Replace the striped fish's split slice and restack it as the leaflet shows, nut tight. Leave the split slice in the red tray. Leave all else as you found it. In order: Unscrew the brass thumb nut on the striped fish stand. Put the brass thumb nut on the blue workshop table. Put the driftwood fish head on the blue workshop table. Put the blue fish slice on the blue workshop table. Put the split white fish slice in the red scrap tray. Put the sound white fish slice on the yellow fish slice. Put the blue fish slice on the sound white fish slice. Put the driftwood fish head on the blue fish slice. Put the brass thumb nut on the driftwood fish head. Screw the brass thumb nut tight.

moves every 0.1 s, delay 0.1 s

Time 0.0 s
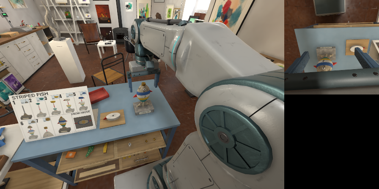C541 R499579347500600500405500470110e526525264

hold
B505500500
B518500500
B533500500
B542500500
B539500500
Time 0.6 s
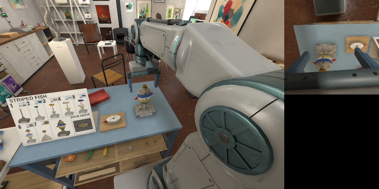C541 R499579347500600500405500470110e527525262

B526500500
hold
hold
hold
hold
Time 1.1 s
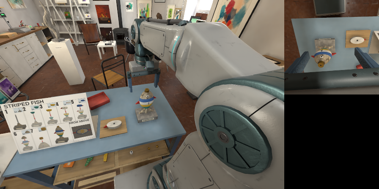C541 R499579347500600500405500470110e526525264

hold
hold
R501501503500507500460
R501503507500515500460
R501505511500523500460
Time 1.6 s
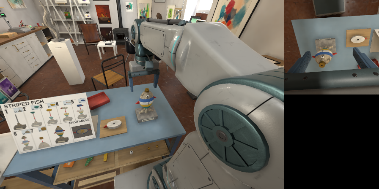C541 R499579348501600500403500476086e526525264

R502507513500530500479
R503508515500535500500
R503508517500537500500
R503508517500538501500
R503508517500539501500
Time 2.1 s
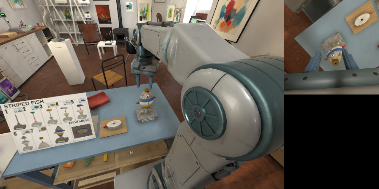C541 R500583355501600499406501533050e523525270

R503509516500539500500
R502509517500538500500
R502509517501538500500
R503509517501538500500
R503510517500538500500
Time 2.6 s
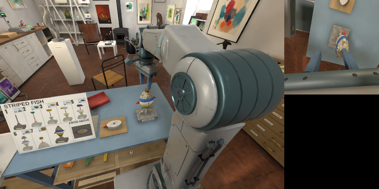C541 R502588364500600500449500586050e521525277

R503510517500538500500
R503510517500538500500
R503510517500539500500
R503511517500539501500
R503511516500538500500
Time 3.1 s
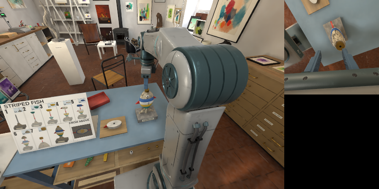C541 R503593373500600499515501599050e519526286

R502509515500535500500
R502509515500532500500
R502508512500526500500
R501505508501519500500
R500502504501510500500
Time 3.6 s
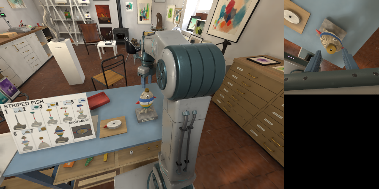C541 R504598380500600499565500576050e517528293

hold
hold
hold
R501502498500506500490
R502506497500513500500
R502511495500519500500
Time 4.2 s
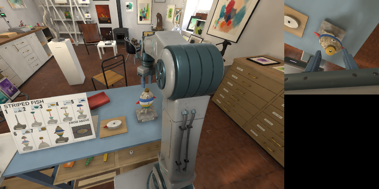C541 R505598380500600500572500570040e517528294

R501516495500520500500
R501518497500514500500
R501517499
R500511500
R500504500
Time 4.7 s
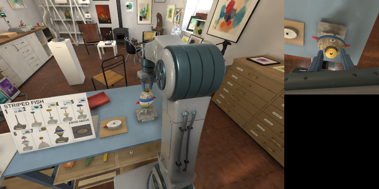C541 R505606378500600500587500549040e517528293

hold
hold
R500500500500500500460
hold
hold
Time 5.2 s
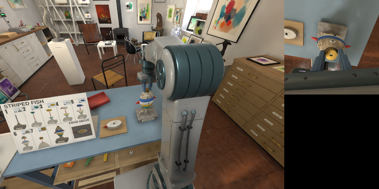C541 R505607378500600500587500549026e517528294

hold
R501500500500496500500
R501500500500476500500
R501500500500454500500
R501500500500441500500
R501500500500439500500
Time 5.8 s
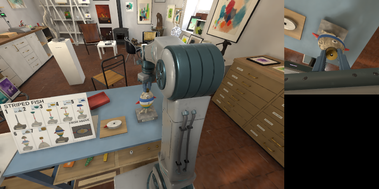C541 R505607378500600500567500574026e517528294

R501500500500439500500
R501500500501438500500
R501500501501438500500
R501500501501439500500
R501500501501439500500
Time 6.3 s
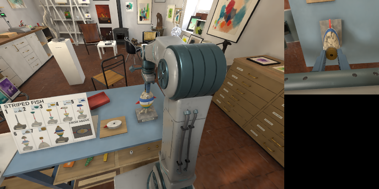C541 R505607378500600499465500594026e518528294

R501500501501439500500
R501500501502439500500
R501500501502439500500
R501500501502439500500
R501499501501439500500
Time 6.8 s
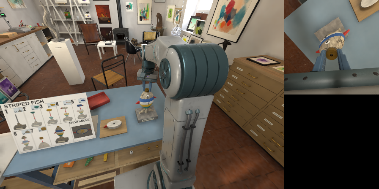C541 R505607378500600499401500512026e519528294

R501499501501438500500
R500499501501438500500
R500499501501439500500
R500499501501439500500
R500499501501439500500
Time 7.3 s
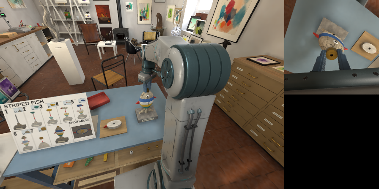C541 R505607378500600499444499417026e520528294

R500499501501439500500
R500499501501439500500
R500498501502439501500
R500498501502439501500
R500497500501443500500
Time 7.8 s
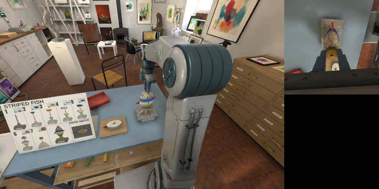C541 R505607378500600499547499412026e521528295

R500497500501463500500
R500497500501485500500
hold
hold
R500500500500500500500
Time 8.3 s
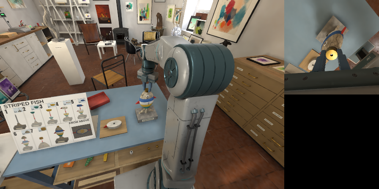C541 R505607378500600499586499449026e521528295

hold
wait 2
R500499500501511500510
R500498500501524500500
R500498500500540501500
R500499500499552501500
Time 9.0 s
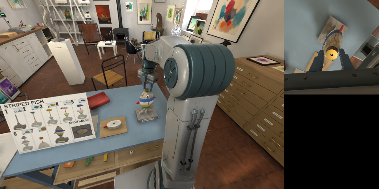C541 R505606379500600500573500431036e521528294

R501500500499557500500
R500500500499558500500
R500500500500559500500
R500500500500559500500
R500501500499559500500
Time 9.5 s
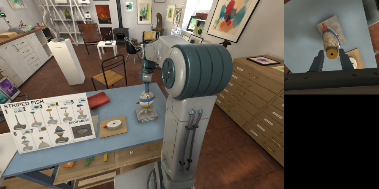C541 R505606378500600500479500402036e520528294

R500501500499558501500
R500501500499558500500
R500500500499559500500
R500500500500559500500
R500500500500559500500
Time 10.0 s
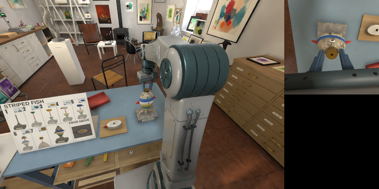C541 R505606379500600500405500469036e519528294

R500499499500559501500
R500500500499559501500
R500501500499558500500
R500501500499558500500
R500500500500559500500
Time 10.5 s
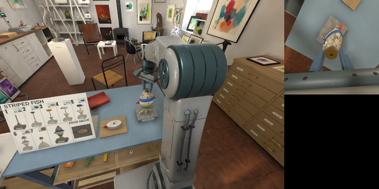C541 R505607378500600500426500567036e518528294

R501500500500559500500
R500500500500558500500
R500500500500558501500
R500500500500559501500
R500500500499559500500
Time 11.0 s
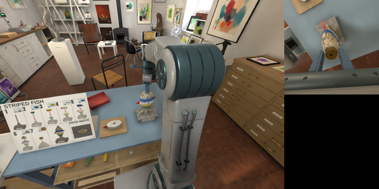C541 R505607378500600500521500598036e517528294

R500500500499559500500
R500500501500555500500
R500500500500535500500
R500500500500514500500
hold
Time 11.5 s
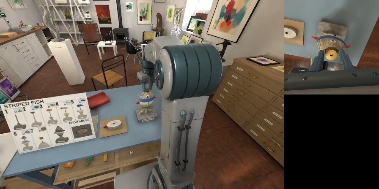C541 R505607379500600500587500550036e516528294

hold
R500500500500499500485
hold
hold
hold
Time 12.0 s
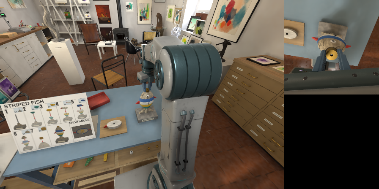C541 R505607379500600500587500549027e516528294

R501500500500496500500
R501500500500476500500
R501500500500454500500
R501500500501442500500
R501500500501439500500
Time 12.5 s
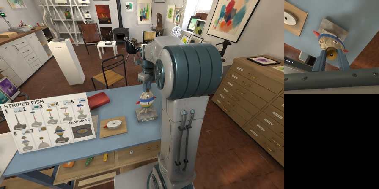C541 R505607378500600500558500581027e517528294

R501500501501439500500
R501500501501439499500
R501500501501439499500
R501500501501439500500
R501500501501439500500
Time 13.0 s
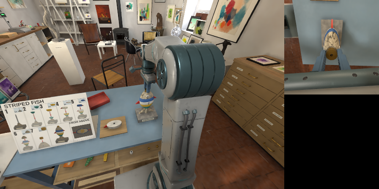C541 R505607378500600499455501589027e517528294

R501500501501439500500
R501500502501439500500
R501500502501439500500
R501500502502439500500
R500500502502439501500
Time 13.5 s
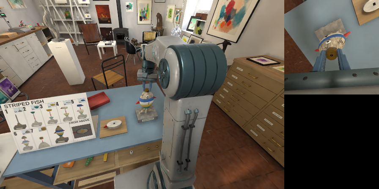C541 R505607378500600499400500501027e518528294

R500500502501439500500
R500500502501439500500
R500500502501439500500
R500500502501439500500
R500500501501439500500
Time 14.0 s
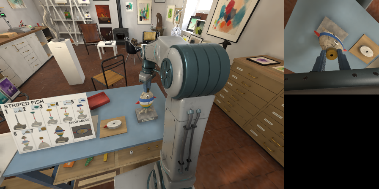C541 R505607378500600499453499412027e519528294

R500500501501439500500
R500499501502438500500
R500498501502438500500
R500498501501439500500
R500497501501443500500
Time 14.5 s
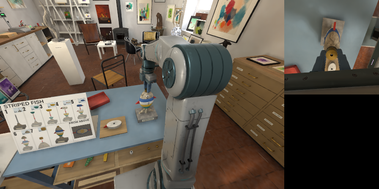C541 R505606378500600499557499418027e520528294

R500497500501463500500
hold
hold
hold
R500500500500500500500
hold
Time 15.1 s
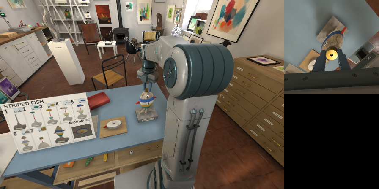C541 R505606378500600500586500449027e521528294

hold
hold
R500499500500511501510
R500498500500524501509
R500498500500540500500
R500499500500551500500
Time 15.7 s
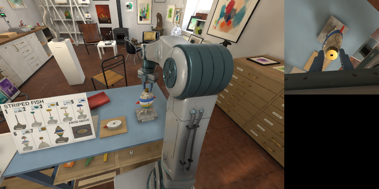C541 R505606379499600500577500436036e521528294

R500500500500557500500
R500500500499558500500
R500501500499559500500
R500501500499559500500
R501500500500559500500
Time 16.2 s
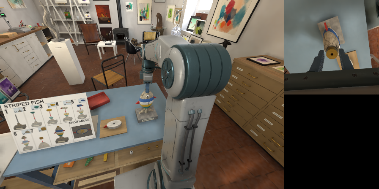C541 R505606379500600500490500401036e520528294

R500500500500558501500
R500500500500558501500
R500500500499559500500
R500500500499559500500
R500501500499559501500
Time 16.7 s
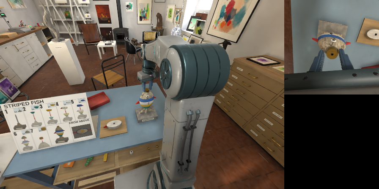C541 R505606379500600500409500459036e519528294

R500500500500559501500
R500500500499559500500
R500500500499558500500
R500501500500558500500
R500500500500559500500
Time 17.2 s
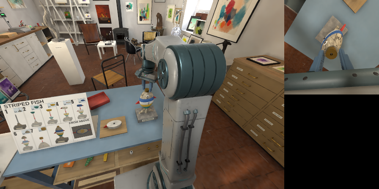C541 R505606379500600500419500559036e518528294

R500500500500559500500
R500500500499559501500
R500500500500558501500
R500500500500558500500
R500500500499558500500
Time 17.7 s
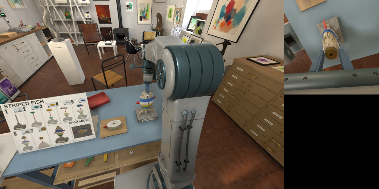C541 R505606379500600500511500599036e517528294

R500500500499559500500
R500500500500555500500
R500500500500535500500
R500500500500514500500
hold
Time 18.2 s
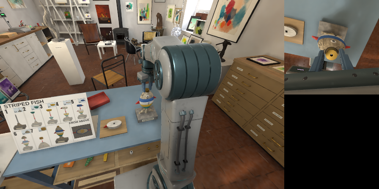C541 R505606379500600500586500551036e516528294

hold
R500500500500500500485
hold
R501500500
hold
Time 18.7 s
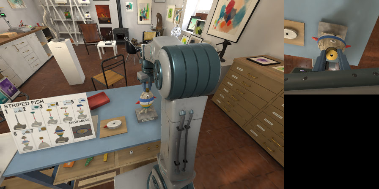C541 R505606379500600500587500549027e516528294

R501500500500496500500
R501500500500475500500
R501500500501453500500
R501500500501442500500
R501500500501439500500
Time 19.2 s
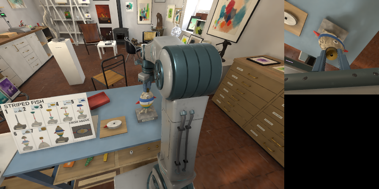C541 R505606379500600500558500581027e516528294

R501500500500439499500
R501500501501439499500
R501500501501439500500
R501500501501439500500
R501500501501439500500
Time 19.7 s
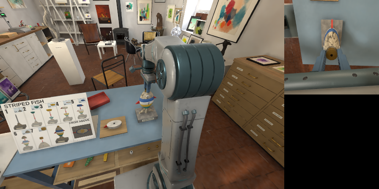C541 R505606378500600499455500589027e517528294

R501500501501439500500
R501500502501439500500
R501500502501439500500
R501500502501439500500
R500500502501439500500
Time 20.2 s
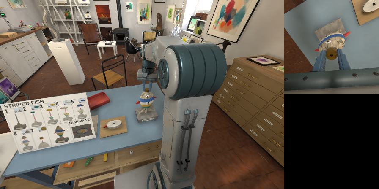C541 R505606378500600499400500501027e518528294

R500500502501439500500
R500500502501439501500
R500500502501439501500
R500500502501439500500
R500500501501439500500
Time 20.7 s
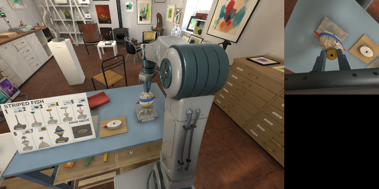C541 R505606378500600499453499412027e519528294

R500500501502439500500
R500499501502439500500
R499499501501438500500
R499498501501439500500
R500498501501443500500
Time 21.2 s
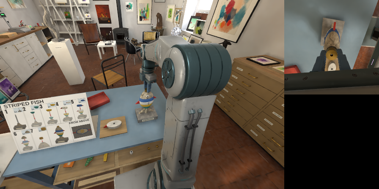C541 R505606378500600499557499418027e520528294

R500497500501463500500
hold
hold
hold
R500500500500500500500
hold
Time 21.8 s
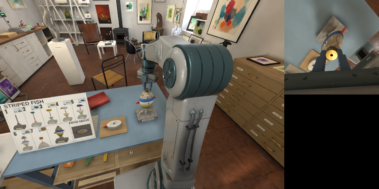C541 R505606378500600500586500449027e521528294

hold
hold
R500499500500511501510
R500498500500524501509
R500498500500539500500
R500499500499551500500
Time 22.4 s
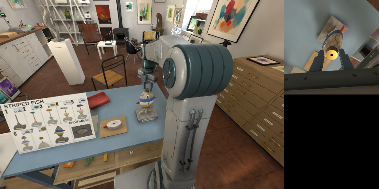C541 R505606379499600500577500436036e520528294

R500500500499557500500
R500501500500559500500
R499501500500559500500
R500500500499559500500
R501500500499558501500
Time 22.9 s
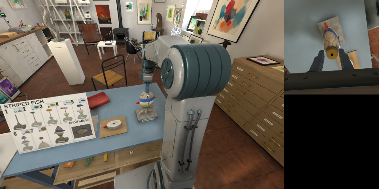C541 R505606379500600500489500401036e520528294

R500500500500558501500
R500500499500559500500
R500501500499559500500
R500501500499559500500
R500500500499558501500
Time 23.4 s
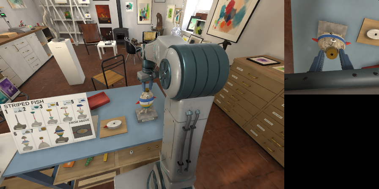C541 R505606379500600500409500460036e519528294

R500500500500558501500
R500500500500559500500
R500500500499559500500
R500500500499559500500
R500500500499558500500
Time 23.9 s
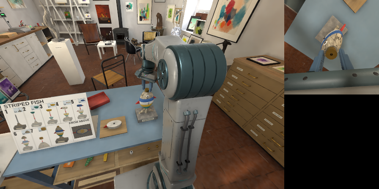C541 R505606379500600500419500559036e518528294

R500500500500558500500
R500500500500559501500
R500500500500559501500
R500500500500559500500
R500500500499558500500
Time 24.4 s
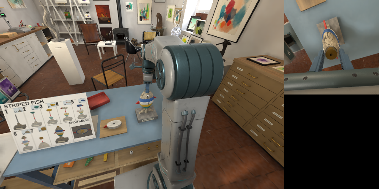C541 R505606379499600500511500599036e517528294

R500500500499558500500
R500501500500555500500
R500500500500536500500
hold
R501500500500502500500
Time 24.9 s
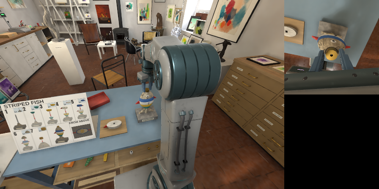C541 R505606379500600500586500551036e516528294

hold
R500500500500500500485
hold
hold
hold
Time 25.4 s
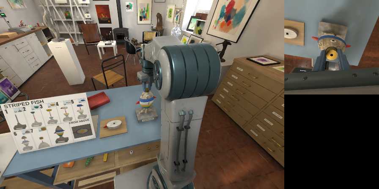C541 R505606378500600500587500549027e516528294

R500500500500496500500
R500500500500476500500
R500500500501453500500
R500500500501441500500
R501500501501439500500
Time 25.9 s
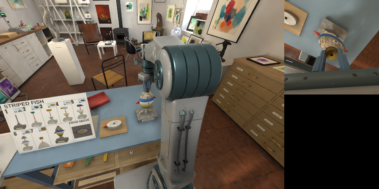C541 R505606378499600500558500582027e516528293

R501500501501439499500
R501500501501439499500
R501500501501439500500
R501500501501439500500
R501500501501439500500
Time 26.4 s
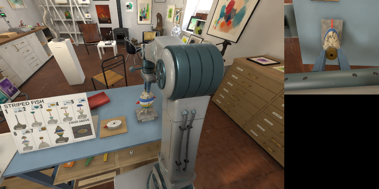C541 R505606378500600499454501589027e517528294

R500500501501439500500
R500500501501439500500
R500500501501439500500
R500500501501439500500
R500500501501439500500
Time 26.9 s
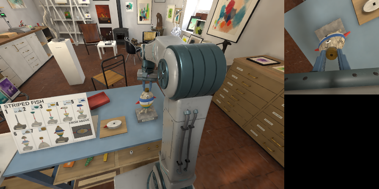C541 R505606378500600499400500501027e518528294

R500500501501439500500
R500500501501439500500
R500500501501439500500
R500500501501439500500
R500500501501439500500
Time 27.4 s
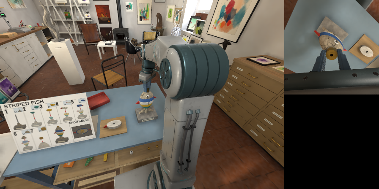C541 R505606378500600499453500412027e519528294

R500500501501439500500
R500499501501439500500
R500498501501439500500
R500498501502439500500
R500497501502443500500
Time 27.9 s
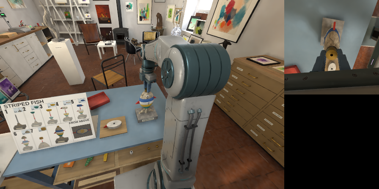C541 R505606378500600499556499417027e520528294

R500497501501463500500
R500497500501485501500
hold
hold
R500500500500500500500
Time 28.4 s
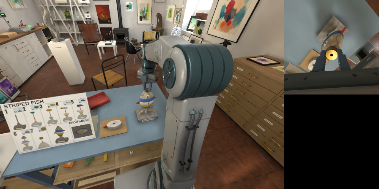C541 R505606378500600500586500450027e520528294

hold
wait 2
R500499500500511500510
R500498500500525500509
R500498500500540500500
R500499500499551500500
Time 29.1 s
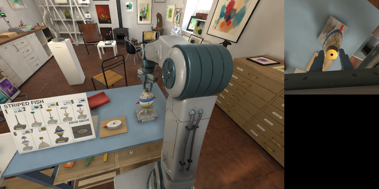C541 R505606378500600500572500431036e520528294

R500500500499557501500
R500501500499559500500
R501501500500559500500
R500500500500559500500
R500500500500559501500
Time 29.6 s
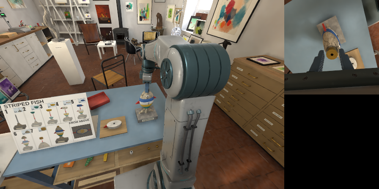C541 R505606379500600500479500402036e519528294

R500500500499558501500
R500500500499558500500
R500500500499559500500
R500500500500559500500
R500501500500559500500
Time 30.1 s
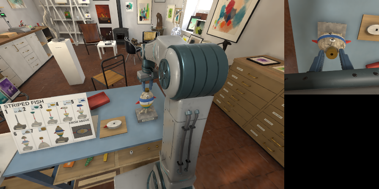C541 R505606379500600500405500470036e518528294

R500501500499558501500
R500500500499558501500
R501500500500559500500
R500500500500559500500
R500500500500559500500
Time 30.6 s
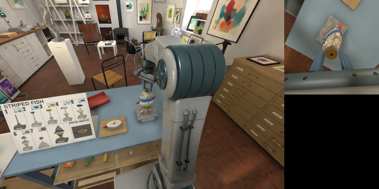C541 R505606378500600500426500567036e517528294

R500500500499558501500
R500500500499558501500
R500500500500559500500
R500500500500559500500
R500500500500558500500
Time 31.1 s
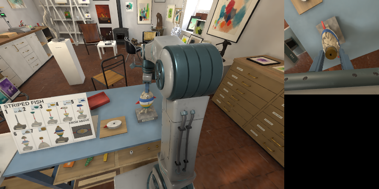C541 R505606379500600500521500598036e516528294

R500500500500558500500
R500500500499555500500
R500500500500536501500
R500500500500514500500
R500500500
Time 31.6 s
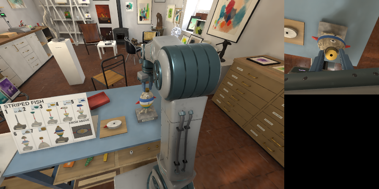C541 R505606379500600500587500549036e515528293

R500500500500500500500
R500500500500500500485
hold
hold
hold
R501500500500496500500
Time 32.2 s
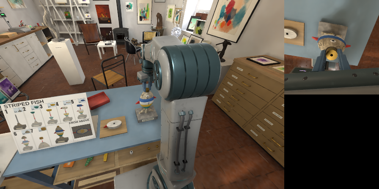C541 R505606378500600500587500549027e515528293

R501500500500476500500
R501500500500453500500
R501500500501441500500
R501500500501439500500
R501500501501439500500
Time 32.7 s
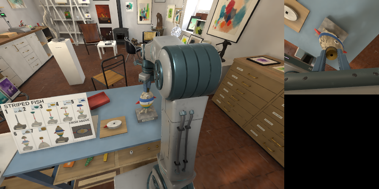C541 R505606378500600500549500587027e516528293

R501500501501439499500
R501500501501439499500
R501500501501439500500
R501500501501439500500
R501500501501439500500
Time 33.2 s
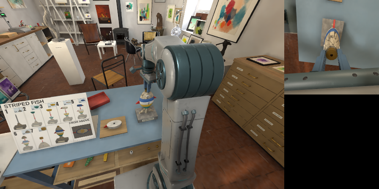C541 R505606378500600499445500584027e517528294

R501500501501439500500
R501500501501439500500
R500500501501439500500
R500500501501439500500
R500500501501439500500
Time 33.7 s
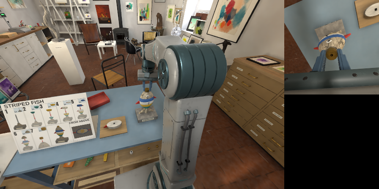C541 R505606378500600499401500490027e518528294

R500500501501439500500
R500500501501439500500
R500500501501439500500
R500500501501439500500
R500500501501439500500
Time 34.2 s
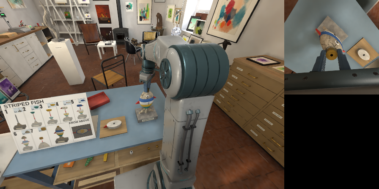C541 R505606378500600499463499407027e519528294

R500499501501439500500
R500499501501439500500
R500498500501439500500
R500498500501443500500
R500498500501463500500
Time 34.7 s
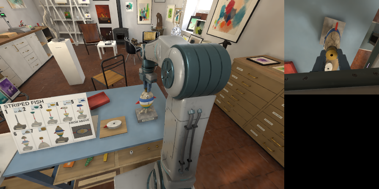C541 R505606379500600500565500424027e520528294

R500499500500485500500
hold
hold
R500497500
R500493500
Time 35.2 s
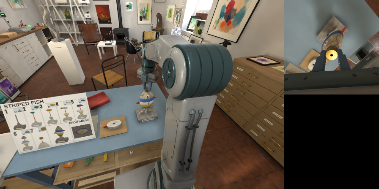C541 R505605379500600500586500449027e520528294

R500491500
R500491500
R500492500
R500492500
hold
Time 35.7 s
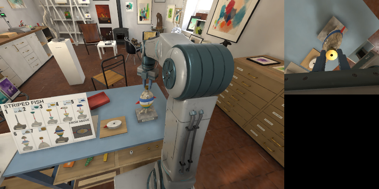C541 R505601379500600500586500449027e520528293

hold
hold
R494497502500505500500
R487494506500512500500
R476494511500521500500
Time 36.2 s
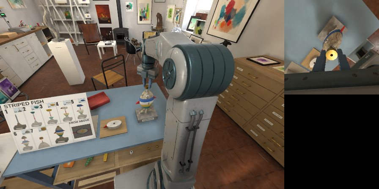C541 R504600379500600500585500447027e520528294

R469498514500528500500
R465502516500533501500
R464506516500535501500
R467512515500536501500
R470517514500537500500
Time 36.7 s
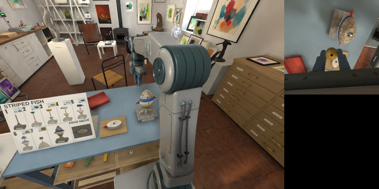C541 R489599386500600500549500413027e516531303

R474522512500537500500
R476526511499536500500
R479532509499536501500
R482536508500537501500
R484540507500537500500
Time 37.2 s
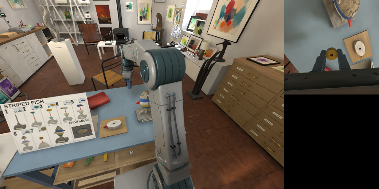C541 R476612392500600499486499401027e508536313

R485541507500536500500
R485542507500536500500
R486542507500536500500
R486542506500536500500
R486544506500535500500
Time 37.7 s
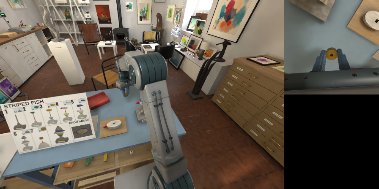C541 R468633396500600500429500430027e499542321

R487545505500531501500
R490547505500525501500
R494546503500517500500
R496541502500510500500
R498531500
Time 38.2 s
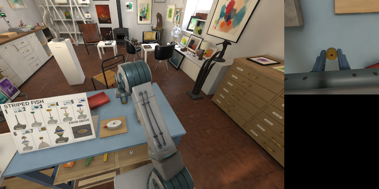C541 R462657399500600500404500472027e490552329

R500521500
R501514500
R500511500
hold
R500503500
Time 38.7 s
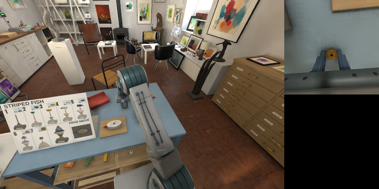C541 R462668399500600500403500475027e487557333

hold
hold
R500500500
hold
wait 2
R500500500500500500540
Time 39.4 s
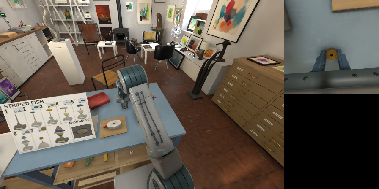C541 R461668399500600500403500475027e487557333

R500500500500500500540
R500500500500500500525
hold
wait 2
R500497500
R500489500
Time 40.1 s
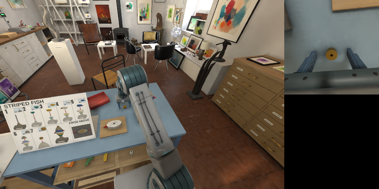C541 R461668399500600500403500475072e487557333

R500477500500501500500
R502462499499503500500
R505451498498506501500
R509446496495513501500
R513445493492520502500
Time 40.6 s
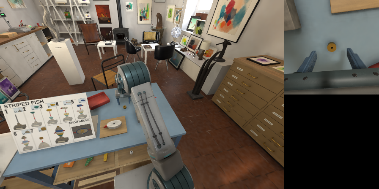C541 R462654398499600499402499480072e490551328

R516446492491526503500
R518446491490529503500
R519446491489530503500
R518446491489530503500
R519446490489530503500
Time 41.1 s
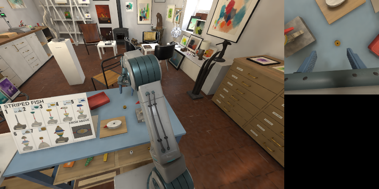C541 R470626394491599486403495525072e498543321

R522449489488531504500
R528455487489533506500
R535463484490534507500
R542472481491534508500
R545484480492532508500
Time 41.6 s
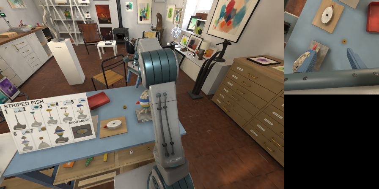C541 R483601388471593479434497575072e508536313

R546494480493529508500
R539503482495523507500
R525511489497515505500
R512514496499507502500
hold
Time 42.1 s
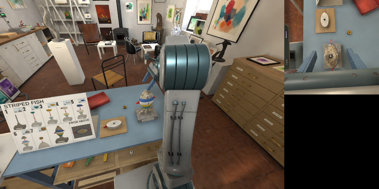C541 R503599379451586488475499597072e518530301

R501502500
hold
hold
R500509499
R499518498500499500500
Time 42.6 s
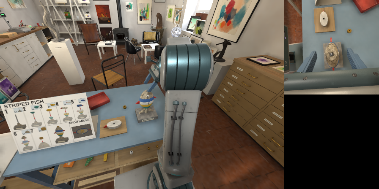C541 R504601378451586488476500597072e518530301

R499528499
R500532500
R500530500
R500522500
R500511500
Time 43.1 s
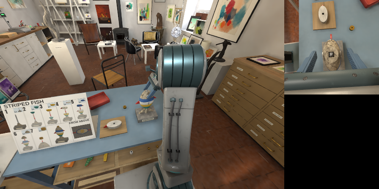C541 R504615378450586487475500597072e518531305

R501503500
hold
hold
R500500500500500500466
hold
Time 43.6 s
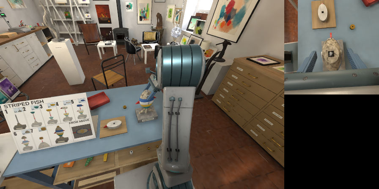C541 R504617378451586488475500597072e517532306

hold
hold
R500498500
R500491500500500500492
R500483500
R500473500
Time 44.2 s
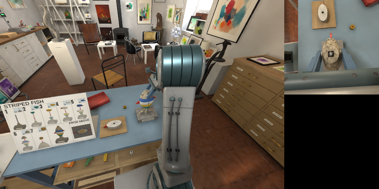C541 R504616378451586488475500597046e518532305

R500467500
R503464498
R509466495
R524477488
R538490482
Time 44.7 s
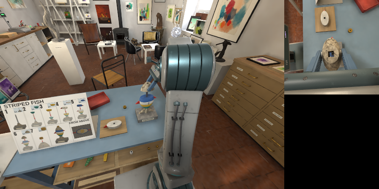C541 R506600377451586488475500597046e519530300

R545504478
R545514478
R539527481
R532537484
R524545488
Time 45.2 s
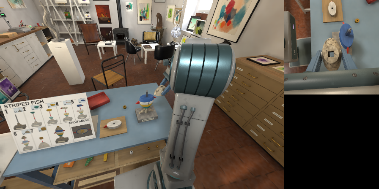C541 R526603367450586488475499597046e524528296

R517549492
R513551494
R511552495500500499500
R511551495
R510551495e501514531
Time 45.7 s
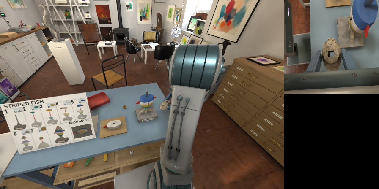C541 R535628362450586487475500597046e526531305

R509550496
R507549496
R505547497
R503544498
R501535499
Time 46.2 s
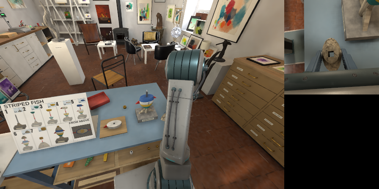C541 R539654360450586487475500597046e528540322

R501525500
R501517500
R500512500
hold
hold
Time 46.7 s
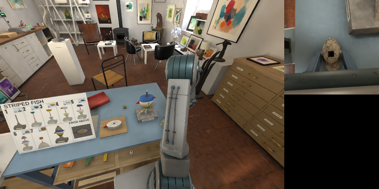C541 R540666360451586487475500597046e530546330

R500500500
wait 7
R500500500500500500527
hold
hold
hold
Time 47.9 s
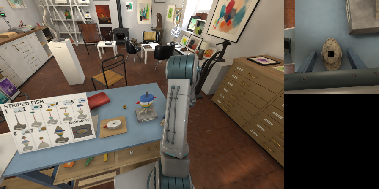C541 R540666360451586487475500597073e530546330

hold
R500495500
R500488500
R499475500
R499461500
R497451501
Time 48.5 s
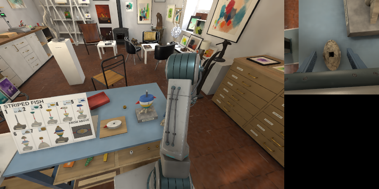C541 R539659360451586488475500597073e529543327

R495448503
R492447504
R490446505
R489446505
R489447506
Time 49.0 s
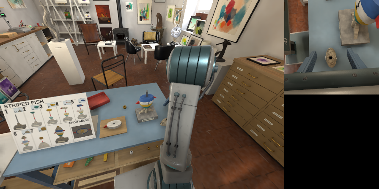C541 R536632362451586488475500597073e526533309

R488447506
R486448507
R481451509
R474456513
R465465517
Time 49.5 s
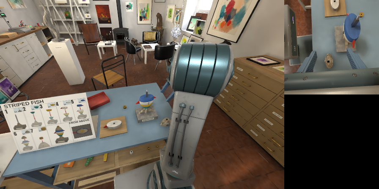C541 R528605366451586488475500597073e524528297

R458476521
R455488522
R455498522
R465506517
R480512510
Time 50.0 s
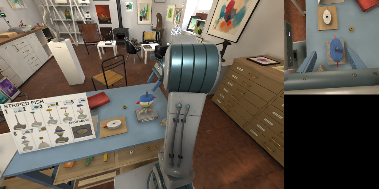C541 R507597376451586487475500597073e520529298

R493512504
hold
hold
hold
R500501500
R500508500
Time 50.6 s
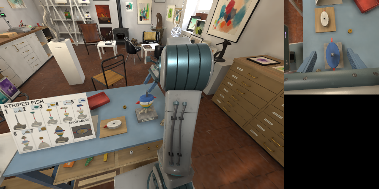C541 R504601378451586488475500597073e518530301

R500516500
R501526501
R501532501
R500536500
R500535500
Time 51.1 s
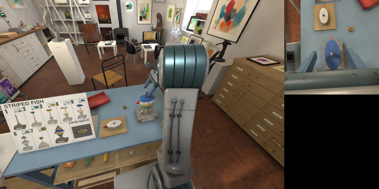C541 R504611378451586487475500597073e518531304

R500528500
R500519500
R500510500
hold
hold
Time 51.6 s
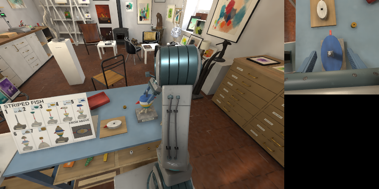C541 R504623378451586487475500597073e517533309

hold
R500500499500500500471
hold
hold
hold
R500494500
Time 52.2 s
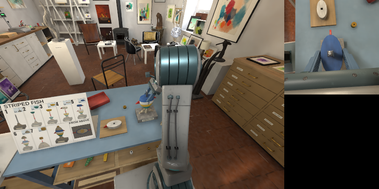C541 R504623378451586488475500597052e517533308

R500485500
R500475500
R500467500
R500463500
R500461500
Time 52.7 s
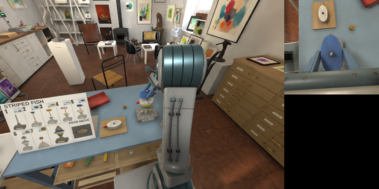C541 R504612378451586488475500597052e518531305

R504464505
R511468515
R520479527
R528493537
R532509542
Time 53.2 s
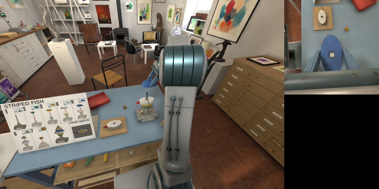C541 R510597385451586488475500597052e519532306

R532522541
R527534535e505526543
R521544527
R515551520
R512554515
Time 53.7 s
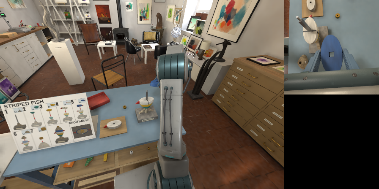C541 R523612403451586487475500597052e522544328

R510555513
R509556513
R509555512
R508554510
R506552507
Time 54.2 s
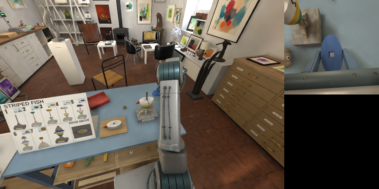C541 R529641410451586487475500597052e524556341

R504550505
R502544503
R501535501
R500525500
R500516500
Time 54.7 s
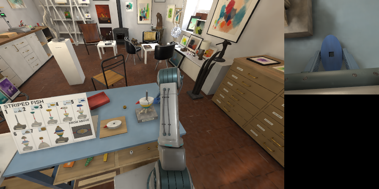C541 R530664412451586487475500597052e527568350

R500510500
hold
hold
R500500500
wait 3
R500500500500500500521
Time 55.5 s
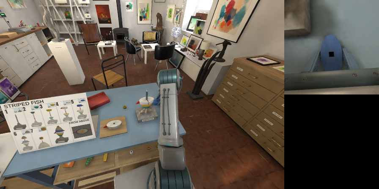C541 R530667412451586487475500597052e527570352

hold
hold
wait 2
R500493500
R500485500
R500470499
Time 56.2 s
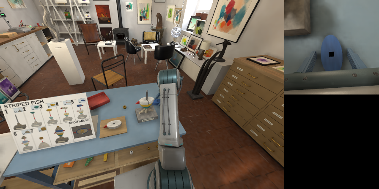C541 R530666412451586487475500597073e527569351

R499458498
R497449496
R495447494
R493447491
R492447489
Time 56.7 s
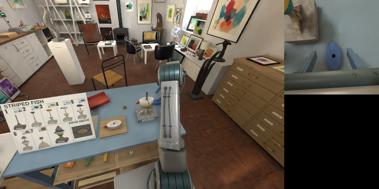C541 R529645410451586488475500597073e526559344

R491446488
R491446488
R490447487
R489449485
R485453480
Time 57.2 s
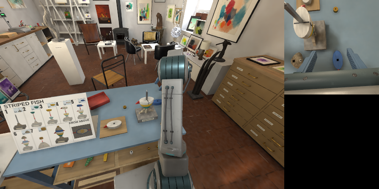C541 R524617404451586488475500597073e523546331

R480457475
R475467467
R470478462
R469490460
R470498461
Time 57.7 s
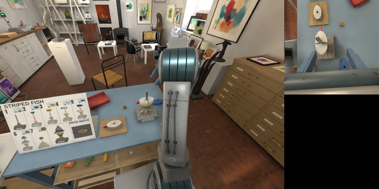C541 R513598390451586488475500597073e520535313

R479507472
R489512485
R497511495
R499506499
hold
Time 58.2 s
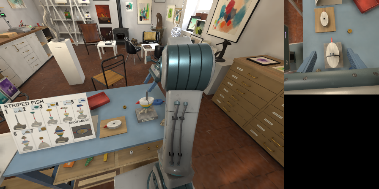C541 R504601378451586488475500597073e519530301

hold
R500507500
R500515500
R500525500
R500531501
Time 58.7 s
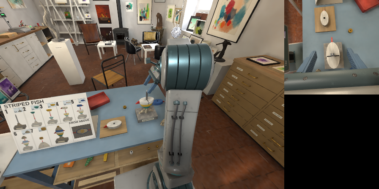C541 R504604378451586487475500597073e519530302

R500535500
R500536500
R500535500
R500533500
R500527500
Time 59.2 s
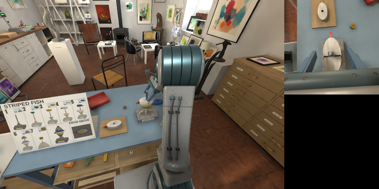C541 R504621378451586487475500597073e518532308

R500519500e495504509
R500509500
R500503500
hold
hold
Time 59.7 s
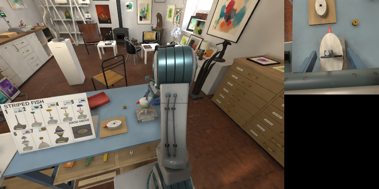C541 R504630378451586487475500597073e516534312

R500500500500500500471
hold
hold
hold
R500498500
R500491500
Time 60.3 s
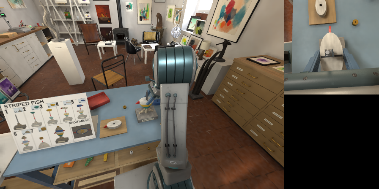C541 R504630378451586487475500597052e516534312

R500481500
R500471500
R500465500
R500463500
R500463500
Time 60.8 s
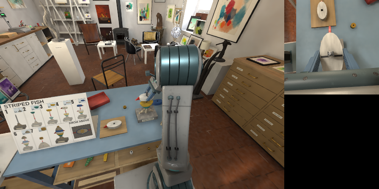C541 R504619378451586488475500597052e517532307

R500463500
R498464500
R488467504
R475473508499501500500
R461485513499503500500
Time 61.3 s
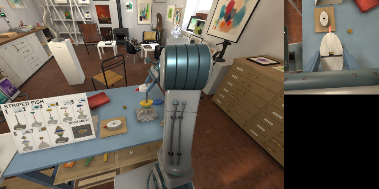C541 R502601379451586488475500597052e518530301

R452496517500504500500
R448504518501504501500
R447509518500504501500
R449513517500505501500
R450517517500505500500
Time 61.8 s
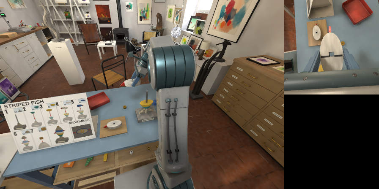C541 R479599387450586490481500598052e511532306

R452521517501505500500
R453525516501504500500
R454527516500504501500
R454527516500505501500
R454527517500505500500
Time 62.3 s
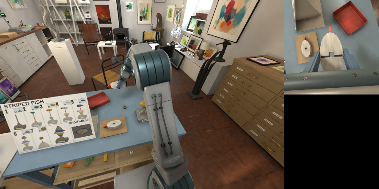C541 R454610396450586494489501599052e501539315

R454527516501504500500
R455527516501504500500
R455527516500504501500
R454527517500505501500
R454527517501505500500
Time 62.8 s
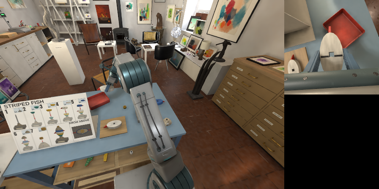C541 R430624404449586497496501600052e488550326

R455527516501504500500
R456527516500504501500
R459529515500504501500
R464529513501504500500
R476525509
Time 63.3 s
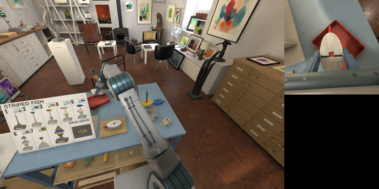C541 R407638412449586501503501600052e475568334

R488519506
R497510503500501501500
R500503501
hold
hold
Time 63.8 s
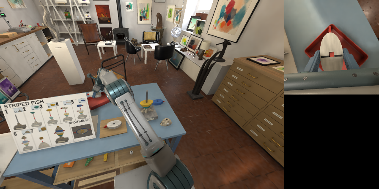C541 R400646415449586503506500600052e471576337

hold
hold
R503508503500498500500
R506517505500497500500
R508529507500496500500
R507534505500497500500
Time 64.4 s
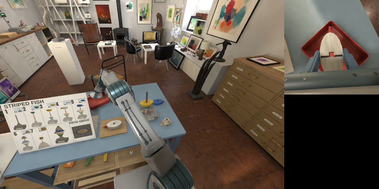C541 R401651416449586502503500600052e471578339

R504534503
R502527501e496513504
R500518500
R500513500
R500506500
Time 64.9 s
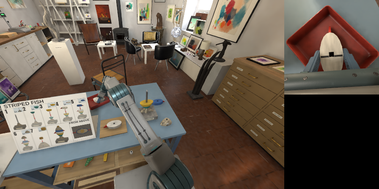C541 R403665417449586500501500600052e470585343

hold
hold
R500501500500500500520
hold
R500501500
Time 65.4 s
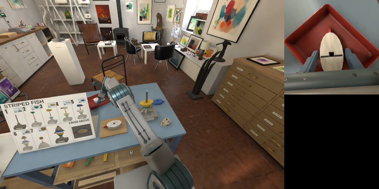C541 R403666417449586501501500600073e470586343

hold
R500498500
R500490500
R500479500
R501464499
R503455495500499500500
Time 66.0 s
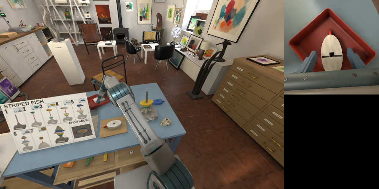C541 R403660417449586501501500600072e471584342

R512455484500498500500
R521462472500497500500
R528471462500496500500
R532479457500495499500
R534486454499494499500
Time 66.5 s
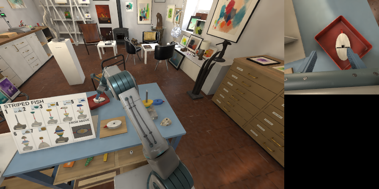C541 R412641405449586499497499600072e477564333

R534489453499494499500
R534494454500494499500
R535498454500494499500
R535504453499494500500
R535509454499495500500
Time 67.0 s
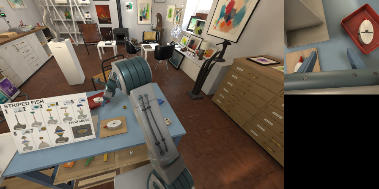C541 R429637381450586494487499599072e489544317

R534514454499495499500
R533517455500495499500
R531520458500495499500
R528521463500495499500
R519521475e502498498
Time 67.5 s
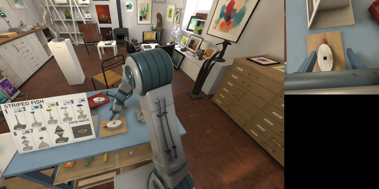C541 R446645359450586490479499598072e500535306

R510519487499498500500e496502504
R503512496
hold
R500500500
hold
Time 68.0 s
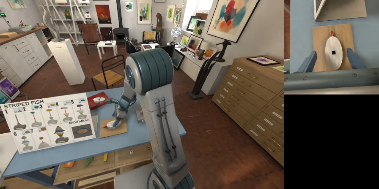C541 R450651353451586488476500597072e500535307

R500502500
R498506501
R496513503500499500500
R495521503
R497525502
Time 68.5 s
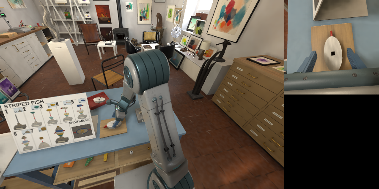C541 R449655354451586487475500597072e499536309

R499523500
R500517500
R501509500
R500503500
hold
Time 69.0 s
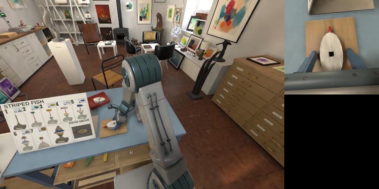C541 R448664354451586487475500597072e496541316

hold
R500500500500500500472
hold
hold
hold
R500495500
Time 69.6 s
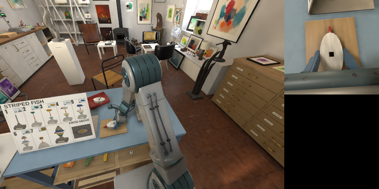C541 R448664354451586487475500597053e496541316

R500487500500500500491
R501475500
R502463501
R506455503
R511451505
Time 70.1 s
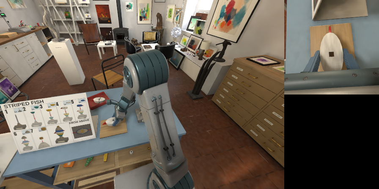C541 R449652355451586488475500597052e499537310

R518452507
R523454510
R525455512
R526456512
R526456511
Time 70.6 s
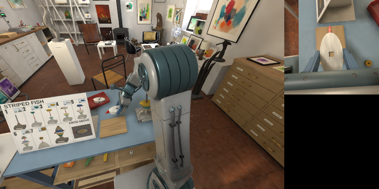C541 R459628359451586487475500597052e508530297

R527456511
R528457512
R530458513
R533463515
R537469517
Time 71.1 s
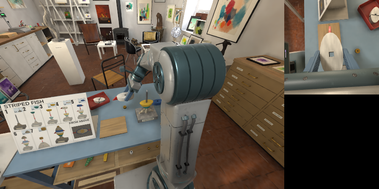C541 R474606365451586487475500597052e515527290

R542477518
R545485520
R546492520
R544499519
R535506515
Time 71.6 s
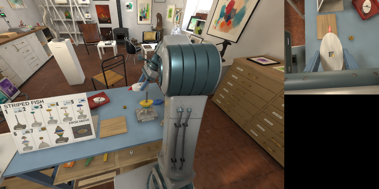C541 R496597375451586487475500597052e518528295

R520512509
R508512504
hold
hold
hold
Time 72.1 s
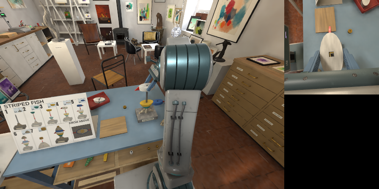C541 R504601378451586487475500597052e518530301

R500505500
R501510499
R501513499
R500514500
R500516500
R500519500
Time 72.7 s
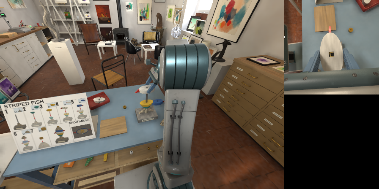C541 R504606378451586487475500597052e518530302

R500523500
R500529500
R500533500
R501532500
R500527500
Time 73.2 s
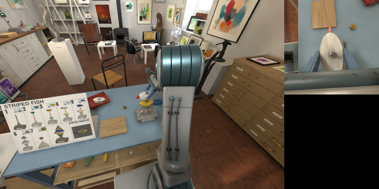C541 R504619378451586487475500597052e517532307

R500522500
R500516500
R501511500
R500505500
hold
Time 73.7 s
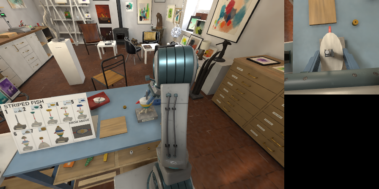C541 R504630378451586487475500597052e516534311

hold
R500501500500500500520
hold
hold
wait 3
R500495500
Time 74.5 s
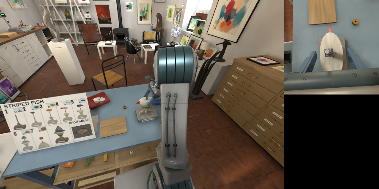C541 R504630378451586487475500597072e516534312

R500486500
R500475500
R500467500
R500463500
R500462500
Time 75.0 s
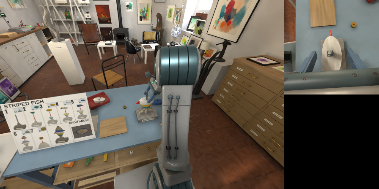C541 R504621378451586487475500597072e517533308

R500462500
R500462500
R505465507
R514471518
R523484531
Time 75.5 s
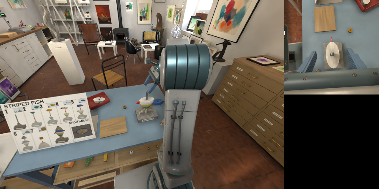C541 R505601379451586488475500597072e518530302

R529498540
R532513542
R531526540e505526546
R525537533
R518546525
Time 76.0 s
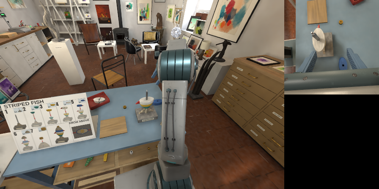C541 R519602397451586487475501597072e520540322

R514552518
R512554514
R510555513
R510555513
R509554512
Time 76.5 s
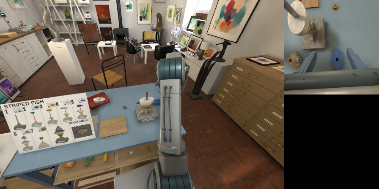C541 R526628407451586487475501597072e524552337

R508551510
R506543507
R503532504
R502519502
R501508500
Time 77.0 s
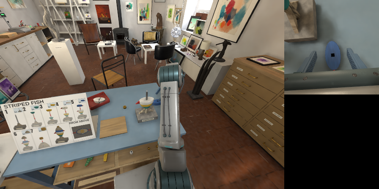C541 R530652412451586487475501597072e526563347

hold
hold
hold
R500506500
R500514500500499500500
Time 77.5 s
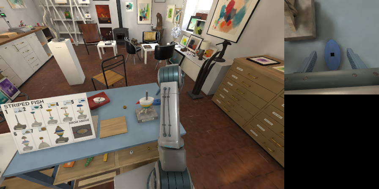C541 R530654412451586487475500597072e526564348

R499522500
R499526500
R500523500
R500517500
R500509500
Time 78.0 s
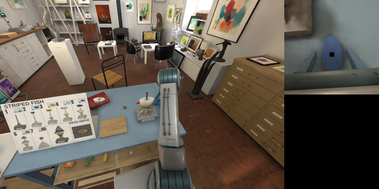C541 R530665412451586486474500597072e527569351

hold
hold
hold
R500500500500500500471
hold
hold
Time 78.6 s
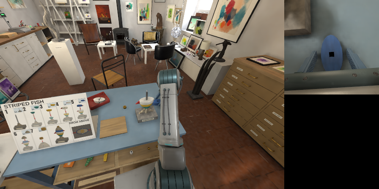C541 R530667412451586487474500597055e527570352

hold
R500495500e496499499
R500487500
R499474500
R500460500
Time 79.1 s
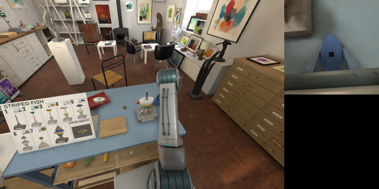C541 R530663412451586487474500597052e526569351

R499451497
R496447494
R493447491
R492447490
R491447489
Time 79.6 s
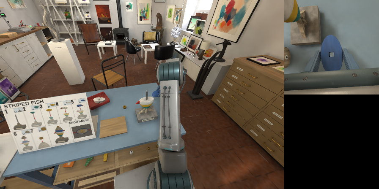C541 R528638409451586487474500597052e525557342

R491447488
R490447487
R489448486
R486451482
R482456476
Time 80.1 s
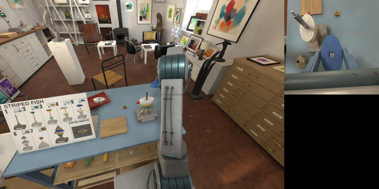C541 R523611403451586487475500597052e522545330

R476464469
R472475463
R469486460
R470495461500500500500
R476504468
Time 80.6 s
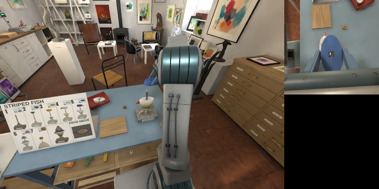C541 R509597385451586487475500597052e519534310

R486511481
R494512492
hold
hold
hold
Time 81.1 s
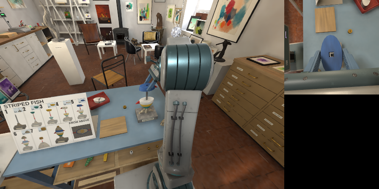C541 R504601378451586487475500597052e518530301

hold
R500505500
R501510500
R501513500
R501514500
R500516500
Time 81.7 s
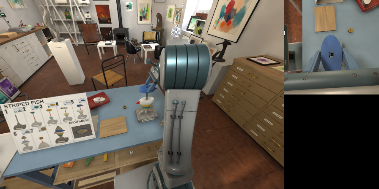C541 R504605378451586487475500597052e518530302

R500519500
R501525500
R501529500
R500528500
R500523500
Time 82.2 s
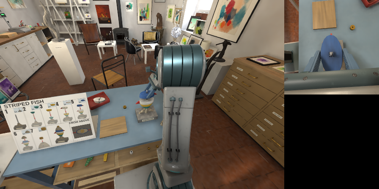C541 R504617378451586487475500597052e518532306

R500516500
R500511500
R500505500e496501503
hold
hold
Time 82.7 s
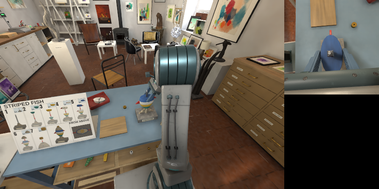C541 R504623378451586487475500597052e517533309

R501500500
hold
hold
R500500500500501500521
hold
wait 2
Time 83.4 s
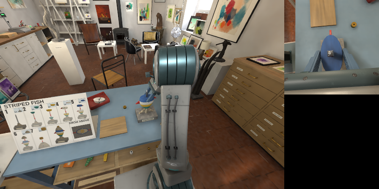C541 R504624378451586488475500597052e516533309

hold
hold
R500495500
R500487500
R500476500
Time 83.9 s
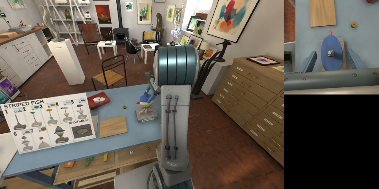C541 R504623378451586488475500597073e516533308

R500468500
R500464500
R500463500500499500500
R504464498
R511466494
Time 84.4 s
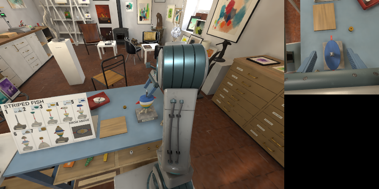C541 R504607378451586488475500597073e517531303

R524475488
R538489481
R546505478
R546517478
R540529481
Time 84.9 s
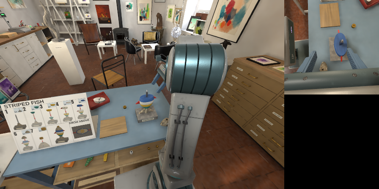C541 R518598371451586488475500597073e522528296

R532540484
R524548488
R518551491
R514553493
R513553494
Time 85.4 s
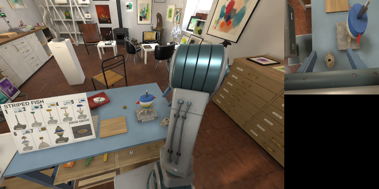C541 R534618363450586487475500597073e525530301

R511552495
R510549495
R508542496
R505530498
R502518499
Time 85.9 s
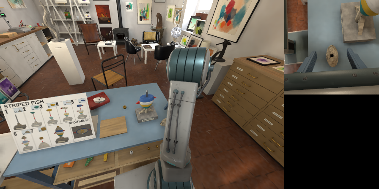C541 R539644360450586487475500597073e527536315

hold
hold
R500500500
R500500500
R500503500
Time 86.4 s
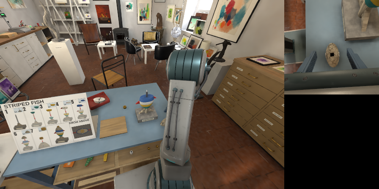C541 R540649360451586487475500597073e528538318

R500509500
R500518500
R500524500
R500526500
R500527500
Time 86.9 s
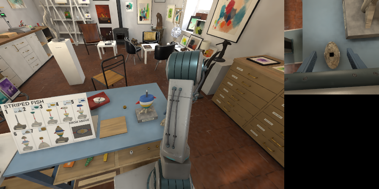C541 R539657360451586487475500597073e529541323

R500524500
R500519500
R500512500
R500506500
Re496501502
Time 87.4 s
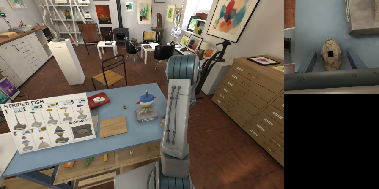C541 R539666360450586487475500597073e530546330

hold
hold
hold
R500499500500500500465
hold
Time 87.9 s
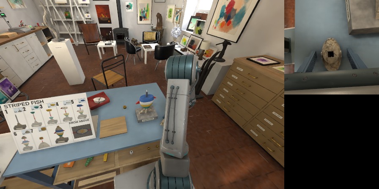C541 R539667360451586487475500597072e530546331

R500500500
hold
R500495500
R500487500
R500474500
R500462500
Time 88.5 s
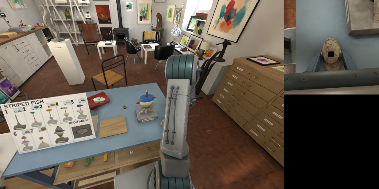C541 R539664360451586487475500597046e529545329

R498452501
R495448502
R492447504
R490447505
R489447505
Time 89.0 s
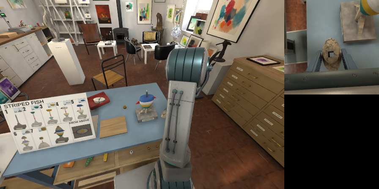C541 R538641361451586488475500597046e526535313

R489447505
R488447506
R486448507
R481451509
R474456512
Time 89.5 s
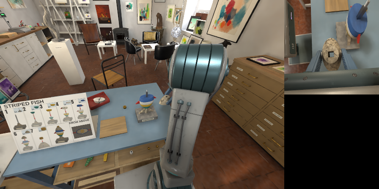C541 R532613364451586487475500597046e524529299

R466465517
R459475521
R456486522
R456496522
R465505517
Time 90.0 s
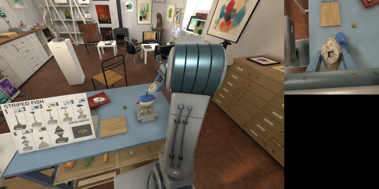C541 R514597373451586487475500597046e521529297

R479512510
R491511505
hold
R500502500
hold
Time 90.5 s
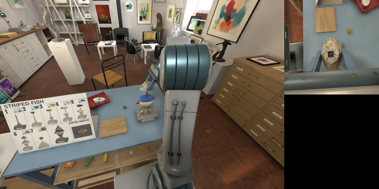C541 R504601378451586487475500597046e518530301

R500500500
R500502500
R501507500
R501512500
R501514500
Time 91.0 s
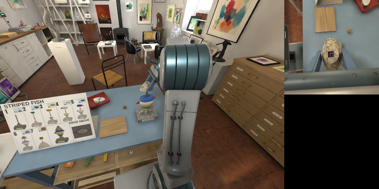C541 R504602378451586487475500597046e518530301

R500515500
R500517500
R500519500
R500520500
R500519499
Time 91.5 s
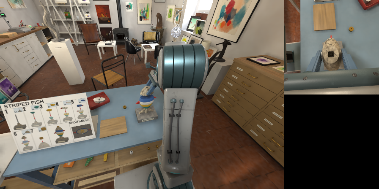C541 R504610378451586487475500597046e517531304

R500514500
R501508500
R501503500
hold
hold
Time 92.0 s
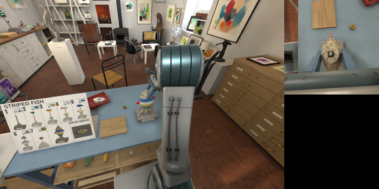C541 R504617378451586487475500597046e517532306

R500500500500500500518
hold
hold
hold
R500498500
R500491500
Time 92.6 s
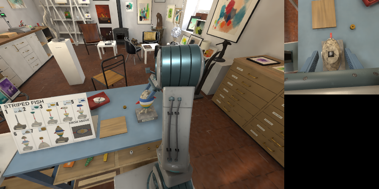C541 R504617378451586487475500597064e517532306

R500481500
R500471500
R499466500
R495464502500496499500
R488467505501490498500
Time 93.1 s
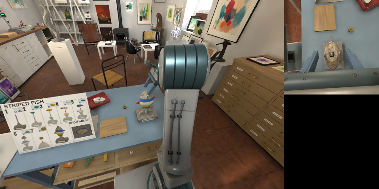C541 R504604378451586487475500597064e518530302

R474479511503480496500
R462492517505470494500
R458504519506465493500
R460511518507464494500
R466518515508464496500
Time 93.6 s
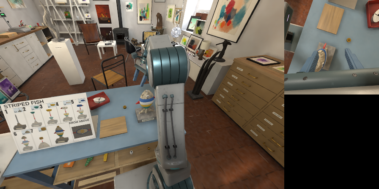C541 R488598385468592475434498575064e512534311

R470524514508464497500
R474532513509464497500e479514516
R478537511510464498500e481512511
R481543509511464500500e485509508
R484546509511464501500
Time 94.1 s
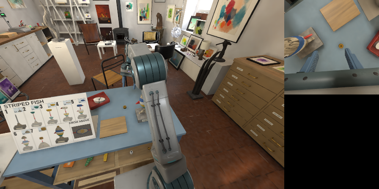C541 R474613392490597476402495519064e501542321

R484548509511464501500
R483547508511464501500
R483548508510465500500
R484548508510466500500
R486548507509470501500
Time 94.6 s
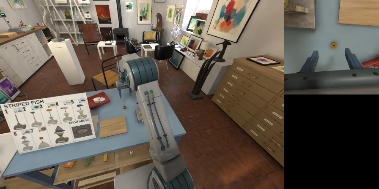C541 R466638397500600491411496455064e496547325

R489544506508477501500
R494535504505486501500
R496525501502493500500
R500512500
R500504500
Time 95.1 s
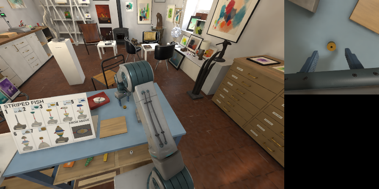C541 R462657399500600500429500430064e492552330

hold
hold
R501506500500502501480
R501513500500504501500
R501520500500504500500
R500522501
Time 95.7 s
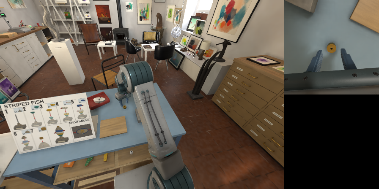C541 R462659399500600500427499432044e492553331

R500520500500501500500
R500515500
R500508500
hold
R500500500
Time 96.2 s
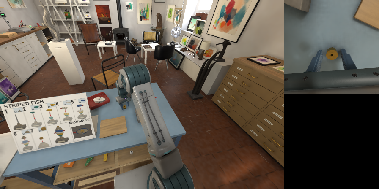C541 R462668399500600500425500434044e490557334

hold
R500499500500500500477
R500500500
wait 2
R500498500
R500491500
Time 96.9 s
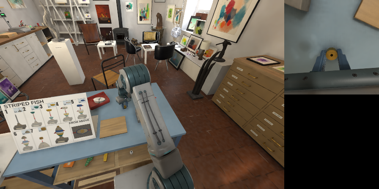C541 R462668399500600500425500434027e490557334

R500480500
R501465499500498500500
R503453499500495500500
R507447497500487500500
R512446495500478500500
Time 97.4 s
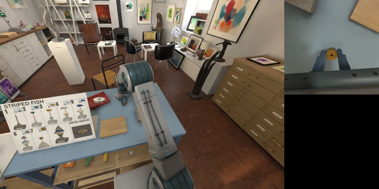C541 R462655399500600500427500431027e493551330

R515446493500470500500
R518446492500466499500
R518447491500464499500
R518447491500464500500
R519448491500464500500
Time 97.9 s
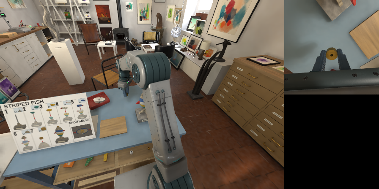C541 R470627395500600500471500404027e504540319

R522450491500463500500
R526456488500462500500
R530461486500462500500
R536469483500462500500
R540476482500462500500
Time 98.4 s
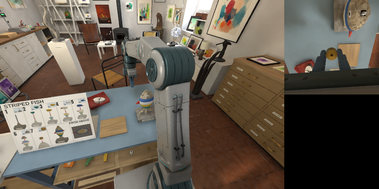C541 R482603389500600500536500407027e514533308

R544485481500464500500
R542491481501467499500
R533497485501475499500
R522501490500483500500
R511502496499492500500
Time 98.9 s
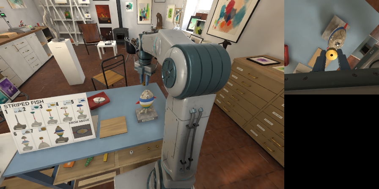C541 R502596380500600500582500443027e520528294

hold
R500500500
hold
R500501500
R501507499
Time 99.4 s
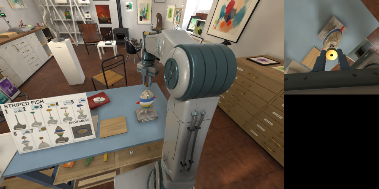C541 R505596379500600499586500449027e521528293

R501514498
R501517499
R500515500
R500512500
R500509500
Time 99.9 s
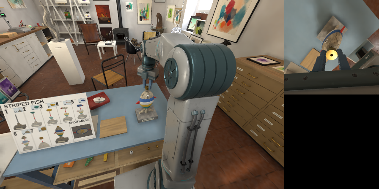C541 R505602378500600499586500449027e521528294

R500508500
R500507500
R500504500
hold
hold
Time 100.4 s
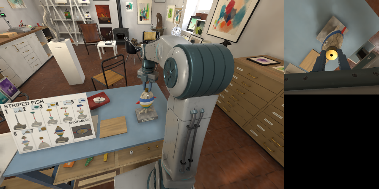C541 R505606379500600499586500449027e521528295

R500502499500524500500
R500502499500548500500
R500502500500560500500
R500502500500561500500
R500502500500562500500
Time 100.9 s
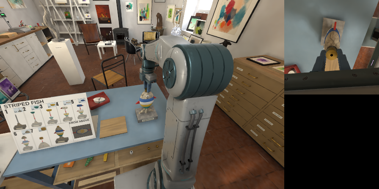C541 R505606379500600500538500408027e521528294

R500502500499562500500
R500502500499562501500
R500502500500562501500
R500502500500562500500
R500502501499562500500
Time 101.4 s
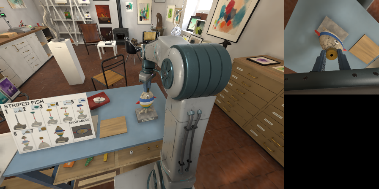C541 R505606378500600500436500424027e519528294

R500502501499562501500
R500502501499562501500
R500502501500561501500
R500502501500561500500
R500502501500562501500
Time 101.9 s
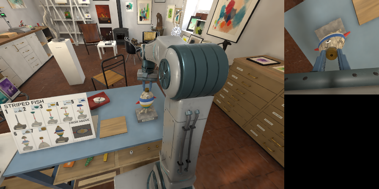C541 R505606378500600500402500521027e518528294

R501502501500562501500
R501502501499562501500
R501502501499562501500
R501502501500562500500
R501502501500562500500
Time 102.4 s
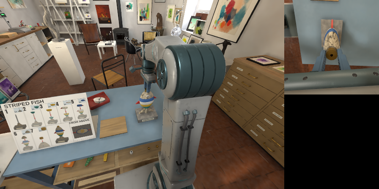C541 R505606378500600500474500597027e517528294

R501502501500562500500
R501502501499562500500
R501502500499562500500
R501502500500558500500
R501502500500538500500
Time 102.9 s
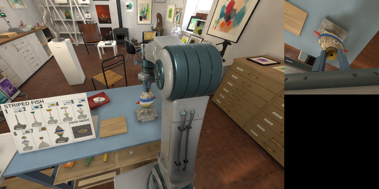C541 R505606378500600500574500568027e516528294

hold
hold
hold
R500500500
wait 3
R501501500500489500510
R501502500500476500500
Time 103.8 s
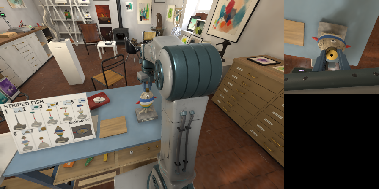C541 R505606378500600500587500550027e516528293

R501502500500461500500
R500500500500449500500
R500499500500443500500
R500499500500441500500
R500500500500441500500
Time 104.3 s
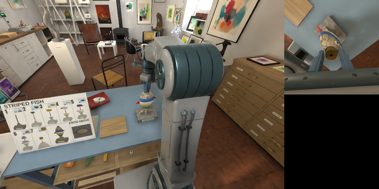C541 R505607378500600500533500594037e517528294

R500500500501441500500
R500500500501442500500
R500500500500442500500
R500500500500441499500
R500500500501441499500
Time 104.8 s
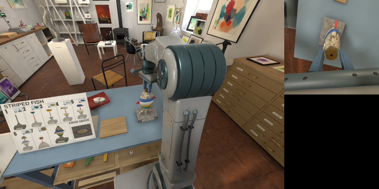C541 R505607378500600500435500576037e518528294

R501499500501441500500
R501499500500442500500
R500500500500442500500
R500500500500441499500
R500500500500441499500
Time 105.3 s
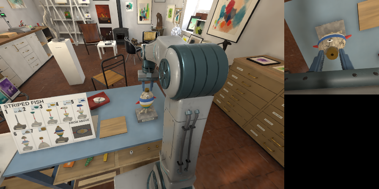C541 R505606378500600500402500481037e519528294

R500500500500441500500
R500500500500442500500
R500499500501442500500
R500499500501441500500
R501500500500441500500
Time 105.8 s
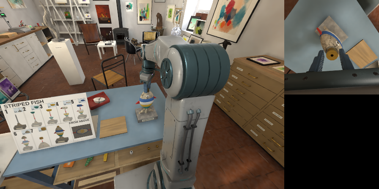C541 R505606379500600500468500405037e519528294

R501500500500441500500
R500500500501442500500
R500499500501442500500
R500499500501445500500
R500500500500464500500
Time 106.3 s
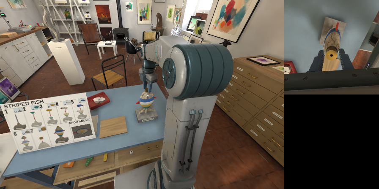C541 R506606378500600500566500425037e521528294

hold
R500500500500498500500
hold
R500500500500500500484
hold
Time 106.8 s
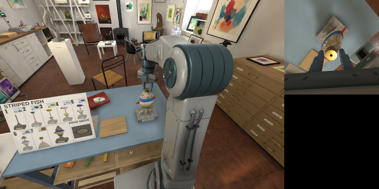C541 R505606378500600500586500449037e521528294

hold
hold
R501500499500504500500
R501500499500524500500
R501500499500547500500
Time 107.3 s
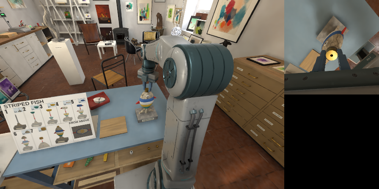C541 R505606379500600500585500448027e521528294

R500500499500559500500
R500500499499561500500
R500500500499561500500
R500500500499561500500
R500500500500561500500
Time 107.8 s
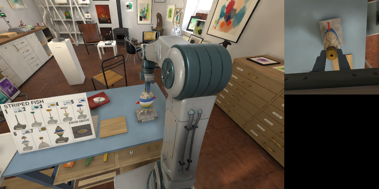C541 R505606378500600500506500400027e520528294

R500500501500561501500
R500500501499561501500
R500500501499561501500
R500500501500561500500
R501500502500562500500
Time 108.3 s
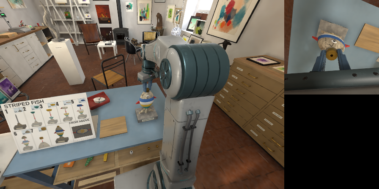C541 R505606378500600500414500448027e519528294

R501500502500562501500
R501500502500561501500
R502500502500561500500
R502500502500561500500
R502500502500561500500
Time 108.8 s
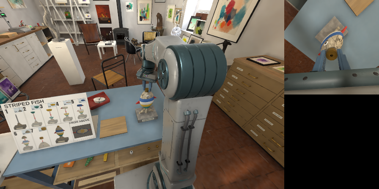C541 R505606378500600500415500552027e518528294

R502500502500561500500
R503500501500562500500
R503500501500562500500
R503500501500561500500
R503500500499561500500
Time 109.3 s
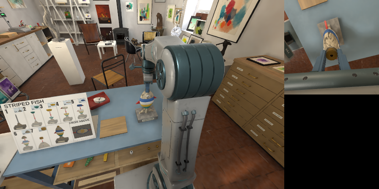C541 R505606378500600500507500600027e517528293

R503500500499561500500
R503500500499558500500
R503500499500537500500
R502500499500515500500
hold
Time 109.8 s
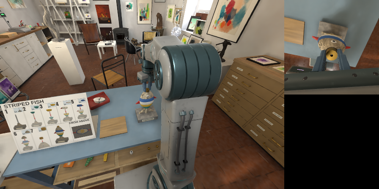C541 R505606379500600500586500551027e516528293

hold
R500500500500500500500
hold
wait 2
R502500499499488500510
R503500499499475500500
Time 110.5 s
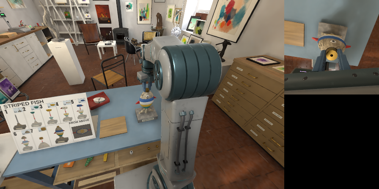C541 R505606379500600501587500549027e516528293

R502500500500460500500
R500500500501449500500
R500500500501443499500
R500500500500441499500
R500500500500441500500
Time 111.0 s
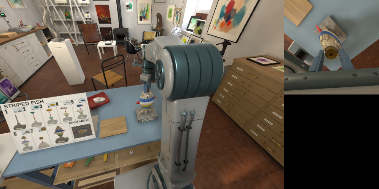C541 R505606378500600500533500594037e516528293

R499500500500441500500
R500500500500441500500
R500500500500441500500
R501500500500442500500
R500499499501442500500
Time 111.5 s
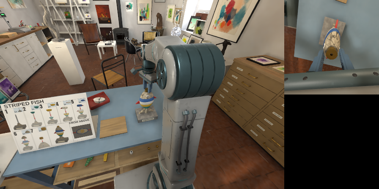C541 R506606378500600500434500575037e517528294

R500500499501441500500
R500500500500441500500
R500500500500441499500
R500500500500442499500
R500500500501442500500
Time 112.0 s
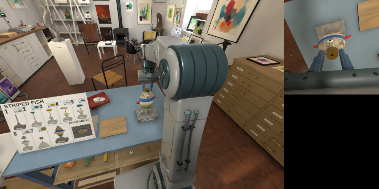C541 R505606378500600500402500480037e518528294

R500500500500441500500
R500500500500441500500
R500500500500441500500
R500500500501442500500
R500500500501442500500
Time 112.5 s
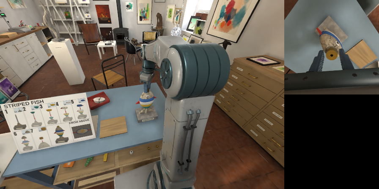C541 R505606378500600499468499405037e519528294

R499500500501441500500
R500500500500441499500
R500500500500441499500
R500500500501445500500
R500500500501465500500
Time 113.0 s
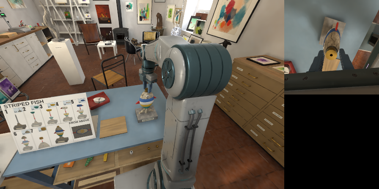C541 R505606378500600500566499425037e520528294

R501499500500486500500
R500500500
hold
R500500500500501500484
hold
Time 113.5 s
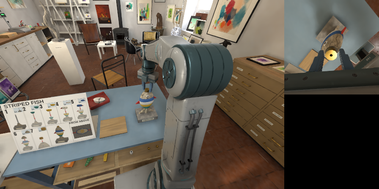C541 R505607378500600500586500450037e520528294

hold
hold
R500500499500504500500
R500500499500524500500
R500500499500546500500
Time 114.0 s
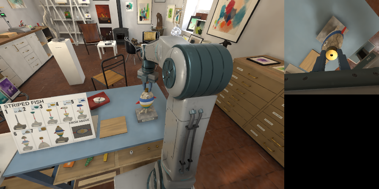C541 R505606378500600500585500448027e520528294

R500500499500558500500
R500500499500561500500
R500500500500562501500
R500500500500561501500
R500500500499561501500
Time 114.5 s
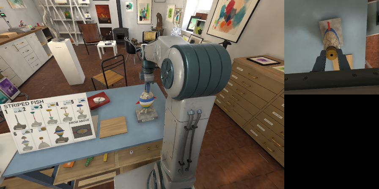C541 R505606378500600500506500400027e520528294

R500500500499561500500
R500500500499561500500
R500500500499561501500
R500500500500561501500
R500500500500561501500
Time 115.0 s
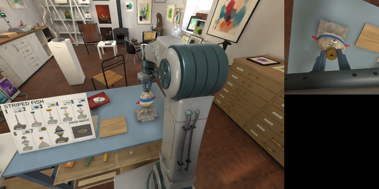C541 R505607378500600500414500448027e519528294

R501500500500561501500
R501500500499562501500
R501500500499562501500
R501500500500561501500
R501500500500561500500
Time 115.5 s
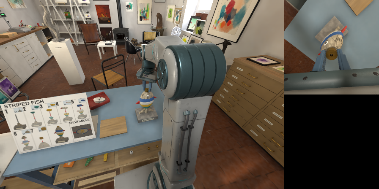C541 R505607378500600500415500553027e518528294

R501500500500561500500
R501500500500561500500
R501500500500561500500
R501500500500561501500
R501500500499561501500
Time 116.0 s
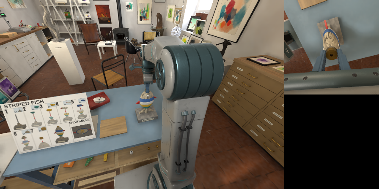C541 R505607378500600500507500600027e517528293

R501500500499561500500
R501500500499557500500
R501500499500537500500
R501500499500515500500
hold
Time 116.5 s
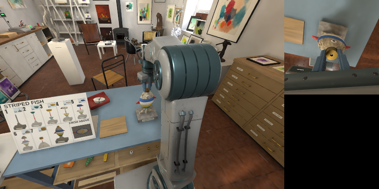C541 R505607378500600500586500551027e516528293

hold
R501500499500489500510
R501500499500475500500
R500500500500459500500
R500500500500448500500
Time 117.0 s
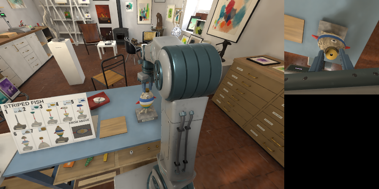C541 R505607378500600500578500562037e516528293

R500500500500443500500
R500499500500442500500
R499500500501441500500
R500500500501441500500
R500500500500441500500
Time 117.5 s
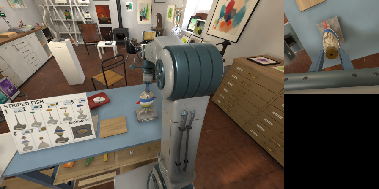C541 R505607378500600500491500600037e517528293

R500500500500442499500
R500500500500442499500
R500499500501441500500
R500500500500441500500
R500501500500441500500
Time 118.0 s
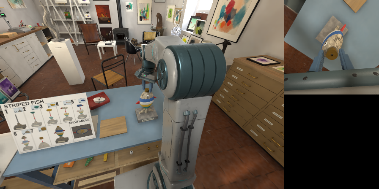C541 R505606378500600500409500542037e518528294

R500500500500441500500
R500500500501442500500
R500500500501442500500
R500500500500441499500
R501500500500441499500
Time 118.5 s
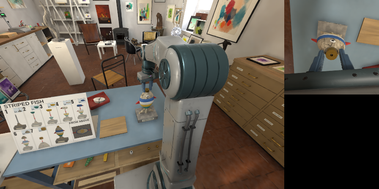C541 R505607378500600500418500443037e519528294

R500500500500441500500
R500499500501442500500
R500500500501442500500
R500500500500441500500
R500500500500441500500
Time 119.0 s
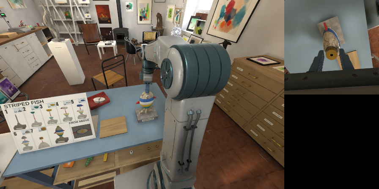C541 R505607378500600500509500400037e519528294

R500500500501441500500
R500500499501445500500
R500500499500465500500
R500500500500486500500
hold
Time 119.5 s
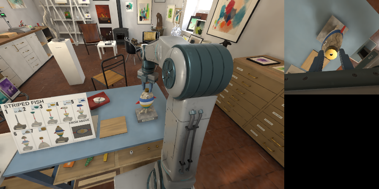C541 R505607378500600500585500448037e520528294

hold
R500500500500501500484
hold
hold
hold
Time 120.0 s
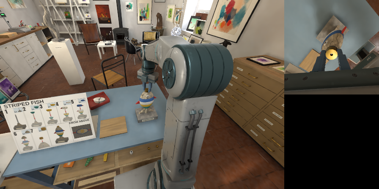C541 R505607378500600500586500449027e520528294

R501500500500504500500
R501500500500524500500
R501500500500546500500
R501500500499558500500
R501500500499561500500
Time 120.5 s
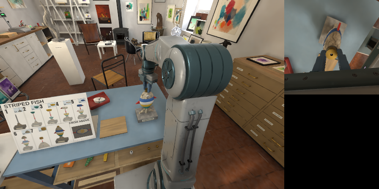C541 R505607378500600500557500418027e520528294

R501500500499562500500
R501500499499561500500
R501500499499561500500
R501500499499561500500
R501500499499561501500
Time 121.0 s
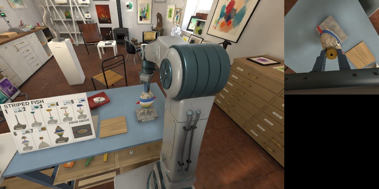C541 R505607378500600501453501412027e519528293

R501500499499561501500
R501500499499561501500
R501500499499561501500
R500500499499561501500
R500500499499561501500
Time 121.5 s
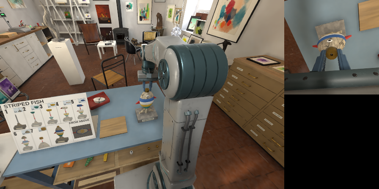C541 R505607378500600501400500500027e518528293

R500500499499562501500
R500500499499562501500
R500500499499561501500
R500500499500561501500
R500500499500561501500
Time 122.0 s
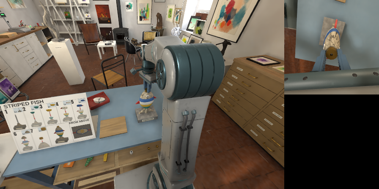C541 R505607378500600500455500589027e517528293

R500500499500561500500
R500500499500561500500
R500500499499561501500
R500500500499561501500
R500500500499557500500
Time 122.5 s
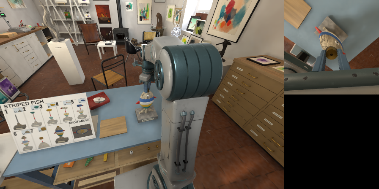C541 R505607378500600500558500581027e516528293

R500500500500537500500
hold
hold
R500500500500500500500
R500500500500498500510
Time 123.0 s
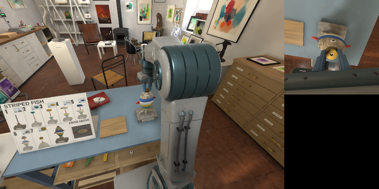C541 R505607378500600500587500549027e515528293

R500500500500489500500
R500500500500477500500
R500500500500461500500
R500500500500449500500
R500500500500443500500
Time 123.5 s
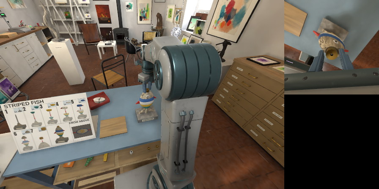C541 R505607378500600500560500580037e516528293

R500500500501441500500
R500500500501441500500
R500500500500441500500
R500500500500442499500
R500500500500442500500
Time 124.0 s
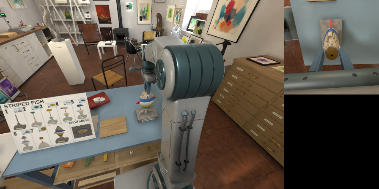C541 R505607378500600500461500592037e517528293

R500499499500441500500
R500500500500441500500
R500500500501441500500
R501500500501442500500
R501500500500442499500
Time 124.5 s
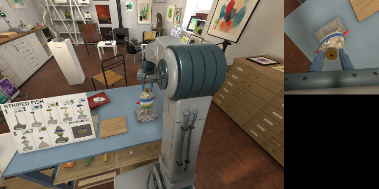C541 R505607378500600500401500512037e518528293

R500500500500441499500
R499500500500441500500
R500500500501441500500
R500500500501442500500
R500500500500442500500
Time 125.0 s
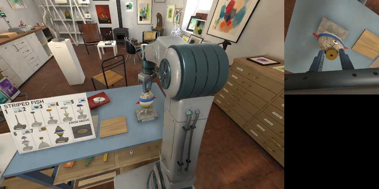C541 R505607378500600500440500420037e519528294

R500500500500441499500
R500500500500441499500
R500500500501441500500
R500500500501441500500
R501500500500442500500
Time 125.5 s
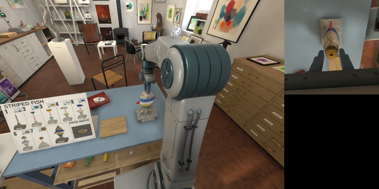C541 R505607378500600500540500408037e520528294

R500499500500445500500
R500500500500465500500
R500500500501486500500
hold
R501500500500500500500
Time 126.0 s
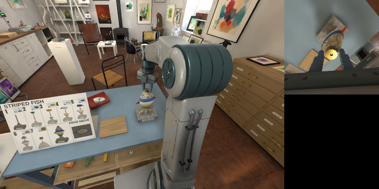C541 R505607378500600500586500449037e520528294

R500500500500500500482
hold
hold
hold
R500500499500505500492
R500500499499525500500
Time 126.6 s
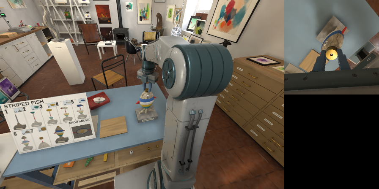C541 R505607378500600500586500450026e520528294

R500500499499547500500
R500500499499559500500
R500500499499561500500
R500500499499561500500
R500500499499562501500
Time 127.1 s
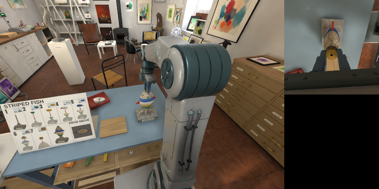C541 R505607378500600500527500404026e519528294

R500500499499562501500
R500500499499562501500
R500500499499561500500
R500500499499561501500
R500500499499562501500
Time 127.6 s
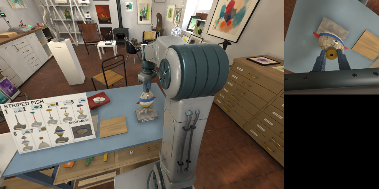C541 R505607378500600501426501433026e518528293

R500500499499562501500
R500500499499562501500
R500500499499561501500
R500500499499561501500
R500500499500561501500
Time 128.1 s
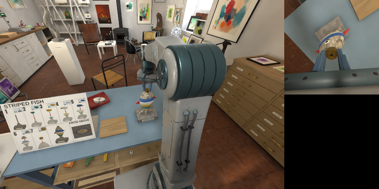C541 R505607378501600500406501535026e517528293

R500500499500557501500
R500500499500551501500
R500500499500541501500
R500500499500532501500
R500500499500523501500
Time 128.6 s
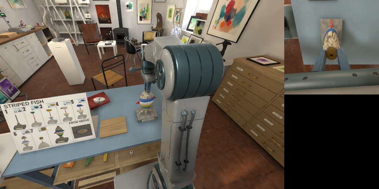C541 R505607378500600500474500596026e517528293

R500500499500517500500
R500500499500515500500
R500500499500515500500
R500500499500514500500
R500500499500513500500
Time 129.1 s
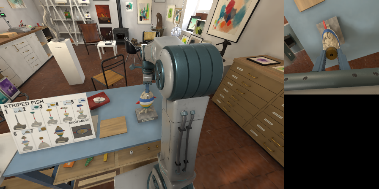C541 R505607378500600500507500600026e516528293

R500500499500511500500
R500500499500507500500
R500500499500505500500
R500500499500505500500
R500500499500505500500
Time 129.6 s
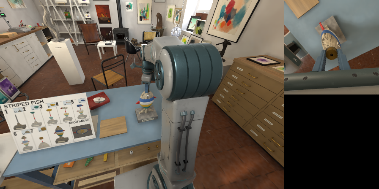C541 R505607378500600500523500597026e516528293

R500500499500505500500
R500500499500505500500
R500500499500505500500
R500500499500505500500
R500500499500505500500
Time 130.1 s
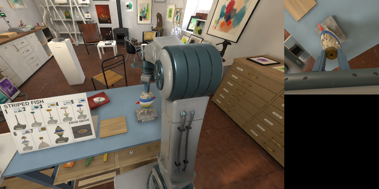C541 R505607378500600500531500595026e516528293

R500500499500506501500
R500500499500506501500
R500500499499505500500
R500500500500499500500
hold
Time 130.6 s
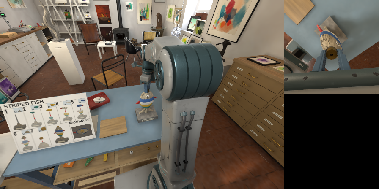C541 R505607378500600500538500592027e516528293

hold
hold
hold
R500500500500499500540
R500500500500499500540
R500500500500499500532
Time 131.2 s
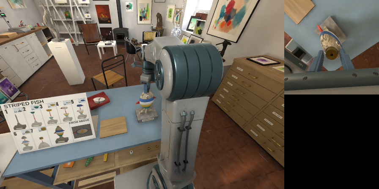C541 R505607378500600500537500593053e516528293

hold
R500498500
R500490500
R500481498500499500500
R502472492500494500500
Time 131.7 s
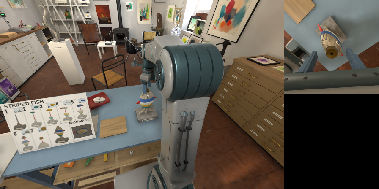C541 R505604378500600500536500593070e516528293

R503468483500487500500
R506470469500477500500
R507474458500469499500
R508477454500465499500
R507479458500467499500
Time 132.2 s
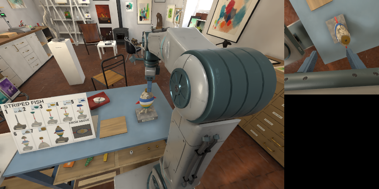C541 R508590364500600501500499600070e521525280

R506484469499475500500
R504490479499484500500
R501496490499492500500
R500499497
hold
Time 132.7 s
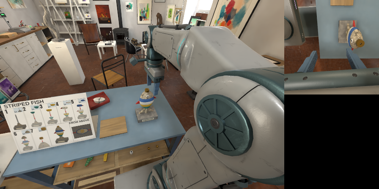C541 R510584352500600500467500595070e526525266

hold
hold
hold
hold
hold
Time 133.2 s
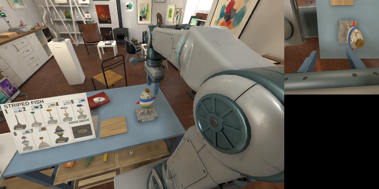C541 R510584352500600500468500595070e526525266

hold
hold
hold
hold
hold
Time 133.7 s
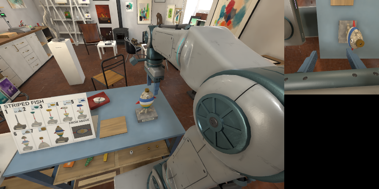C541 R510584352500600500468500595070e526525266

done
